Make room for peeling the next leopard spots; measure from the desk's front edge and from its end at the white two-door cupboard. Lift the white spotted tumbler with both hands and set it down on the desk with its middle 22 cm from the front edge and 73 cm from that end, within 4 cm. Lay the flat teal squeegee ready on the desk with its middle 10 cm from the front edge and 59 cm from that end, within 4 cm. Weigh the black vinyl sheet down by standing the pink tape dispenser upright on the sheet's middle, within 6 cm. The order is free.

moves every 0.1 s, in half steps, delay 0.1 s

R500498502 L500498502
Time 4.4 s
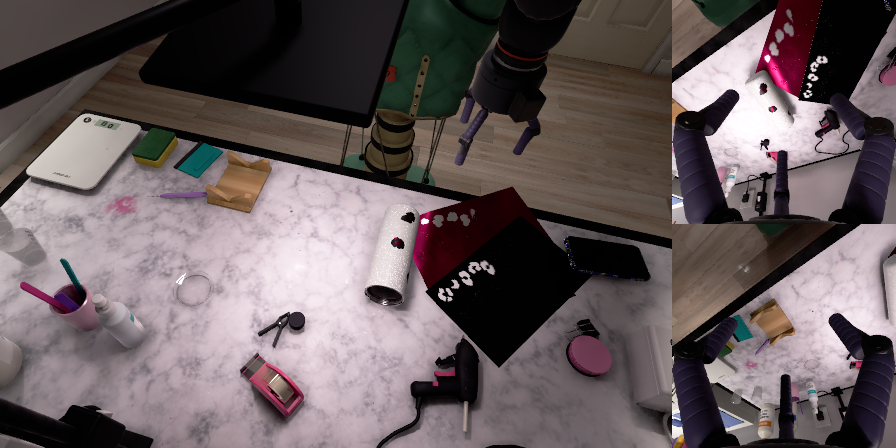C553 R483614422500600500597500474102e479500493 L565613376500600500597500474102e606507439

R500500502 L500500502
R500508502e499514494 L500508502e497514496
R500520502e499526496 L500520502e499526496
R500534502e499540496 L502534502e500542498
R500548502e499552496 L500548502e499554496
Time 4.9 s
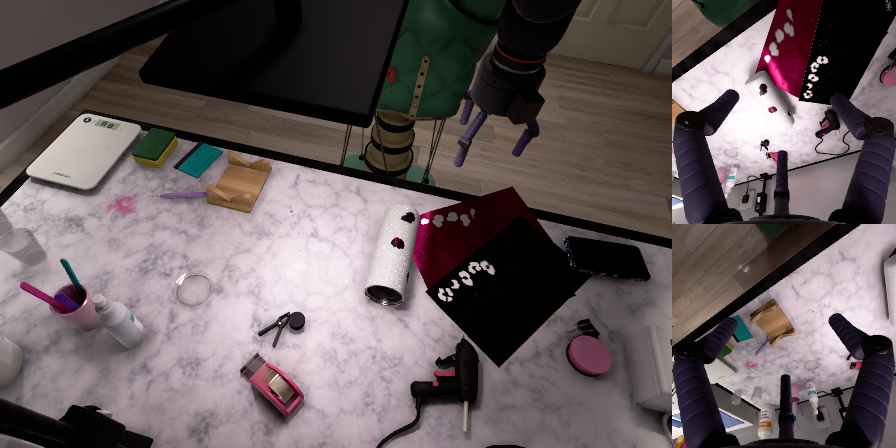C553 R483616422500600500597500474102e479503492 L564615376500600500597500474102e606510439

R502560502e498562492 L500560502e497562494
R502568502e498568490 L500568502e497568493
R500570502e498568492 L500570502e497570494
R500564502e498566492 L500566502e497566494
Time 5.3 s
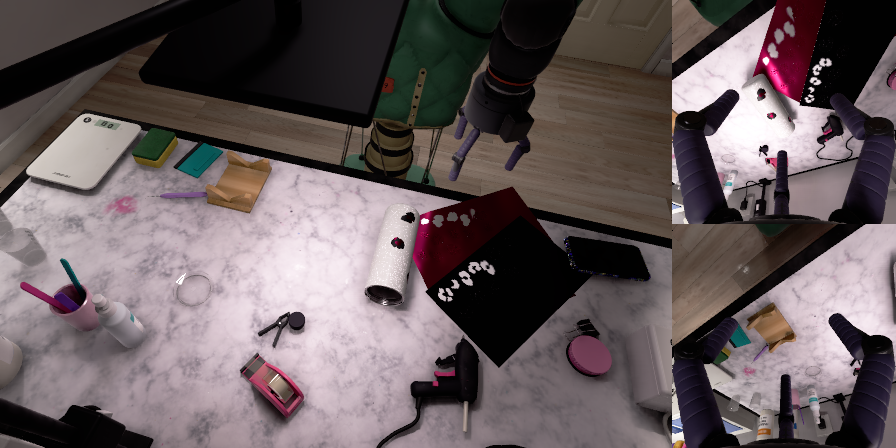C553 R483626422500600500597500474102e479513492 L564625376500600500597500474102e605519438

R500560502e499562494 L500560502e497564496
R500554502e499560496 L502554502e499560496
R500556502e499560496 L502554502e500562498
R500556502e499562496 L502556502e499562496
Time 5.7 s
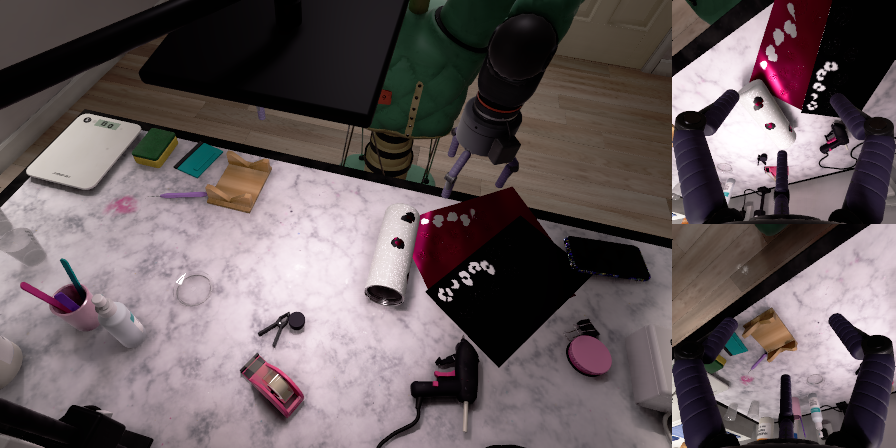C553 R483636422500600500597500474102e479522492 L564635376500600500597500474102e605529438

R502558502e499562496 L500556502e497562496
R500554502e500560498 L500554502e498562498
R500554502e499558496 L500554502e497560496
R500550502e500556498 L500550502e498556498
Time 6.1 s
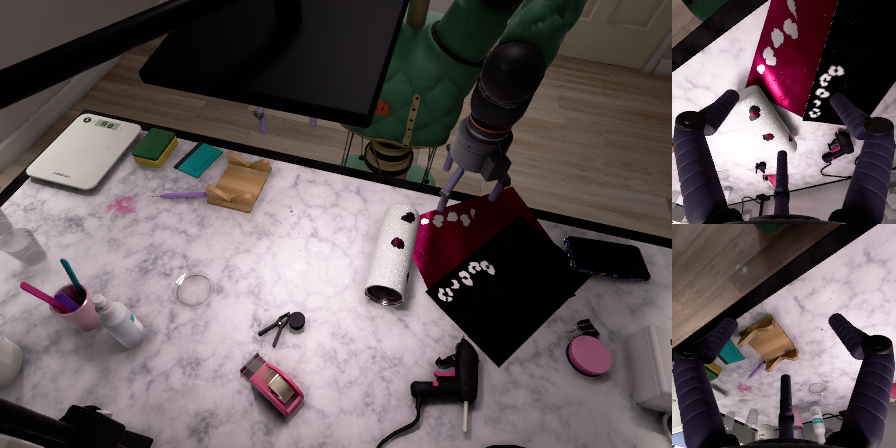C553 R483645422500600500597500474102e479531492 L565644376500600500597500474102e605538438

R501548504e499554496 L500548502e499554496
R500552502e499558496 L500552502e499558496
R502556502e499560496 L500556502e499562496
R502560502e499564496 L500560502e497566496
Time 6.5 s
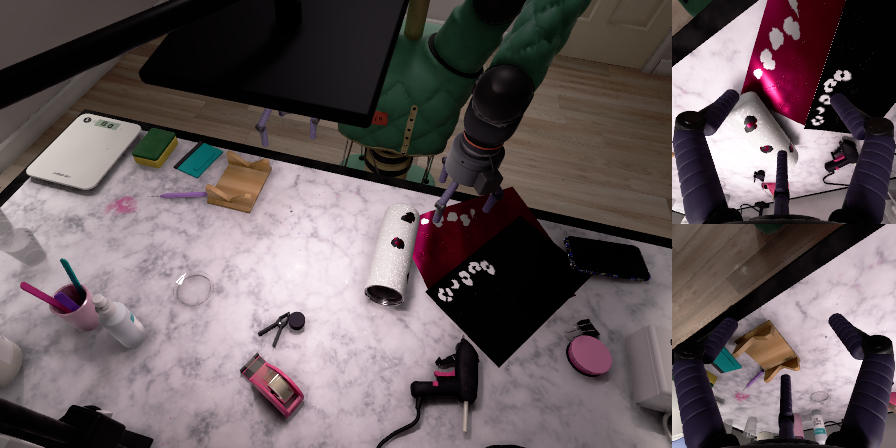C553 R483653422500600500597500474102e479540492 L565652376500600500597500474102e605546438

R500558502e499564496 L500560502e498566498
R500552502e500560498 L500552502e498562498
R500542502e501556504 L500542502e500556502
R500528502e500542502 L500528502e498544502
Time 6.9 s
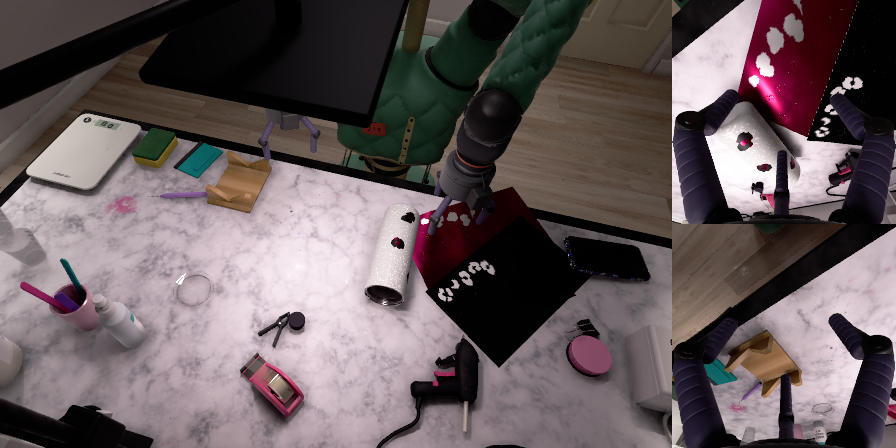C553 R483662422500600500597500474102e479549492 L565662376500600500597500474102e605555439

Le500524500
hold
hold
hold
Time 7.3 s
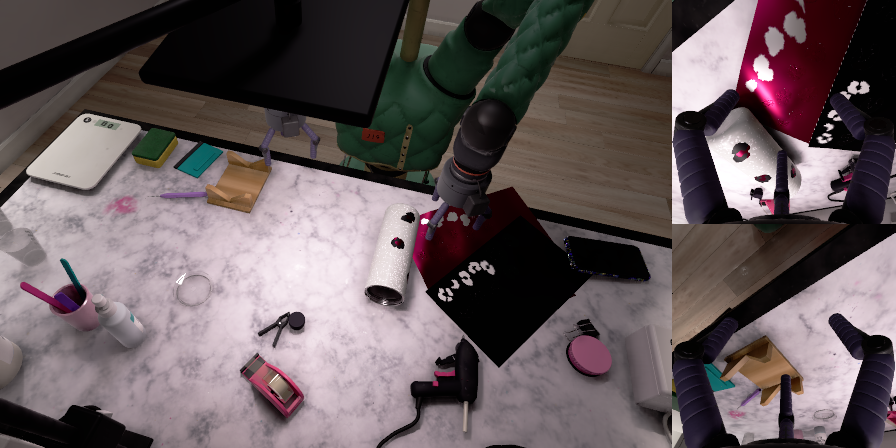C553 R483665422500600500597500474102e479551493 L564664376500600500597500474102e606558439

hold
hold
R486496503500516500500
R468494504500534500500
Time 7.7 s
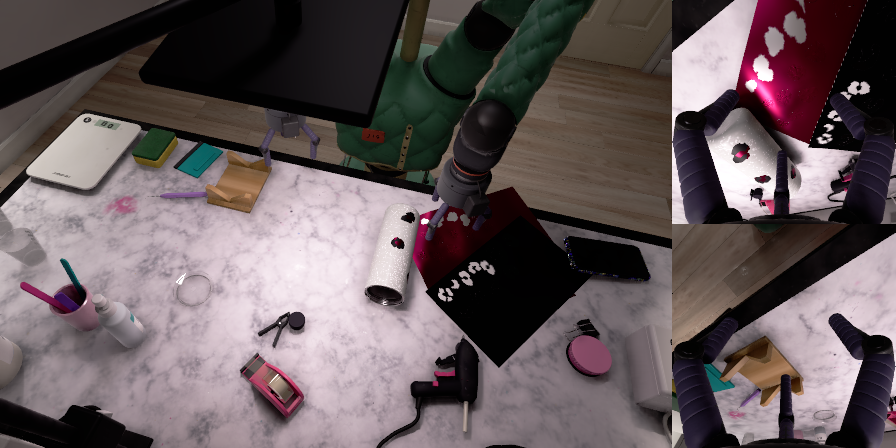C553 R483665422500600500596500473102e479552493 L565664376500600500597500474102e606558439

R448492504500558500500
R434490507500572500500
R424488508500582500500
R420486509500586500500
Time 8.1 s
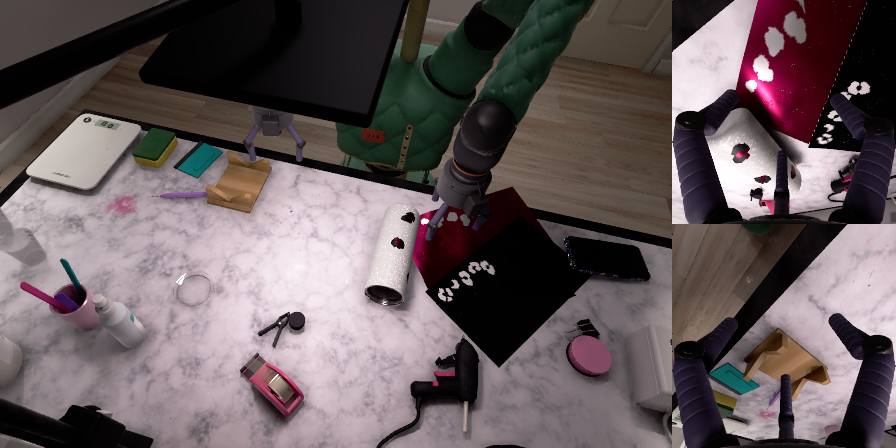C553 R474664423500600500582500443102e476552494 L564664376500600500597500474102e606558439

R418486510500588502500
R418486508500588502500
R418486508500588502500
R420488507500588502500
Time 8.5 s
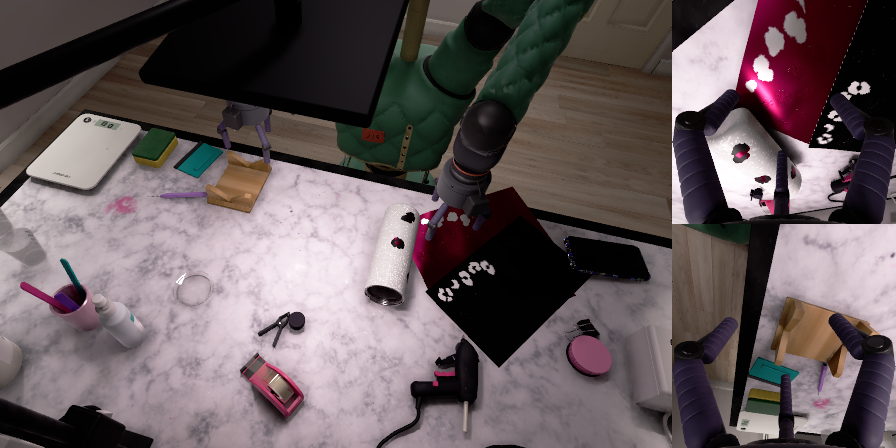C553 R461663424500600500547500412102e473553496 L564664376500600500597500474102e606558439

R420488509500588502500
R420488509500588502500
R420486509500588500500
R418488508498588500500
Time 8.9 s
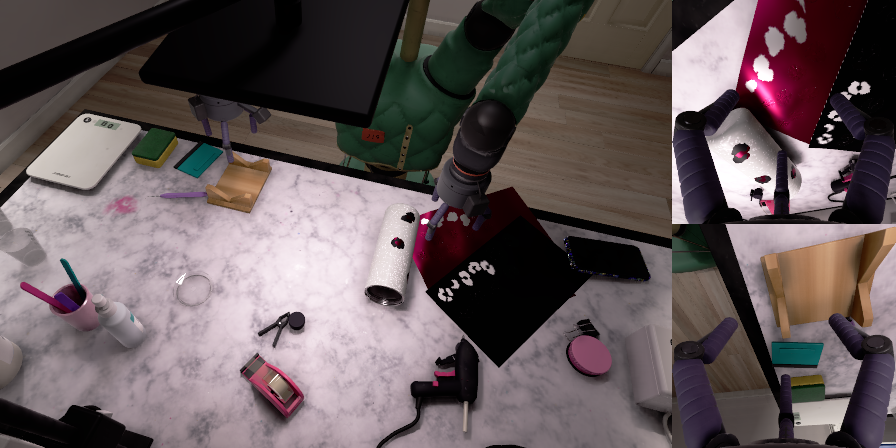C553 R448661425500600500501500400102e470554497 L564664376500600500597500474102e606558439

R408496508498584500500
R400508509500576502500
R404520510500554502500
R418526510500532502500
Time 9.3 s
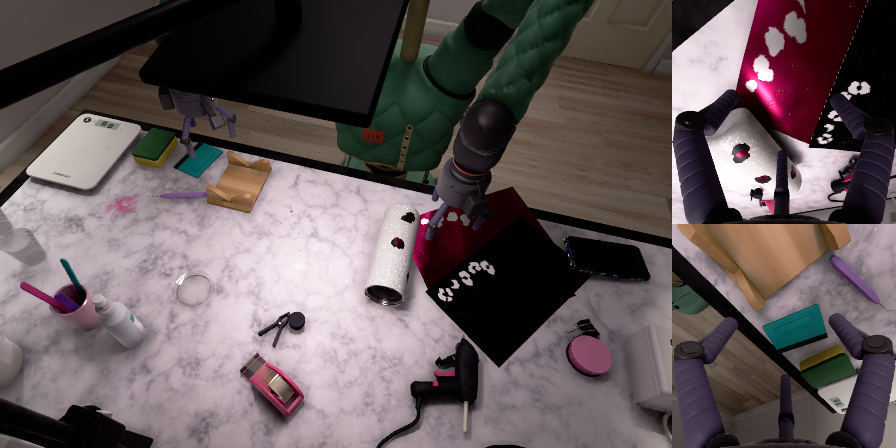C553 R434662426501600500460500408102e465557496 L564664376500600500597500474102e606558439

R446522506
hold
hold
hold
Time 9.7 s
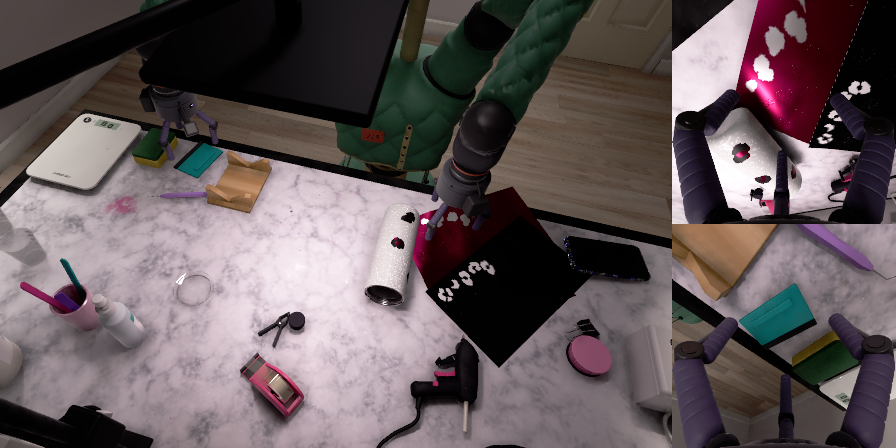C553 R427665427500600500455500411102e462560494 L564664376500600500597500474102e606558439

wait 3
R503494504
R505492503
hold
hold
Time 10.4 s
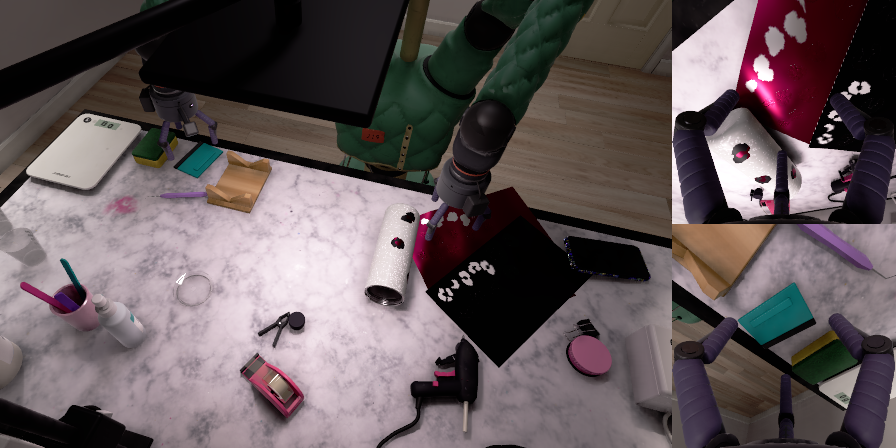C553 R427665427500600500455500411102e462560495 L564664376500600500597500474102e606558439

hold
hold
R502520502
R503544504
R503564504500500498500
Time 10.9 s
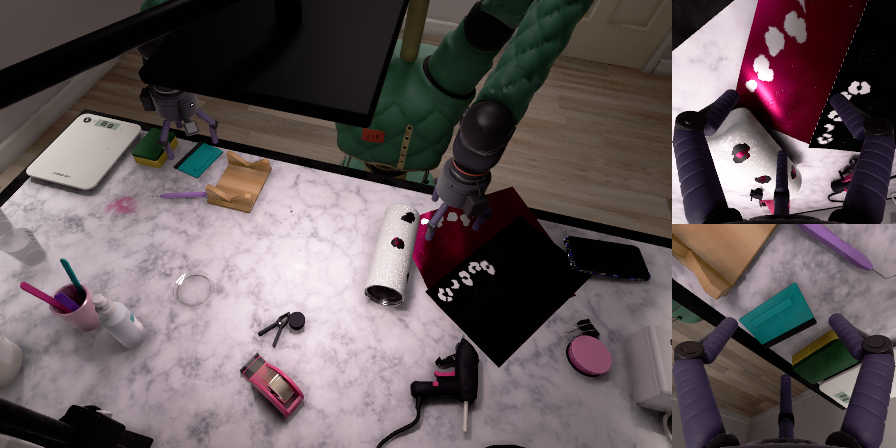C553 R427666427500600500455500411102e462561494 L564664376500600500597500474102e606558439

R503568504
R500558502
R502546502 L502496502
R502528502
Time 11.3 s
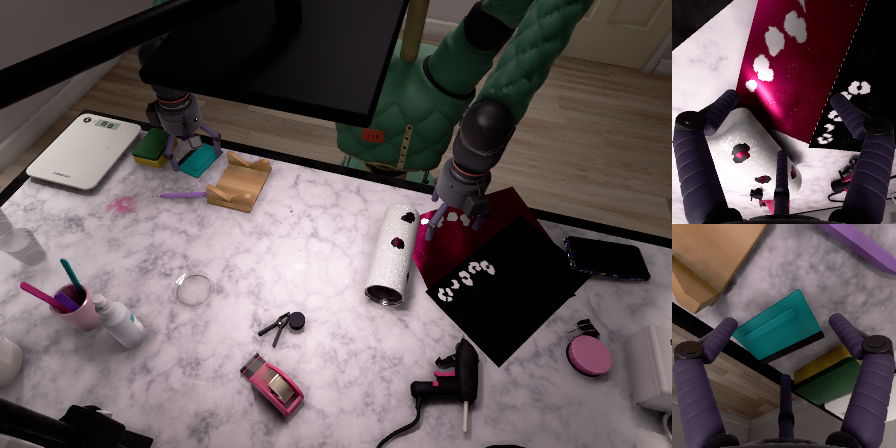C553 R427676427501600500455500411102e459565491 L564665376500600500597500474102e606558439

hold
hold
hold
hold
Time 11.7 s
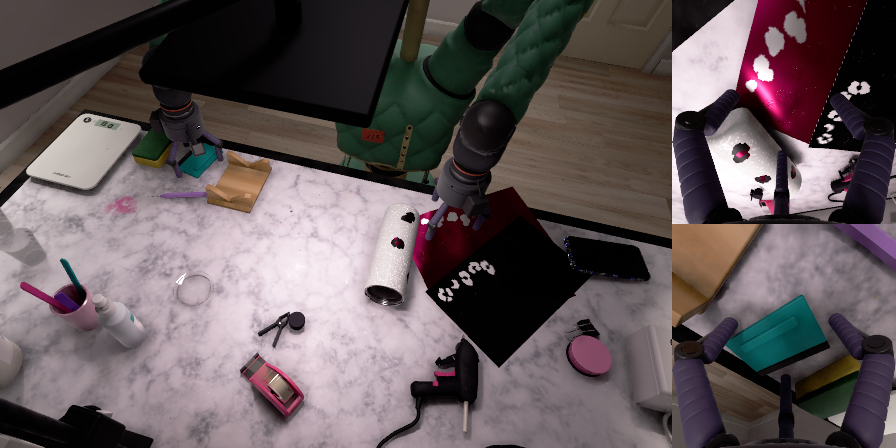C553 R427679427501600500455500411102e459566490 L564664376500600500597500474102e606558439

R502498502500500500465
hold
hold
R500496502
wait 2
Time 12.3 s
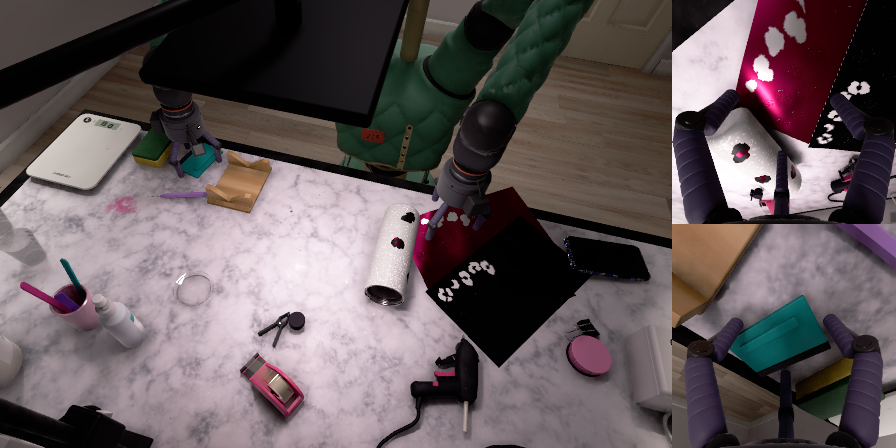C553 R427678428500600500455500411082e459565491 L564664376500600500597500474102e606558439

R502502500500500500500
hold
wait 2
R502486502
R502468502
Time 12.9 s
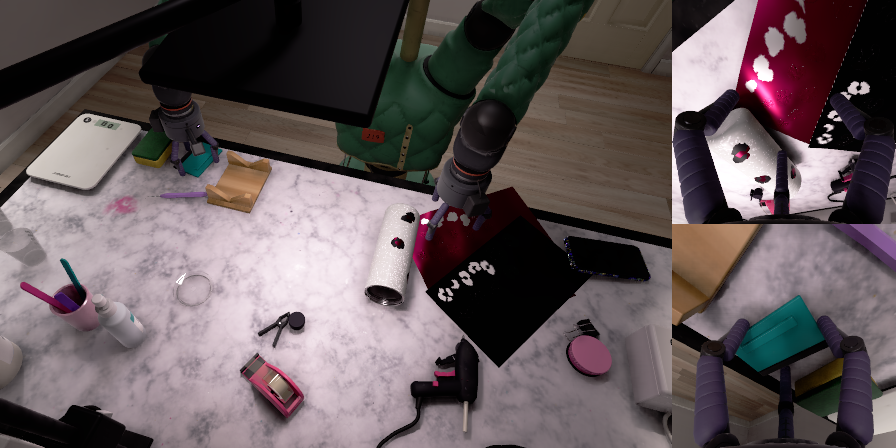C553 R427678427500600500455500411082e459566491 L564664376500600500597500474102e606558439

R502442502
R502420502
R502418502
R502430502
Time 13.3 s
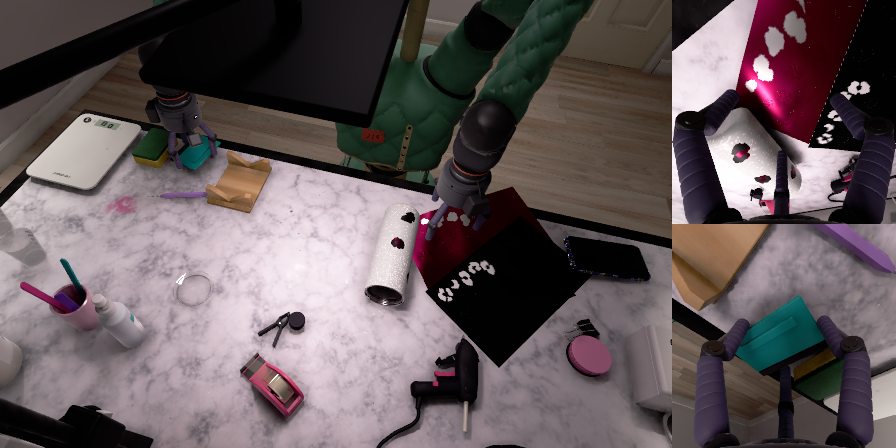C553 R427669427500600500455500411082e461561494 L564664376500600500597500474102e606558439

R502454502
R500474500
hold
hold
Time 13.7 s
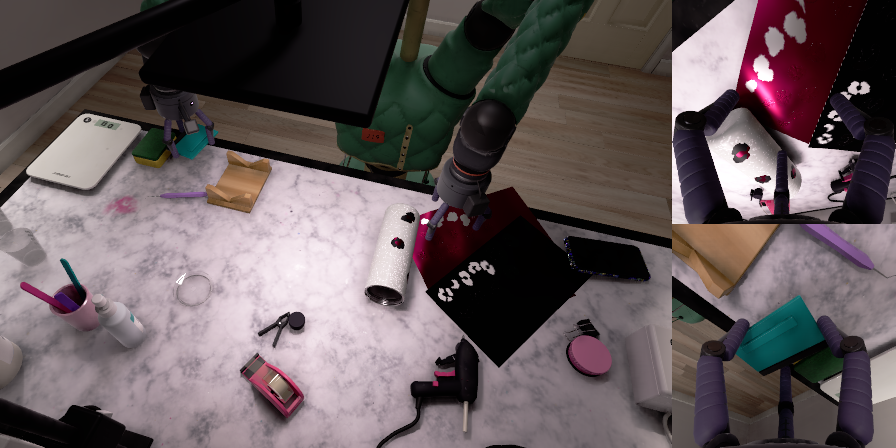C553 R427664427500600500455500411082e463559495 L564664376500600500597500474102e606558439

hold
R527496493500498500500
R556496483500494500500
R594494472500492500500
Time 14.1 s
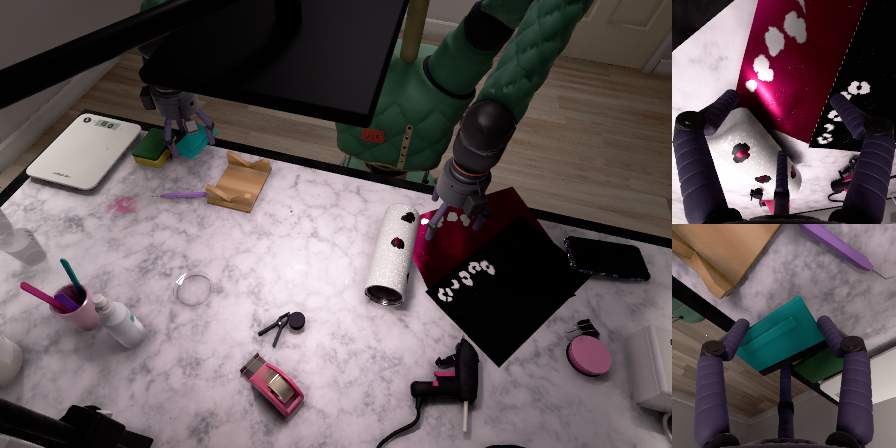C553 R430664426500600500456500410082e463559495 L564664376500600500597500474102e606558439

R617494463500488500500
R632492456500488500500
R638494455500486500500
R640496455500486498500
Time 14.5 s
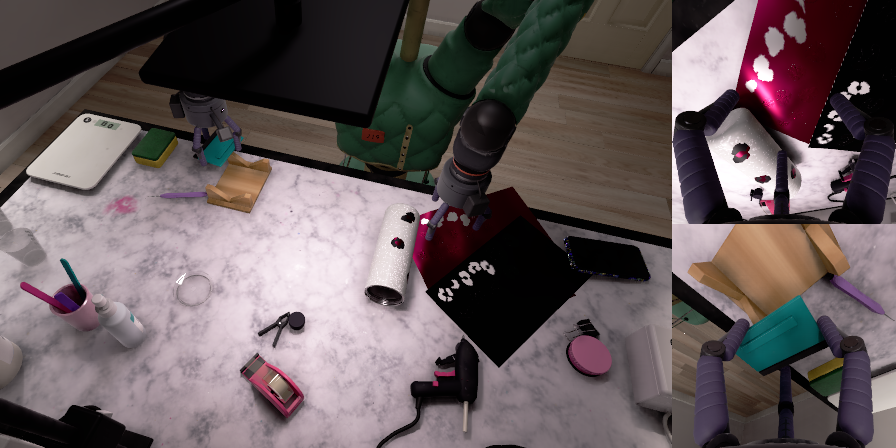C553 R448663420500600500461500408082e469557492 L564664376500600500597500474102e606558439

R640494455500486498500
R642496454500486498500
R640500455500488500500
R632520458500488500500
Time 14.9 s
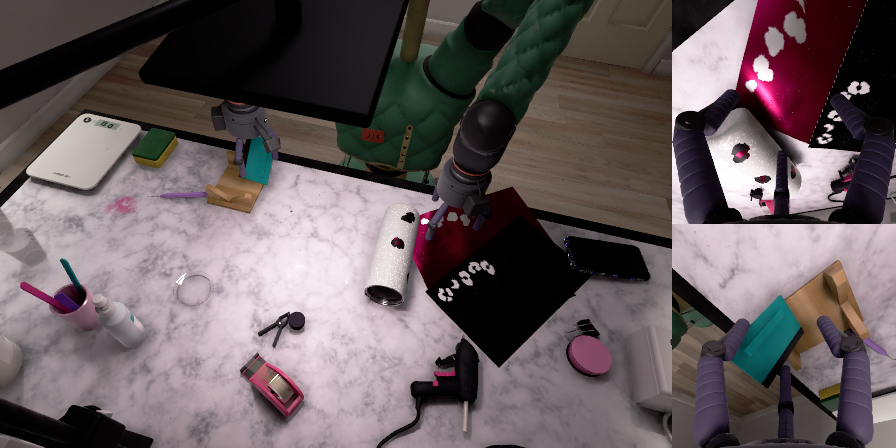C553 R467663413500600501467501405081e474556489 L564664376500600500597500474102e606558439

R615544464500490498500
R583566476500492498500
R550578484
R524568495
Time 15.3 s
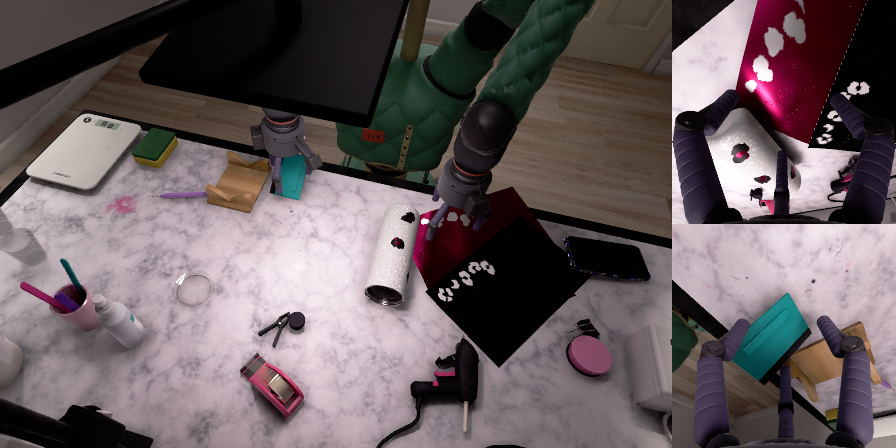C553 R485671408500600501473501404082e480560479 L565664376500600500597500474102e606558439

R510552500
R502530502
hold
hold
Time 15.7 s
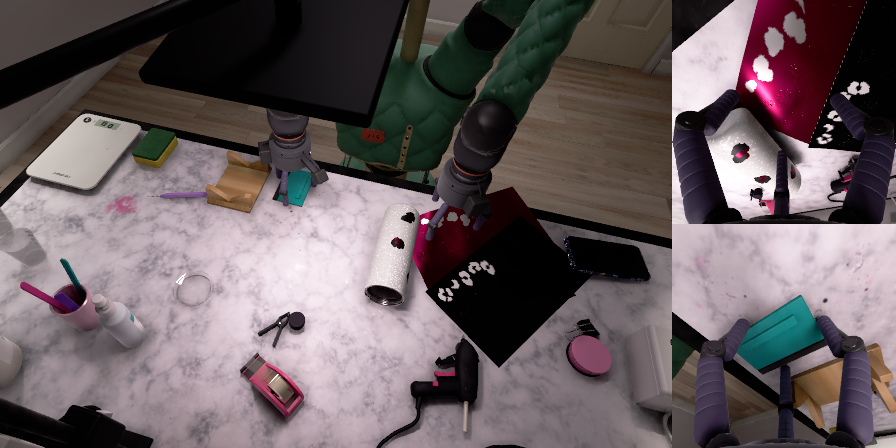C553 R486677407500600500473499404081e480562476 L565664376500600500597500474102e606558439

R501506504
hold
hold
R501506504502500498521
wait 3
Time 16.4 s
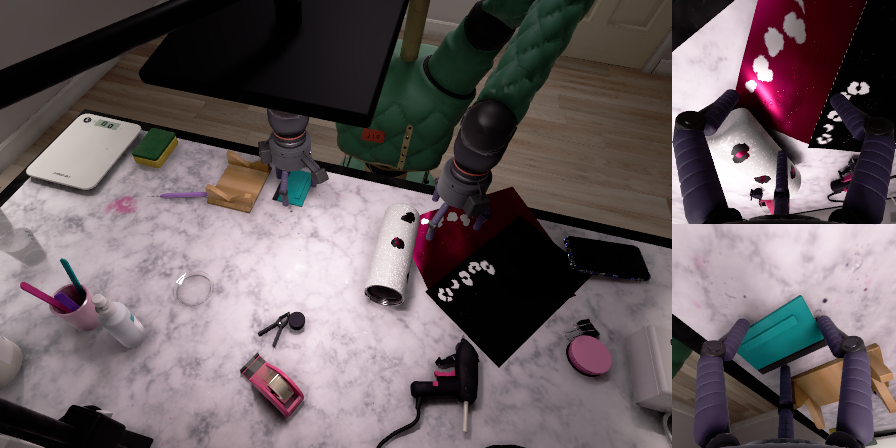C553 R486677407500600499473499404082e480562477 L565664376500600500597500474102e606558439

hold
hold
hold
hold
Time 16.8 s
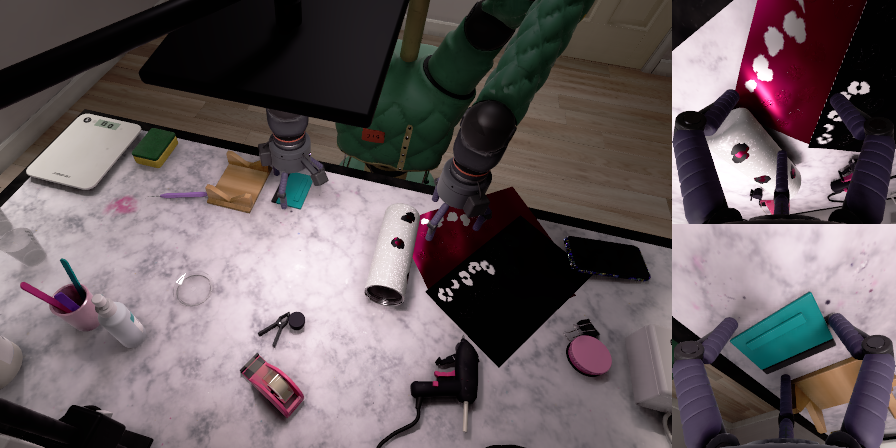C553 R486678407501600500473500404102e480563476 L565664376500600500597500474102e606558439

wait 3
R498496502
hold
hold
R500468502
R500436502 L500496502500498500500
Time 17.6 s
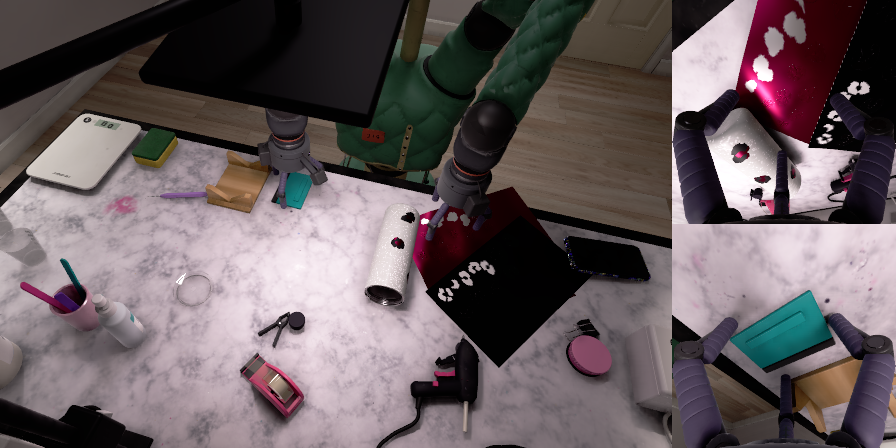C553 R486678407501600500473500404102e480563476 L565664376500600500597500474102e606558439

R500396500 L496494501498484502500
R505376495 L490488502499466504500
R522384467499500496500 L482484501497446507500
R540406433498500492500 L478480502498432511500
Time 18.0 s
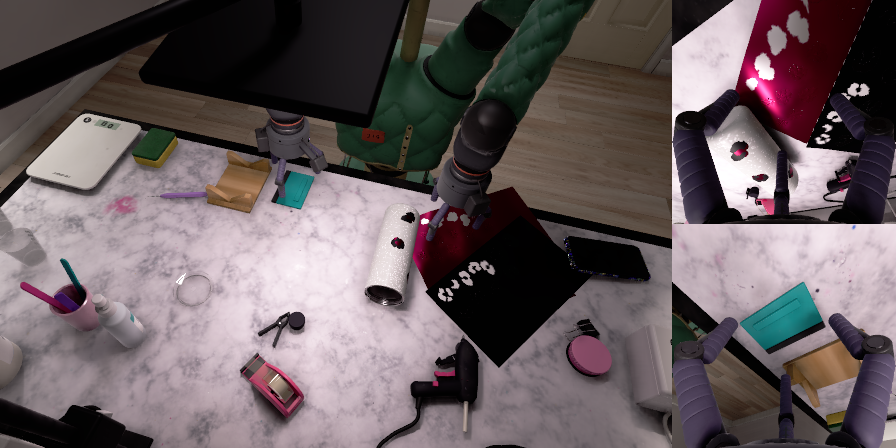C553 R486664407500600500473500404102e482556483 L564664376499600500599501484102e606558439

R561440403497498486500 L474478501498422511500
R573466384497500484500 L474478501500418512500
R580480375495500483500 L472478501503416514500
R581486372495500483500 L472476501503416514500
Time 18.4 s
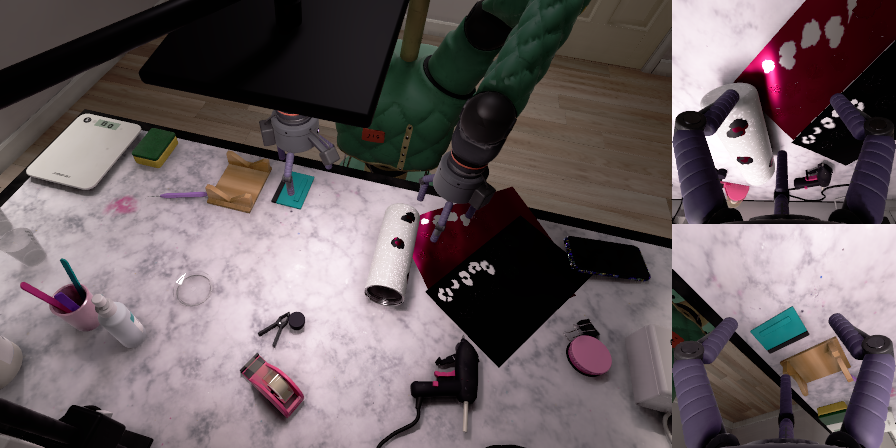C553 R494654393507600499473500404102e486560472 L560661376494600498597506524102e606556441

R581488370494500481500 L474476501505414513500
R581488372494500481500 L474476503505414515500
R586492374493500483500 L474476503507416515500
R590496377493500483500 L472476503509416517500
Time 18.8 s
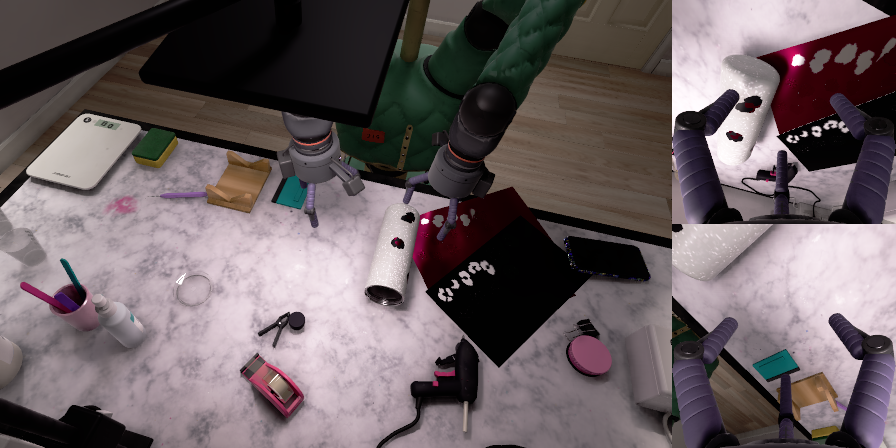C553 R507653372516599497473501404102e492569457 L556658376488599495575512565102e606555443

R598506387493500485500 L468478502509418517500
R603514399 L464484501509420515500
R597522422497500493500 L455498500509436513500
R584522447 L451510501506456509500
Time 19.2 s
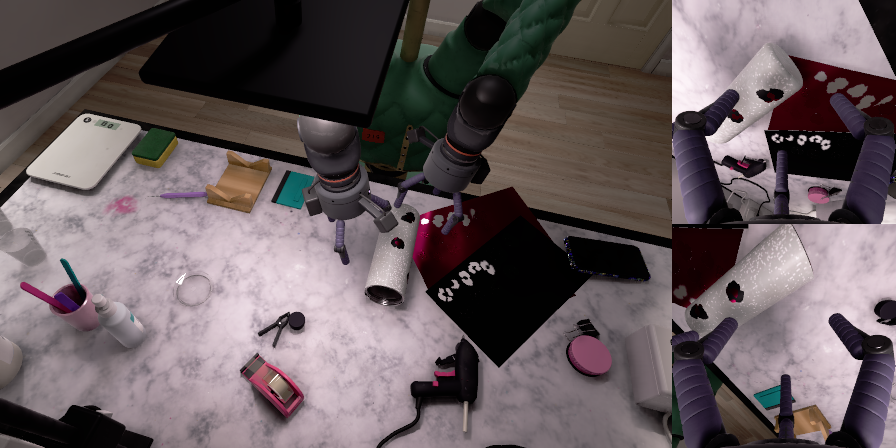C553 R522654355523597494473501404102e502583444 L551655376482598494539513591102e605555444

R556518471 L460514502
hold
hold
hold
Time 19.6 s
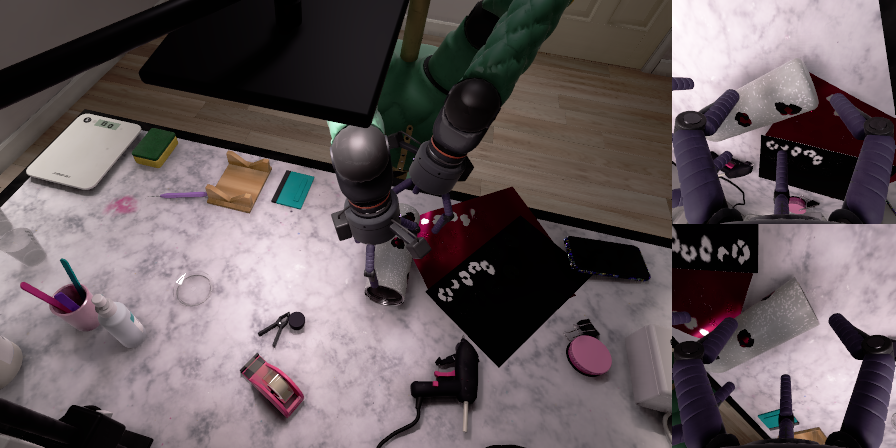C553 R530657349524597494473501404102e506588440 L545657376480598493525512596102e603556443

L498498502500500500500
hold
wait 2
L499494504
hold
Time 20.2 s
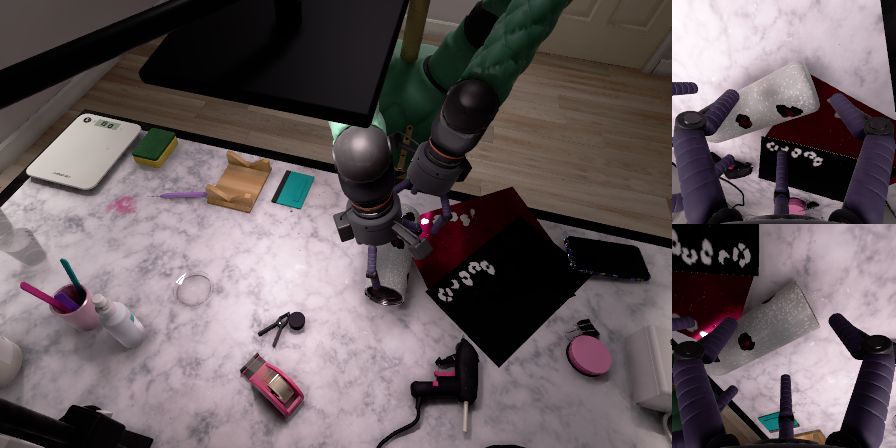C553 R531657349524597493473500404102e506588440 L545657376480598493525512596102e603556442

hold
hold
R498496502
L500496502
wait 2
R507520505 L494522501500498500500
R515544503498500498500 L488546502
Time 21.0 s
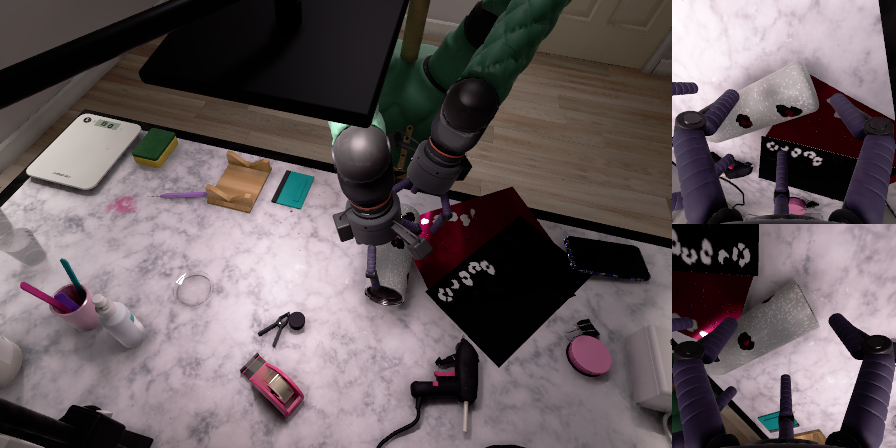C553 R530657349524597493473500404102e506588440 L545657376480598493525512596102e603556443

R519566502 L484568501500496500500
R520570500 L484572499
R516560499 L487562496
R515548501 L489550498
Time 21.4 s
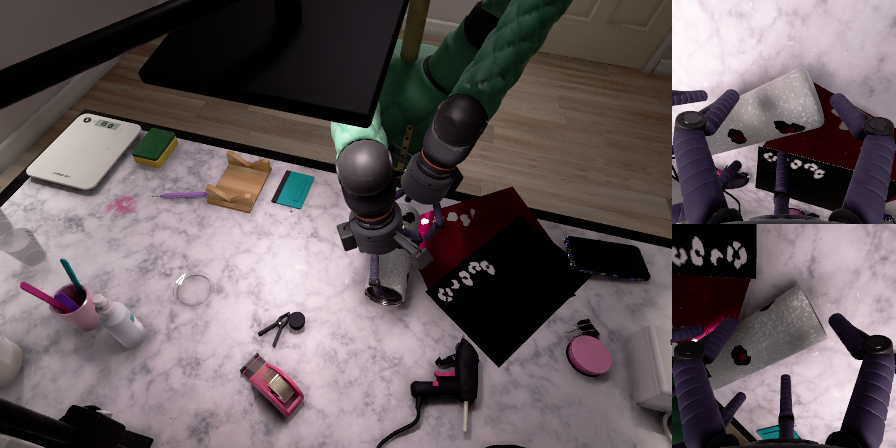C553 R533666349525597493473500404102e507591439 L543667376480598493524512596102e600561438

R508530500500500500500 L494530499
hold
R500502502
hold
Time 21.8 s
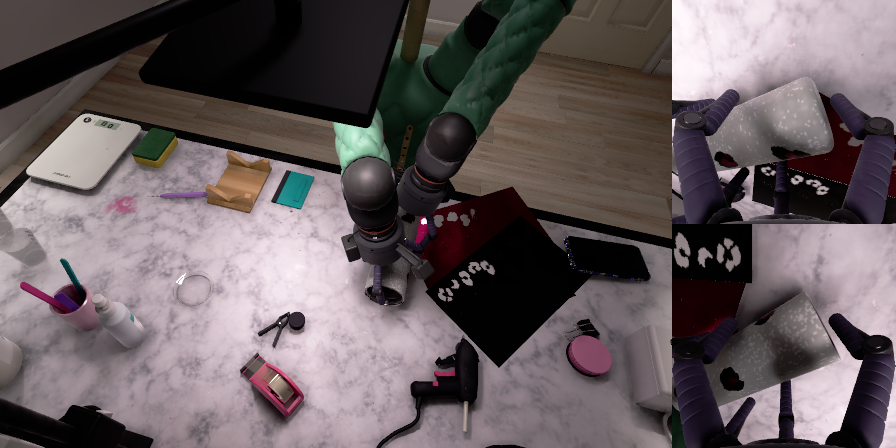C553 R535672349525597493473500404102e508593438 L542672375480598493524512596102e598562436

hold
R498498502500500500469 L500496502500500500469
hold
hold
hold
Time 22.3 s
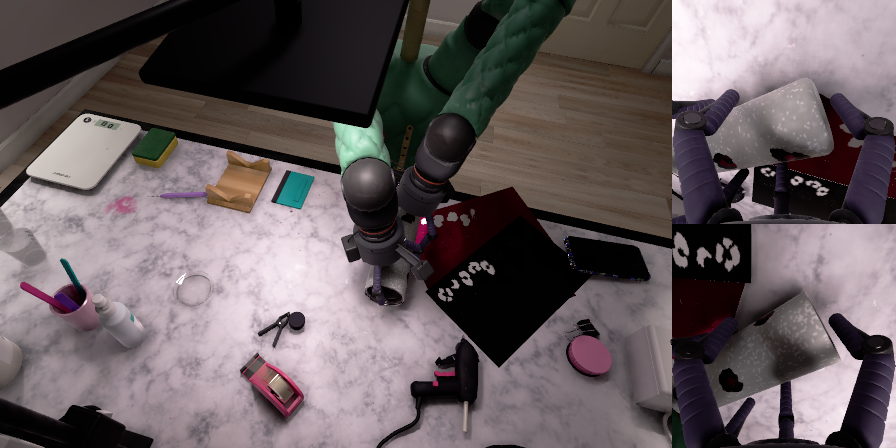C553 R534672349525597493473500404102e508593438 L542672375480598493524512596094e599562436

hold
hold
hold
L500498498498500500500
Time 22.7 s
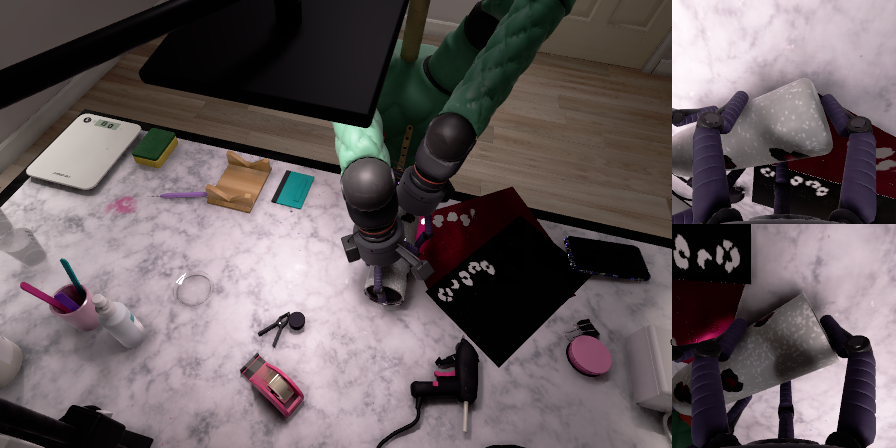C553 R534671348525597493473500404086e508593438 L542672376480598493524512596086e599562436

hold
hold
R501500506
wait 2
R501484506 L500482500
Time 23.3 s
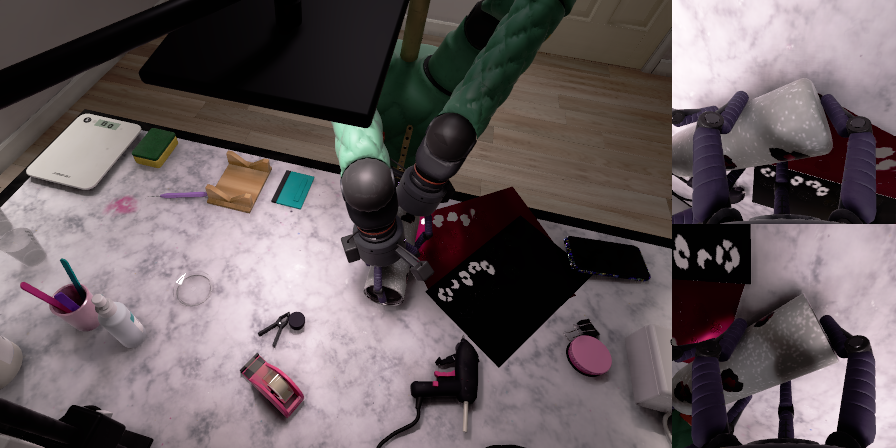C553 R534671348525597493473500404086e508594438 L542672376480598493524511596086e599562436

R501466506 L500464500
R501440504 L500438498
R499420506 L500418500
R499420504 L500416498
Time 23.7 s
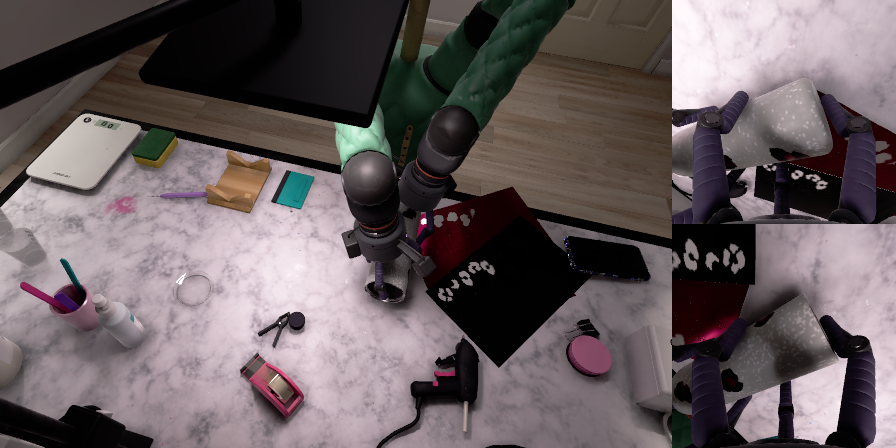C553 R535665348525597493473500404086e508591439 L542666376480598493524512596086e600560439

R499430504 L500426498
R499452504 L498448498
hold
hold
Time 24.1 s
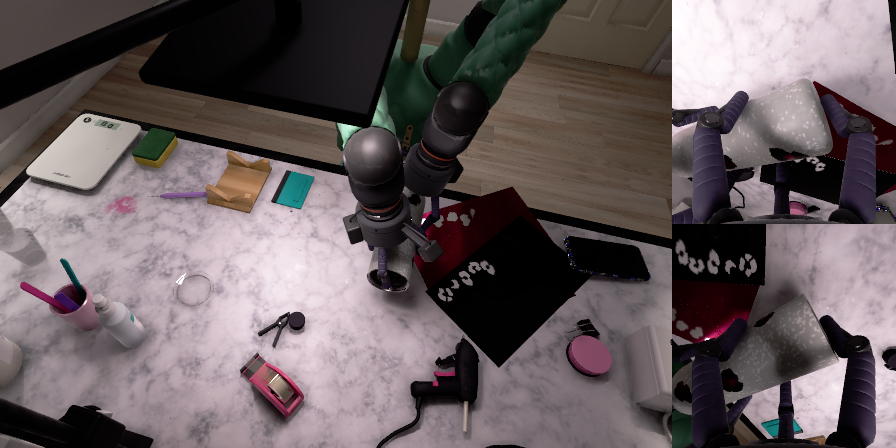C553 R534657348525597493473500404086e508588440 L542658376480598493524512596086e601557442

hold
hold
hold
R472496515 L471492508
R440496526 L439492520
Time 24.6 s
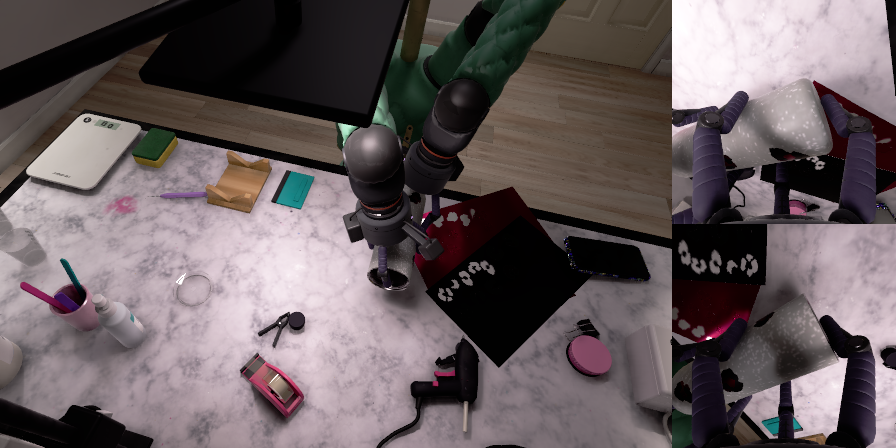C553 R534656349525597493473500404086e508588440 L541657376480598493524512596086e601557442

R400496540 L401492533
R373498549 L374494543
R364514553 L364510546500500500500
R369536552 L370530545
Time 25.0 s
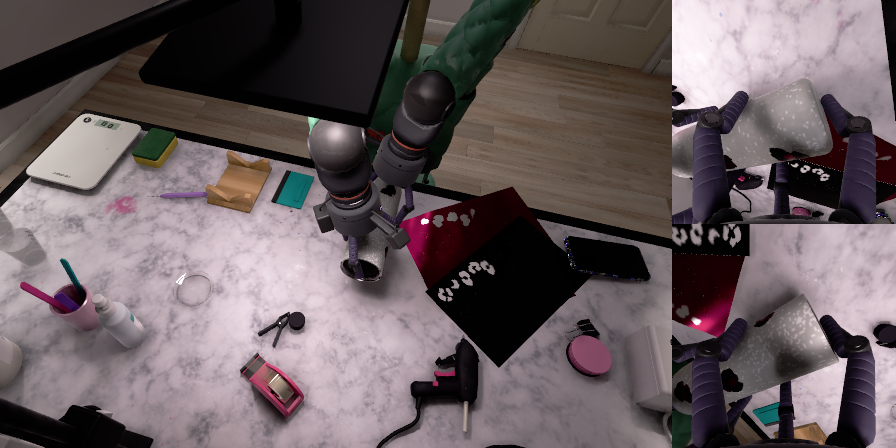C553 R517657354525596492473500404086e497581445 L525658382481598493524512596086e591558442

R402562539 L402556533
R438576526 L439572520
R472572515 L471568510
R489556508 L490552502
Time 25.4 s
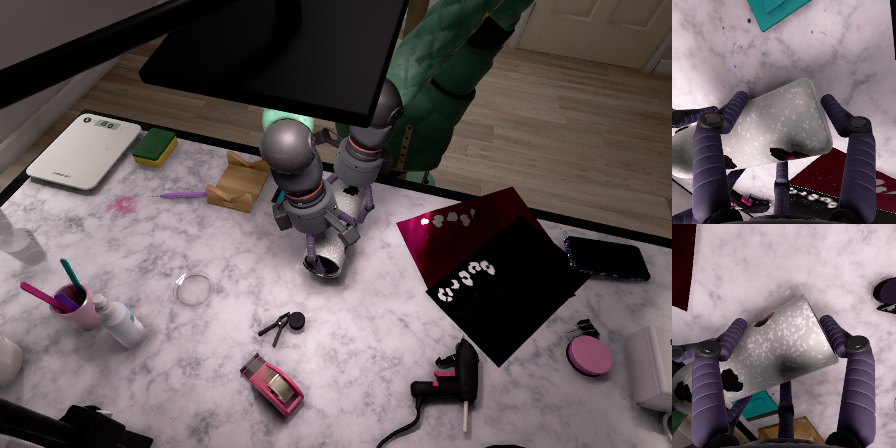C553 R505667359526596493473500404086e490583448 L512668386481598493524511596086e581563439

R499532506 L498528500
hold
hold
R501500504
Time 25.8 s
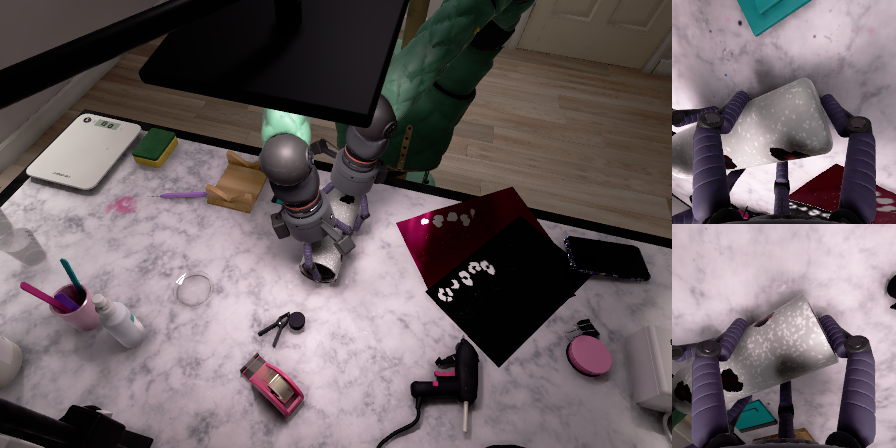C553 R504671359525597493473500404086e489584447 L512672386480598493524511596086e580565438

hold
L502494498
R501498504500500500516 L502494498500500500516
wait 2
R503496504500498500500
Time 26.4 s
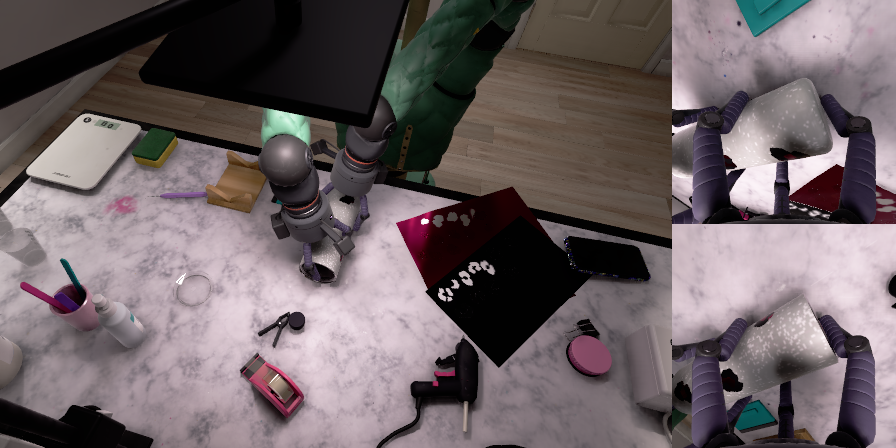C553 R504672359525596493472500404088e489584447 L512672386480598494525511596090e580565438

hold
L500498502
hold
hold
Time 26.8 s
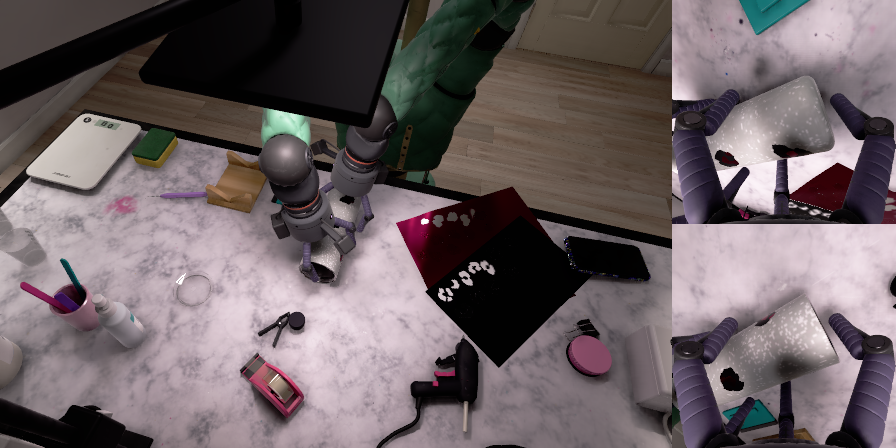C553 R504671359525596493473500404102e489584447 L512672386480598494524511596102e580565438

hold
hold
R502498500
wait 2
R502496502
hold
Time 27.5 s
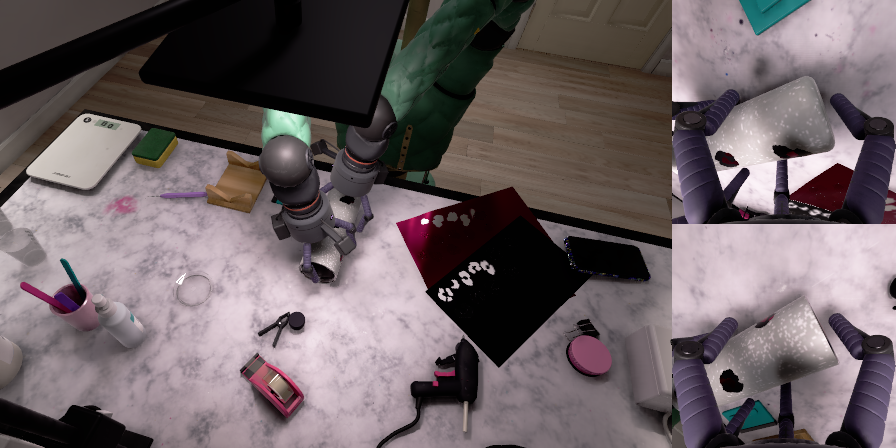C553 R505671359525596493473500404102e489585447 L512672386480598494524511596102e580565438

hold
R495468505 L505468503
R487438505 L511438504
R476400503496500501500 L518400507
R471382495490498500500 L529380511
R468400473478494502500 L554388518
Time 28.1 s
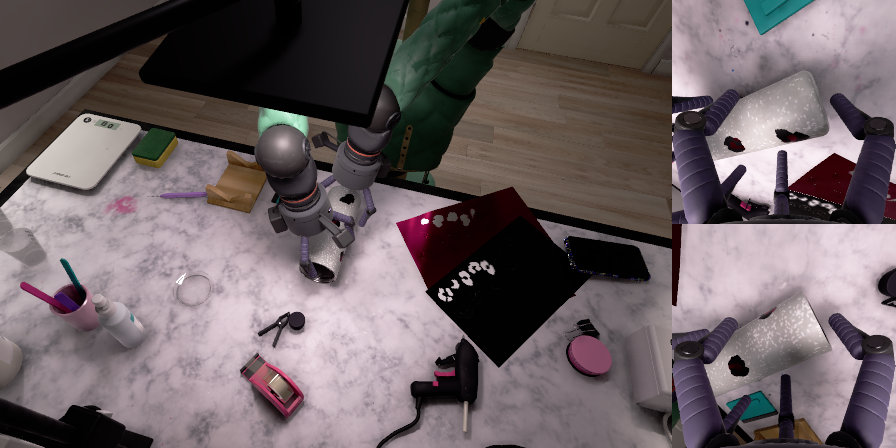C553 R502662359525596492473499404102e489579450 L513663386480598493524511596102e584560442

R470436451466490502500 L585412528
R473470432458488504500 L615446537500500500500
R475488423452488503500 L632470542
R475494421448488506500 L641484544
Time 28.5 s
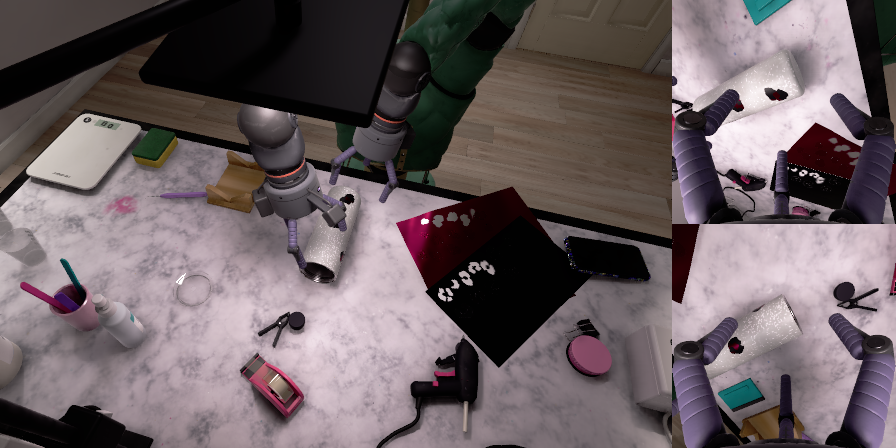C553 R498653352525594478478483404102e487577452 L526650390480598493524512596102e597551450

R475494421446488506500 L644490548
R475496421447488508500 L644494548
R474496419447488508500 L644494548
R474498419447488510500 L644494548
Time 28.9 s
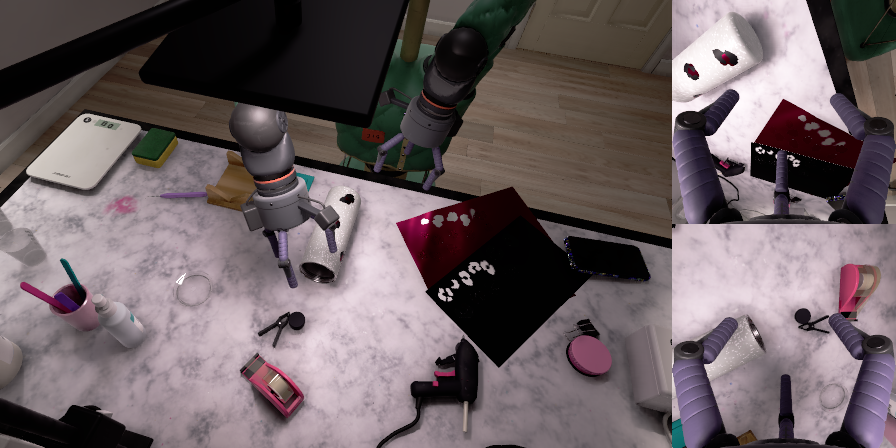C553 R494652339524586455486457411102e485579452 L547649397480598493524512596102e613546461

R476500419447490510500 L643494546
R477502421447490512500 L644494548
R475506421447492512500 L644494548
R475512421446492515500 L644494548
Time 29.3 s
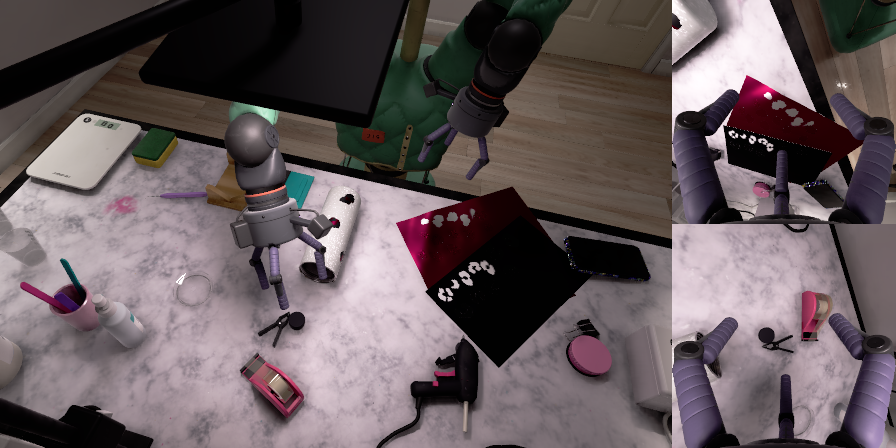C553 R491653327524572435494434425102e483584450 L569648404479598493524512596102e625544473

R473516422446494515500 L643494546
R473524422448496514500 L643494546
R471528424450496516500 L639494545
R475528435456498515500 L622494540
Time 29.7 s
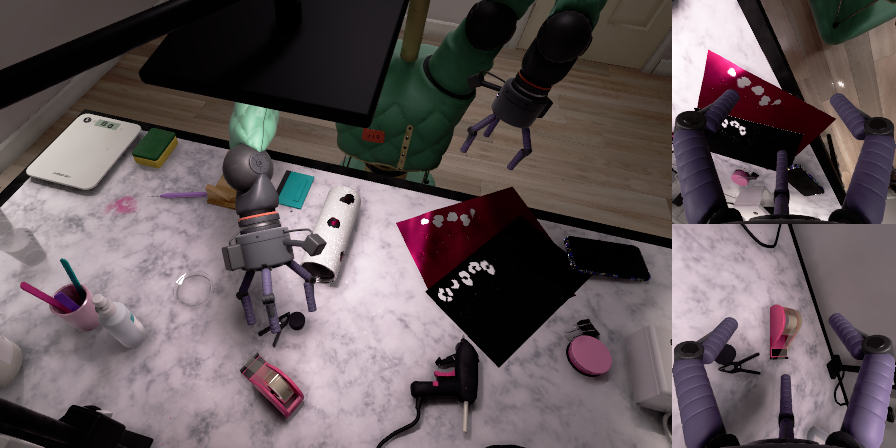C553 R487655314522553418502416446102e484598446 L591647410479598493524512596102e631542487

R480524451461498511500 L598494534
R486514470 L563496522
R493506485484500503500
hold
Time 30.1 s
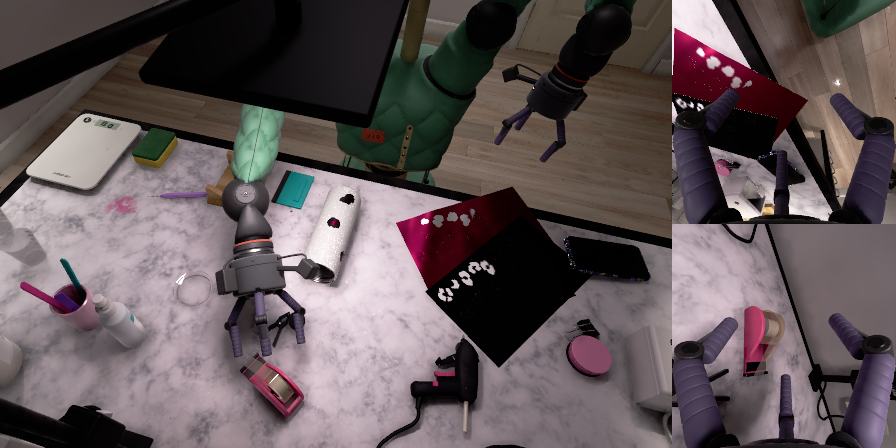C553 R484659306521539410508408462102e486613444 L606647415479598493524512596102e632541493

hold
hold
hold
R504508491
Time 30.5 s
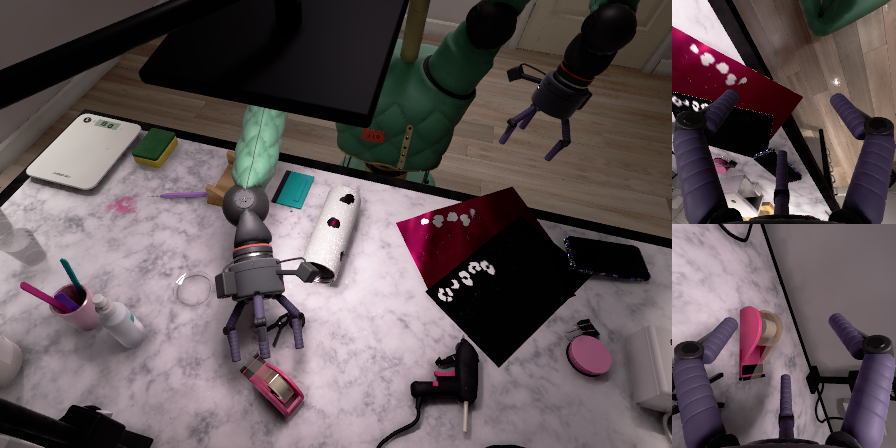C553 R484660306520537409508407464102e487615444 L607647415480598493524512596102e632541493

R508520478
R510532468
R511536463
R510534466500500502500 L500496502
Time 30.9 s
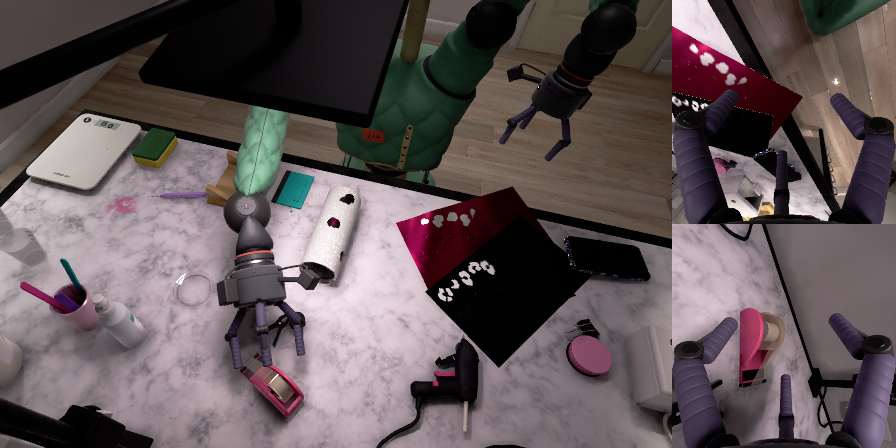C553 R485663302521537410508407463102e488620440 L607647415480598493524512596102e632541493

R510530468
R509526472
R508522478
R506514487
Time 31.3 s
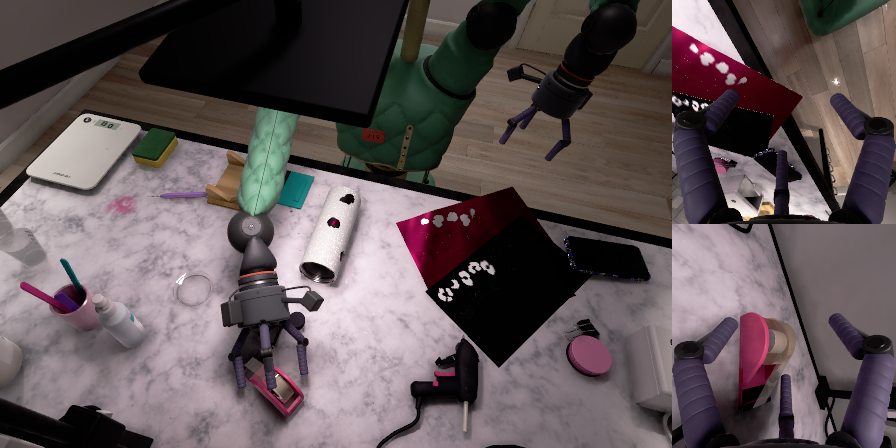C553 R486668297521538410509408463102e490627435 L607647415480598493524512596102e632541494

hold
hold
hold
hold
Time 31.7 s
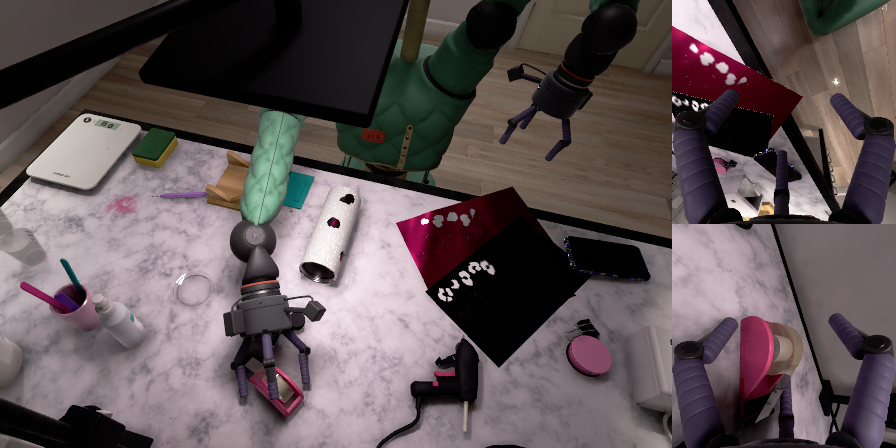C553 R487670295520538410509407463102e490629434 L607647415480598493524512596102e632541494

hold
R499496504500498500500
R499496504500498500460
R499496504500498500460
R501496504500500500460
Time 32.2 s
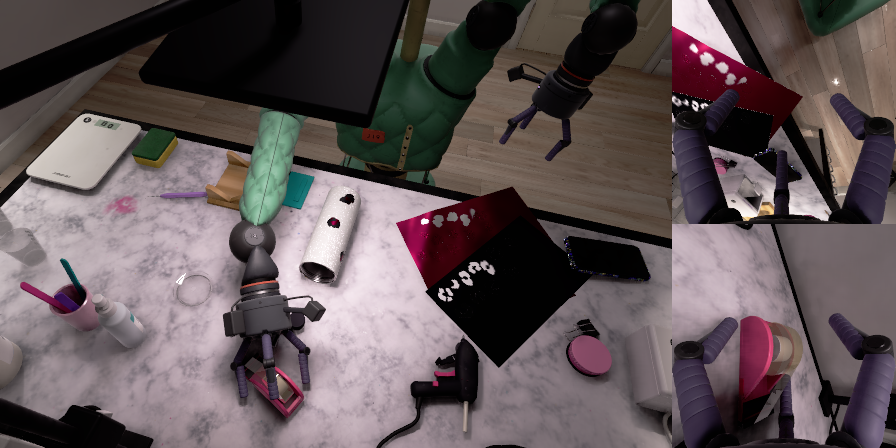C553 R487670295521538410509407463102e490629434 L607647415480598493524512596102e632541493

hold
hold
hold
hold
hold
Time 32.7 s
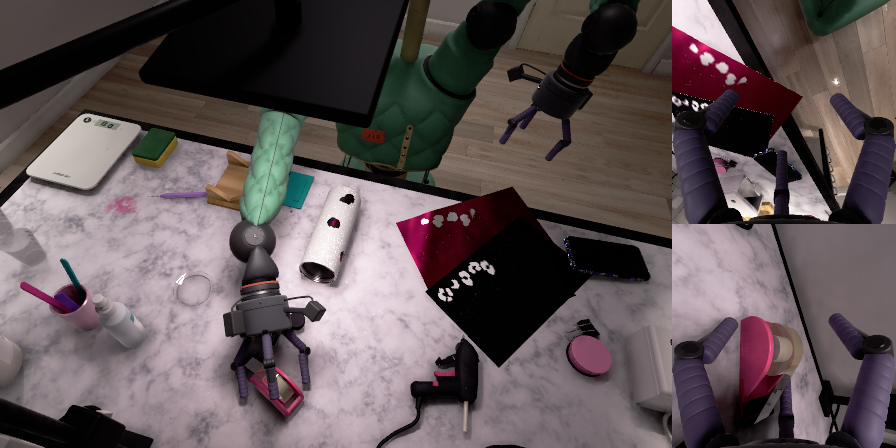C553 R487670295521538410509407463101e490629434 L607647415480598493524512596102e632541493

R499496504500500500460
R499496504500500500460
R499496504500500500465
hold
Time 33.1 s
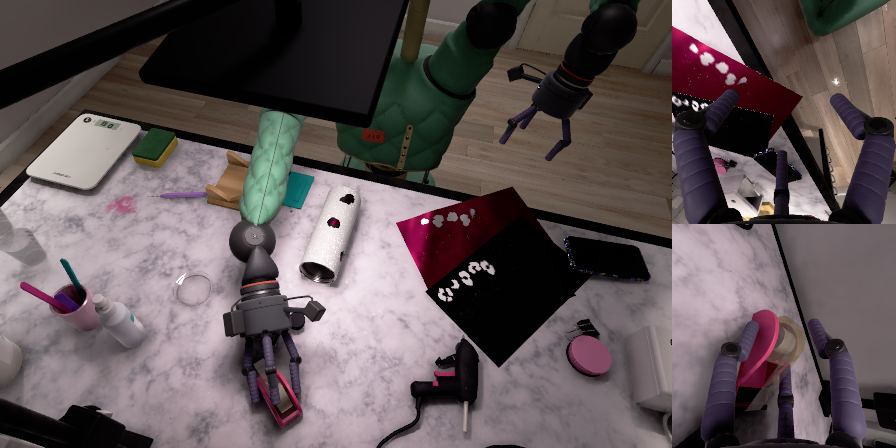C553 R487670295521538410509408463062e490629434 L607647415480598493524512596102e632541493

hold
hold
hold
R501498504
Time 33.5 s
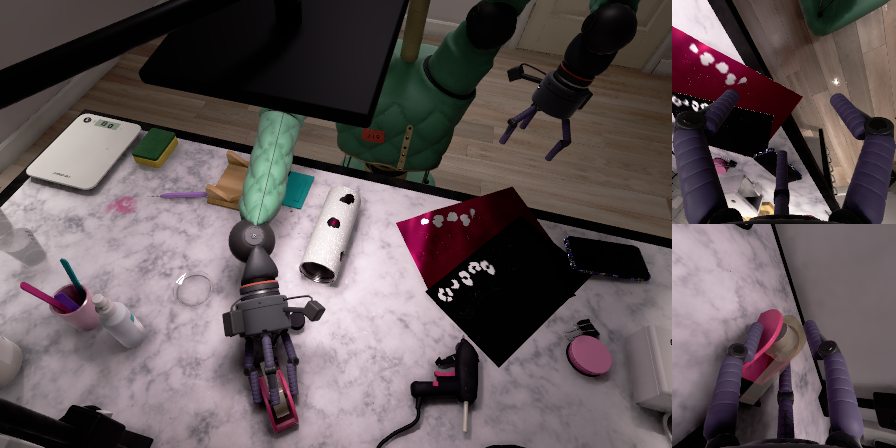C553 R486670295521538410509408463052e490629434 L607647415480598493524512596102e632541493

hold
hold
R501488504
R501472504
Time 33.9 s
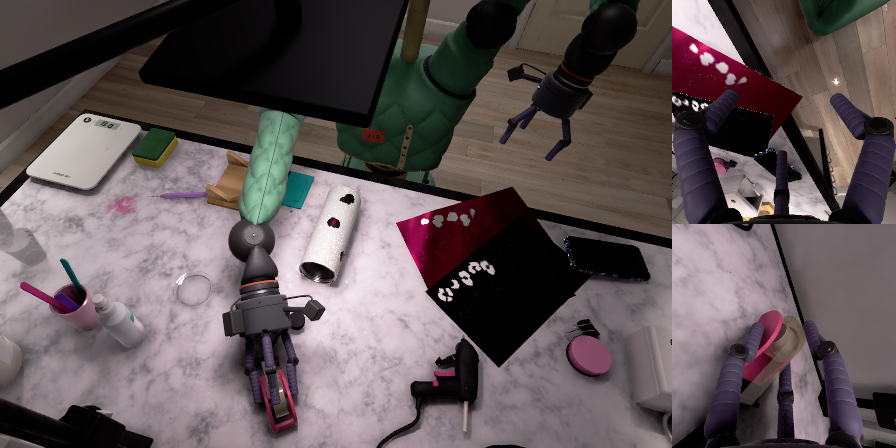C553 R487669295521538410509407463050e490629434 L607647415480598493524512596102e632541493

R502448510
R501420514
R500408520498500500500
R501422524
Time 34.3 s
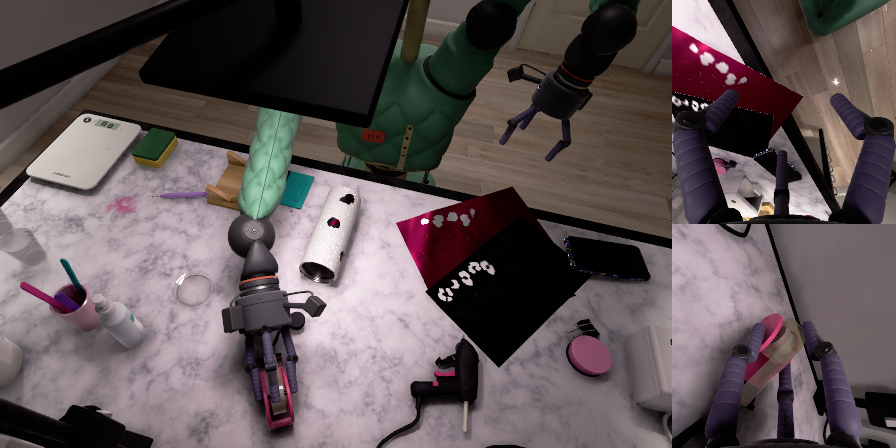C553 R487662296521538410509407463048e489620436 L607647415480598493524512596102e632541494

R502448520
R500468512
hold
hold
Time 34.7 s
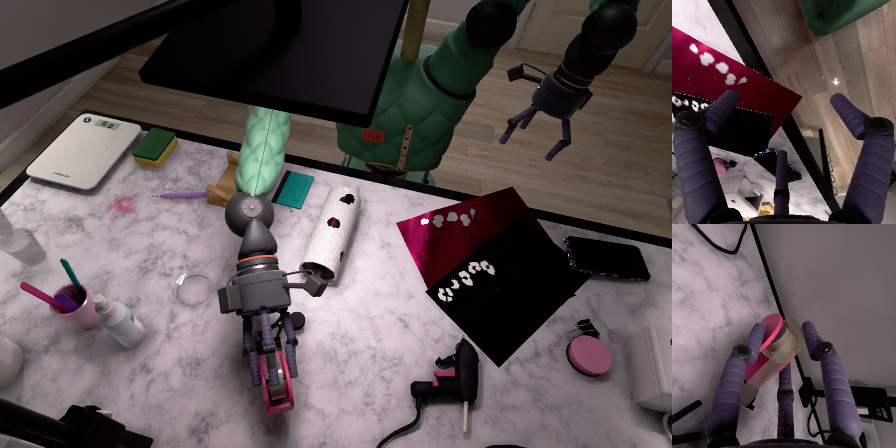C553 R487655298521538410509407463048e488613438 L607647415480598493524512596102e632541493

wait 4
R499494504
hold
hold
R499496504
hold
hold
R525496515500496500500
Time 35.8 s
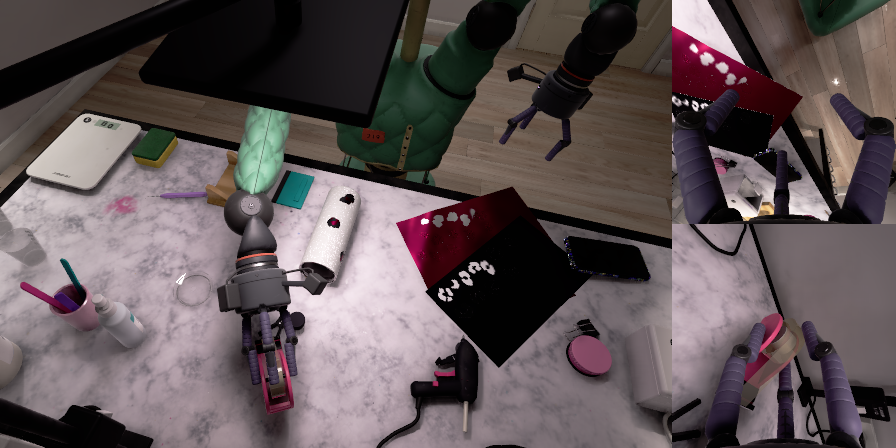C553 R487655298521538410509407463048e488613438 L607647415480598493524512596102e632541494

R554494528502490502500
R590494546505484503500
R615494557507480503500
R631496564509476502500
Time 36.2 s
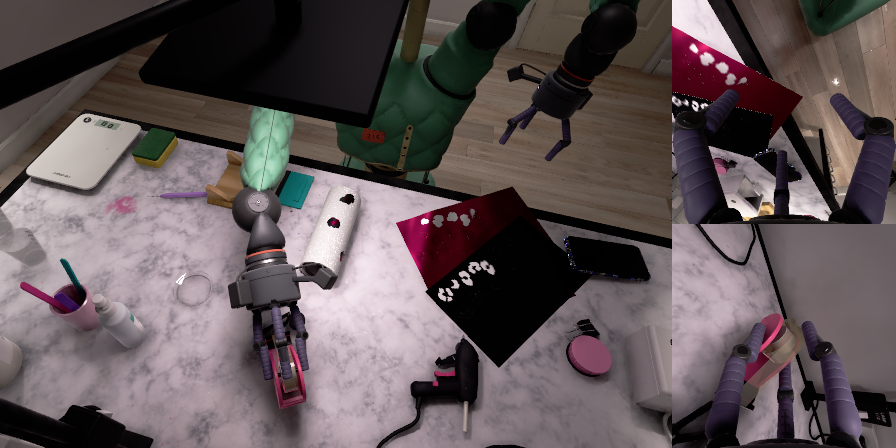C553 R495654302525539411512408463048e490608441 L607647415480598493524512596102e632541493

R637496565507474503500
R637496567507472503500
R639496567504472501500
R637496567504472501500
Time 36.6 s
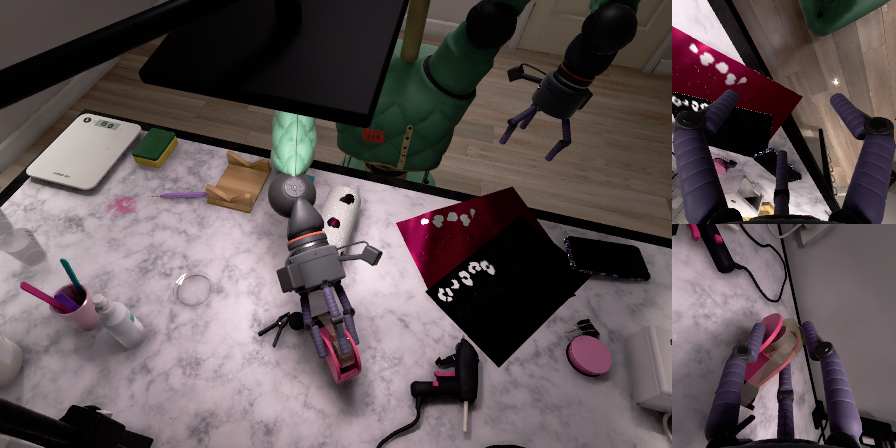C553 R516654312536543417518410461048e496600447 L607647415480598493524511596102e632541493

R639496567504472499500
R639496567502472500500
R639496567502474500500
R640496569500474500500
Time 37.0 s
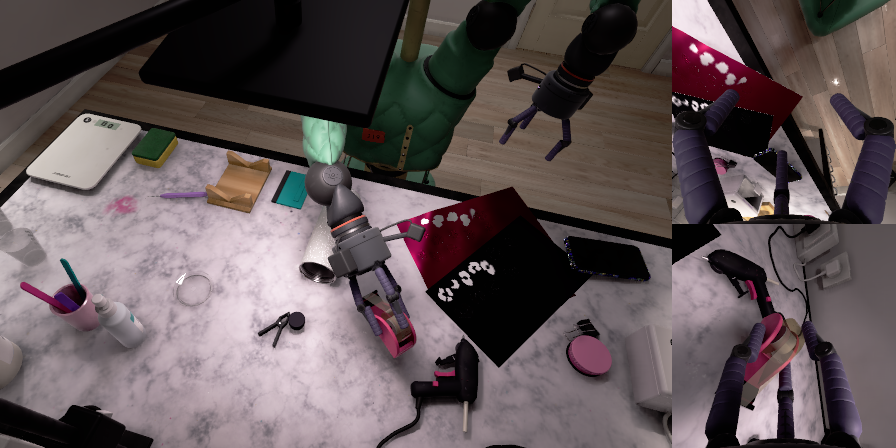C553 R538654322547544424524410462048e502596451 L607647415480598493524512596102e632541493

R637494567500472498500
R637494567500472498500
R635494568497472496500
R637494567497472496500
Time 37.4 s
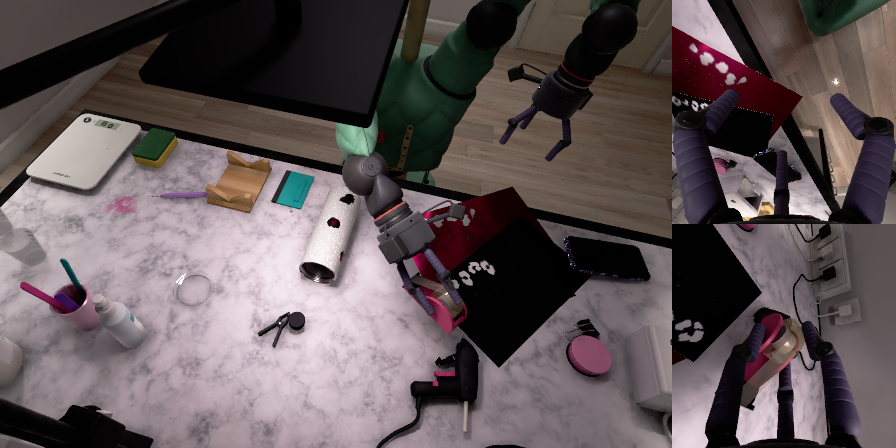C553 R559654332558544431529410466048e508595454 L607647415480598493524512596102e632541493

R638494569497474494500
R637494567495474495500
R635498568495474493500
R626518563493476493500
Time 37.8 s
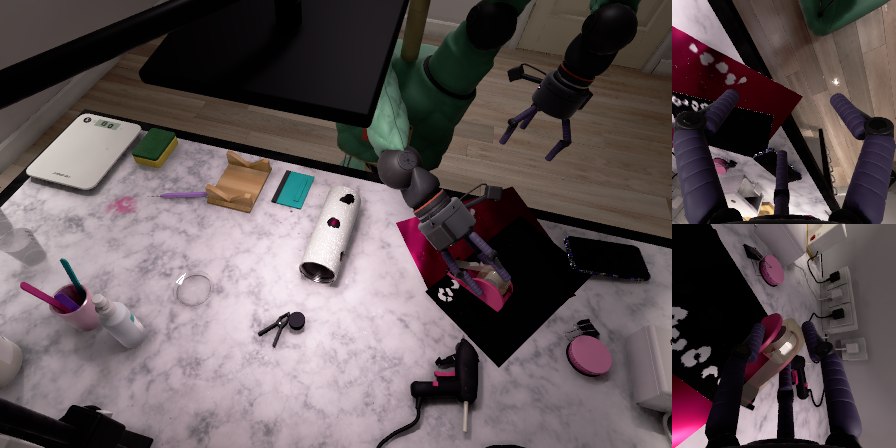C553 R581654342568542439531409472048e516595456 L607647415480598493524512596102e632541493

R613540556495478493500
R581564541495484495500
R548574525
R519564515
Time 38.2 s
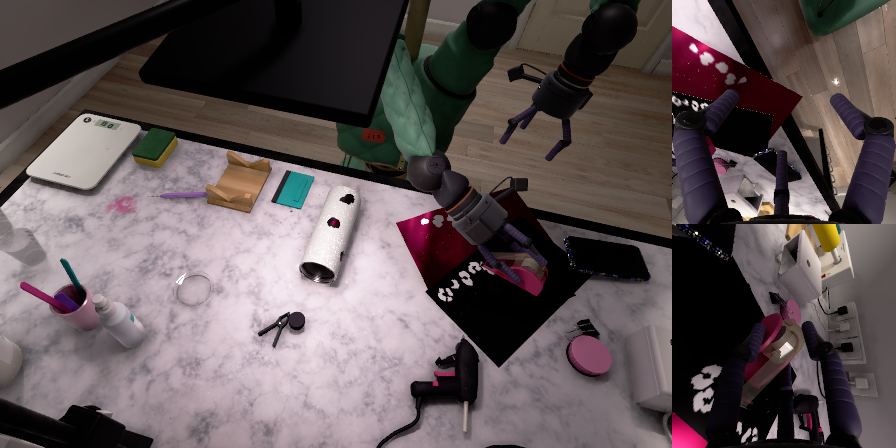C553 R597661349575538446531408478048e522603457 L607647415480598493524512596102e632541493

R505548507
R501526504
hold
hold
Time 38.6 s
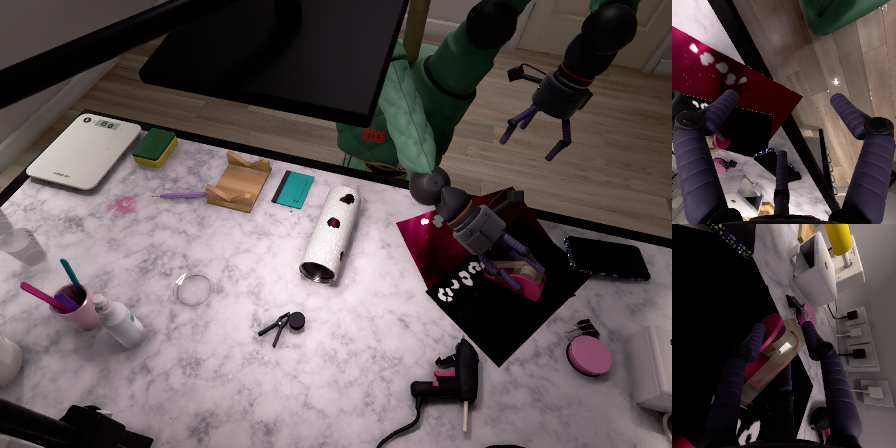C553 R599669350576537447531407479048e523608456 L607647415480598493524512596102e632541493

hold
hold
R499500504500500500537
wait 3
R498500502
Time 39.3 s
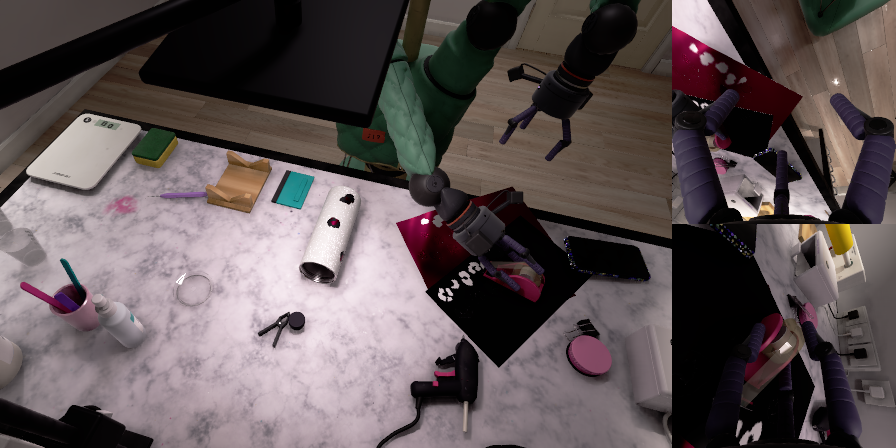C553 R599669350576538447531407478052e523608456 L607647415480598493524512596102e632541493

hold
hold
hold
hold
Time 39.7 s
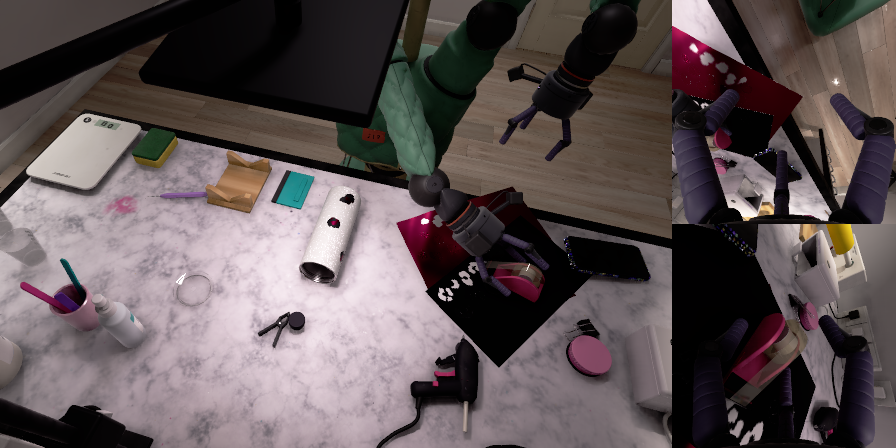C553 R599669350576537447531407479085e523608456 L607647415480598493524512596102e632541493

hold
R484482513
R468466524
R445444541
R431430552
R424420561
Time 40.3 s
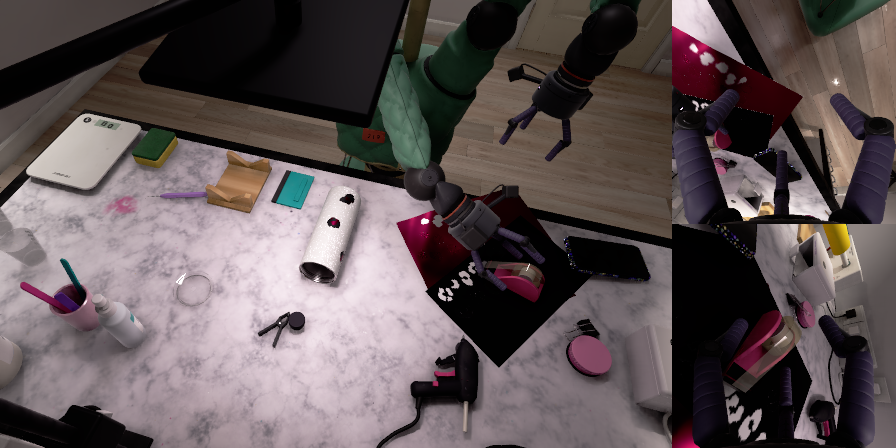C553 R594665354576537446531407479085e518602461 L607647415480598493524512596102e632541493

R423416568
R427416575
R431420576
R444432568e455428562
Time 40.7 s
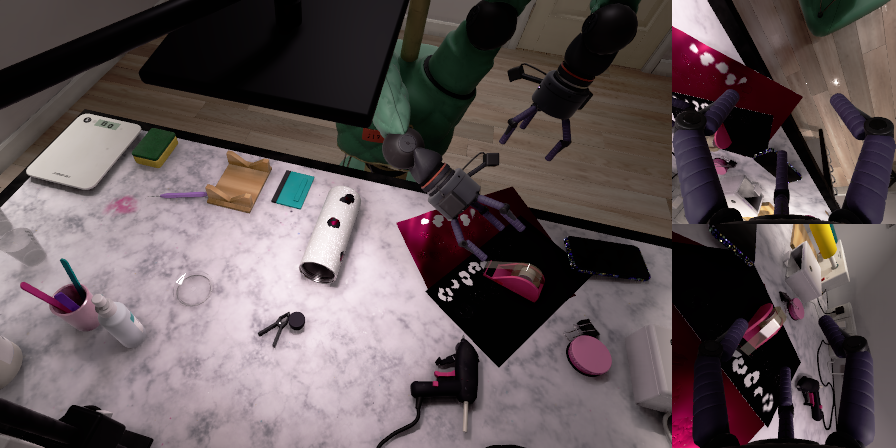C553 R582652364576537446530407479085e510590473 L607647415480598493524511596102e632541493

R456446555
R472466536
hold
hold
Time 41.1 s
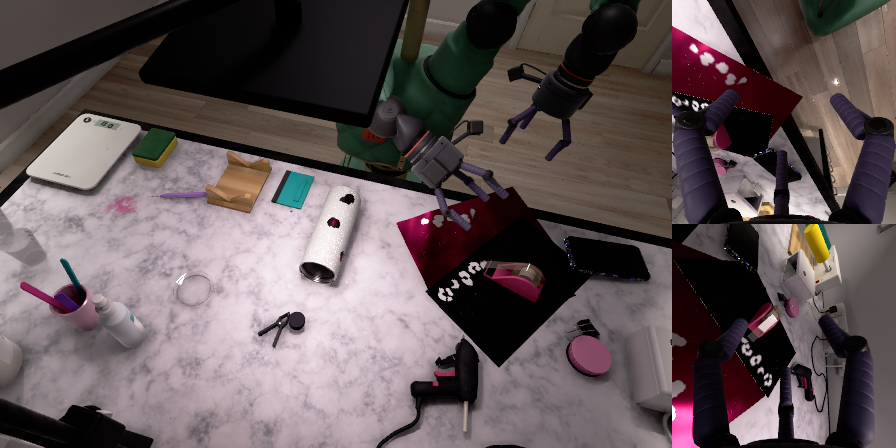C553 R576644372576537446530407479085e505583479 L607647415480598493524512596102e632541493

hold
hold
hold
hold
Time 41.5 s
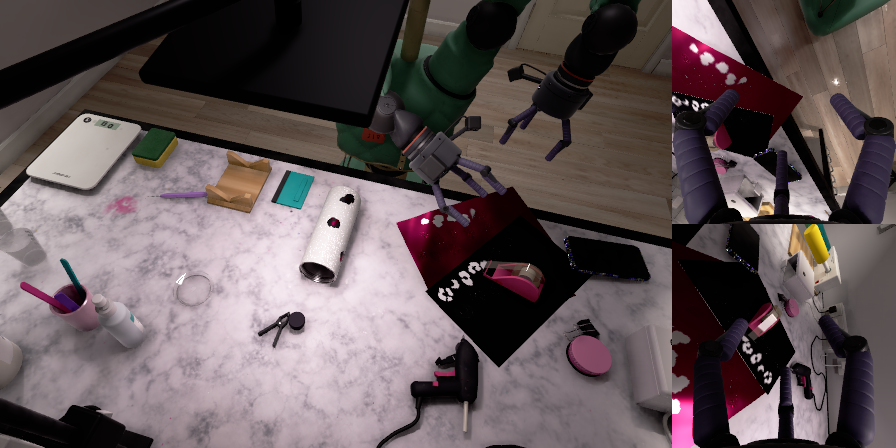C553 R576644372576537447531407479085e505582479 L607647415480598493524512596102e632541493

R498496502
hold
hold
hold
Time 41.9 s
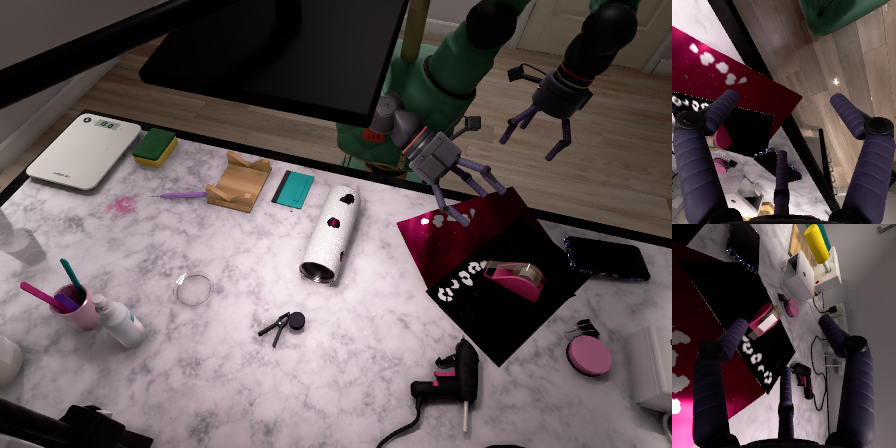C553 R576644372576537447531407479085e505582479 L607647415480598493524512596102e632541493

hold
hold
hold
hold
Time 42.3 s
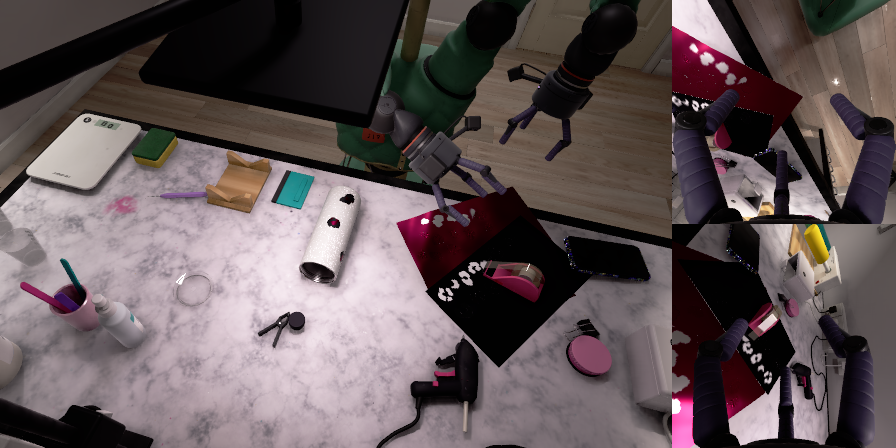C553 R576644372576537447531407479085e505582479 L607647415480598493524512596102e632541493

done
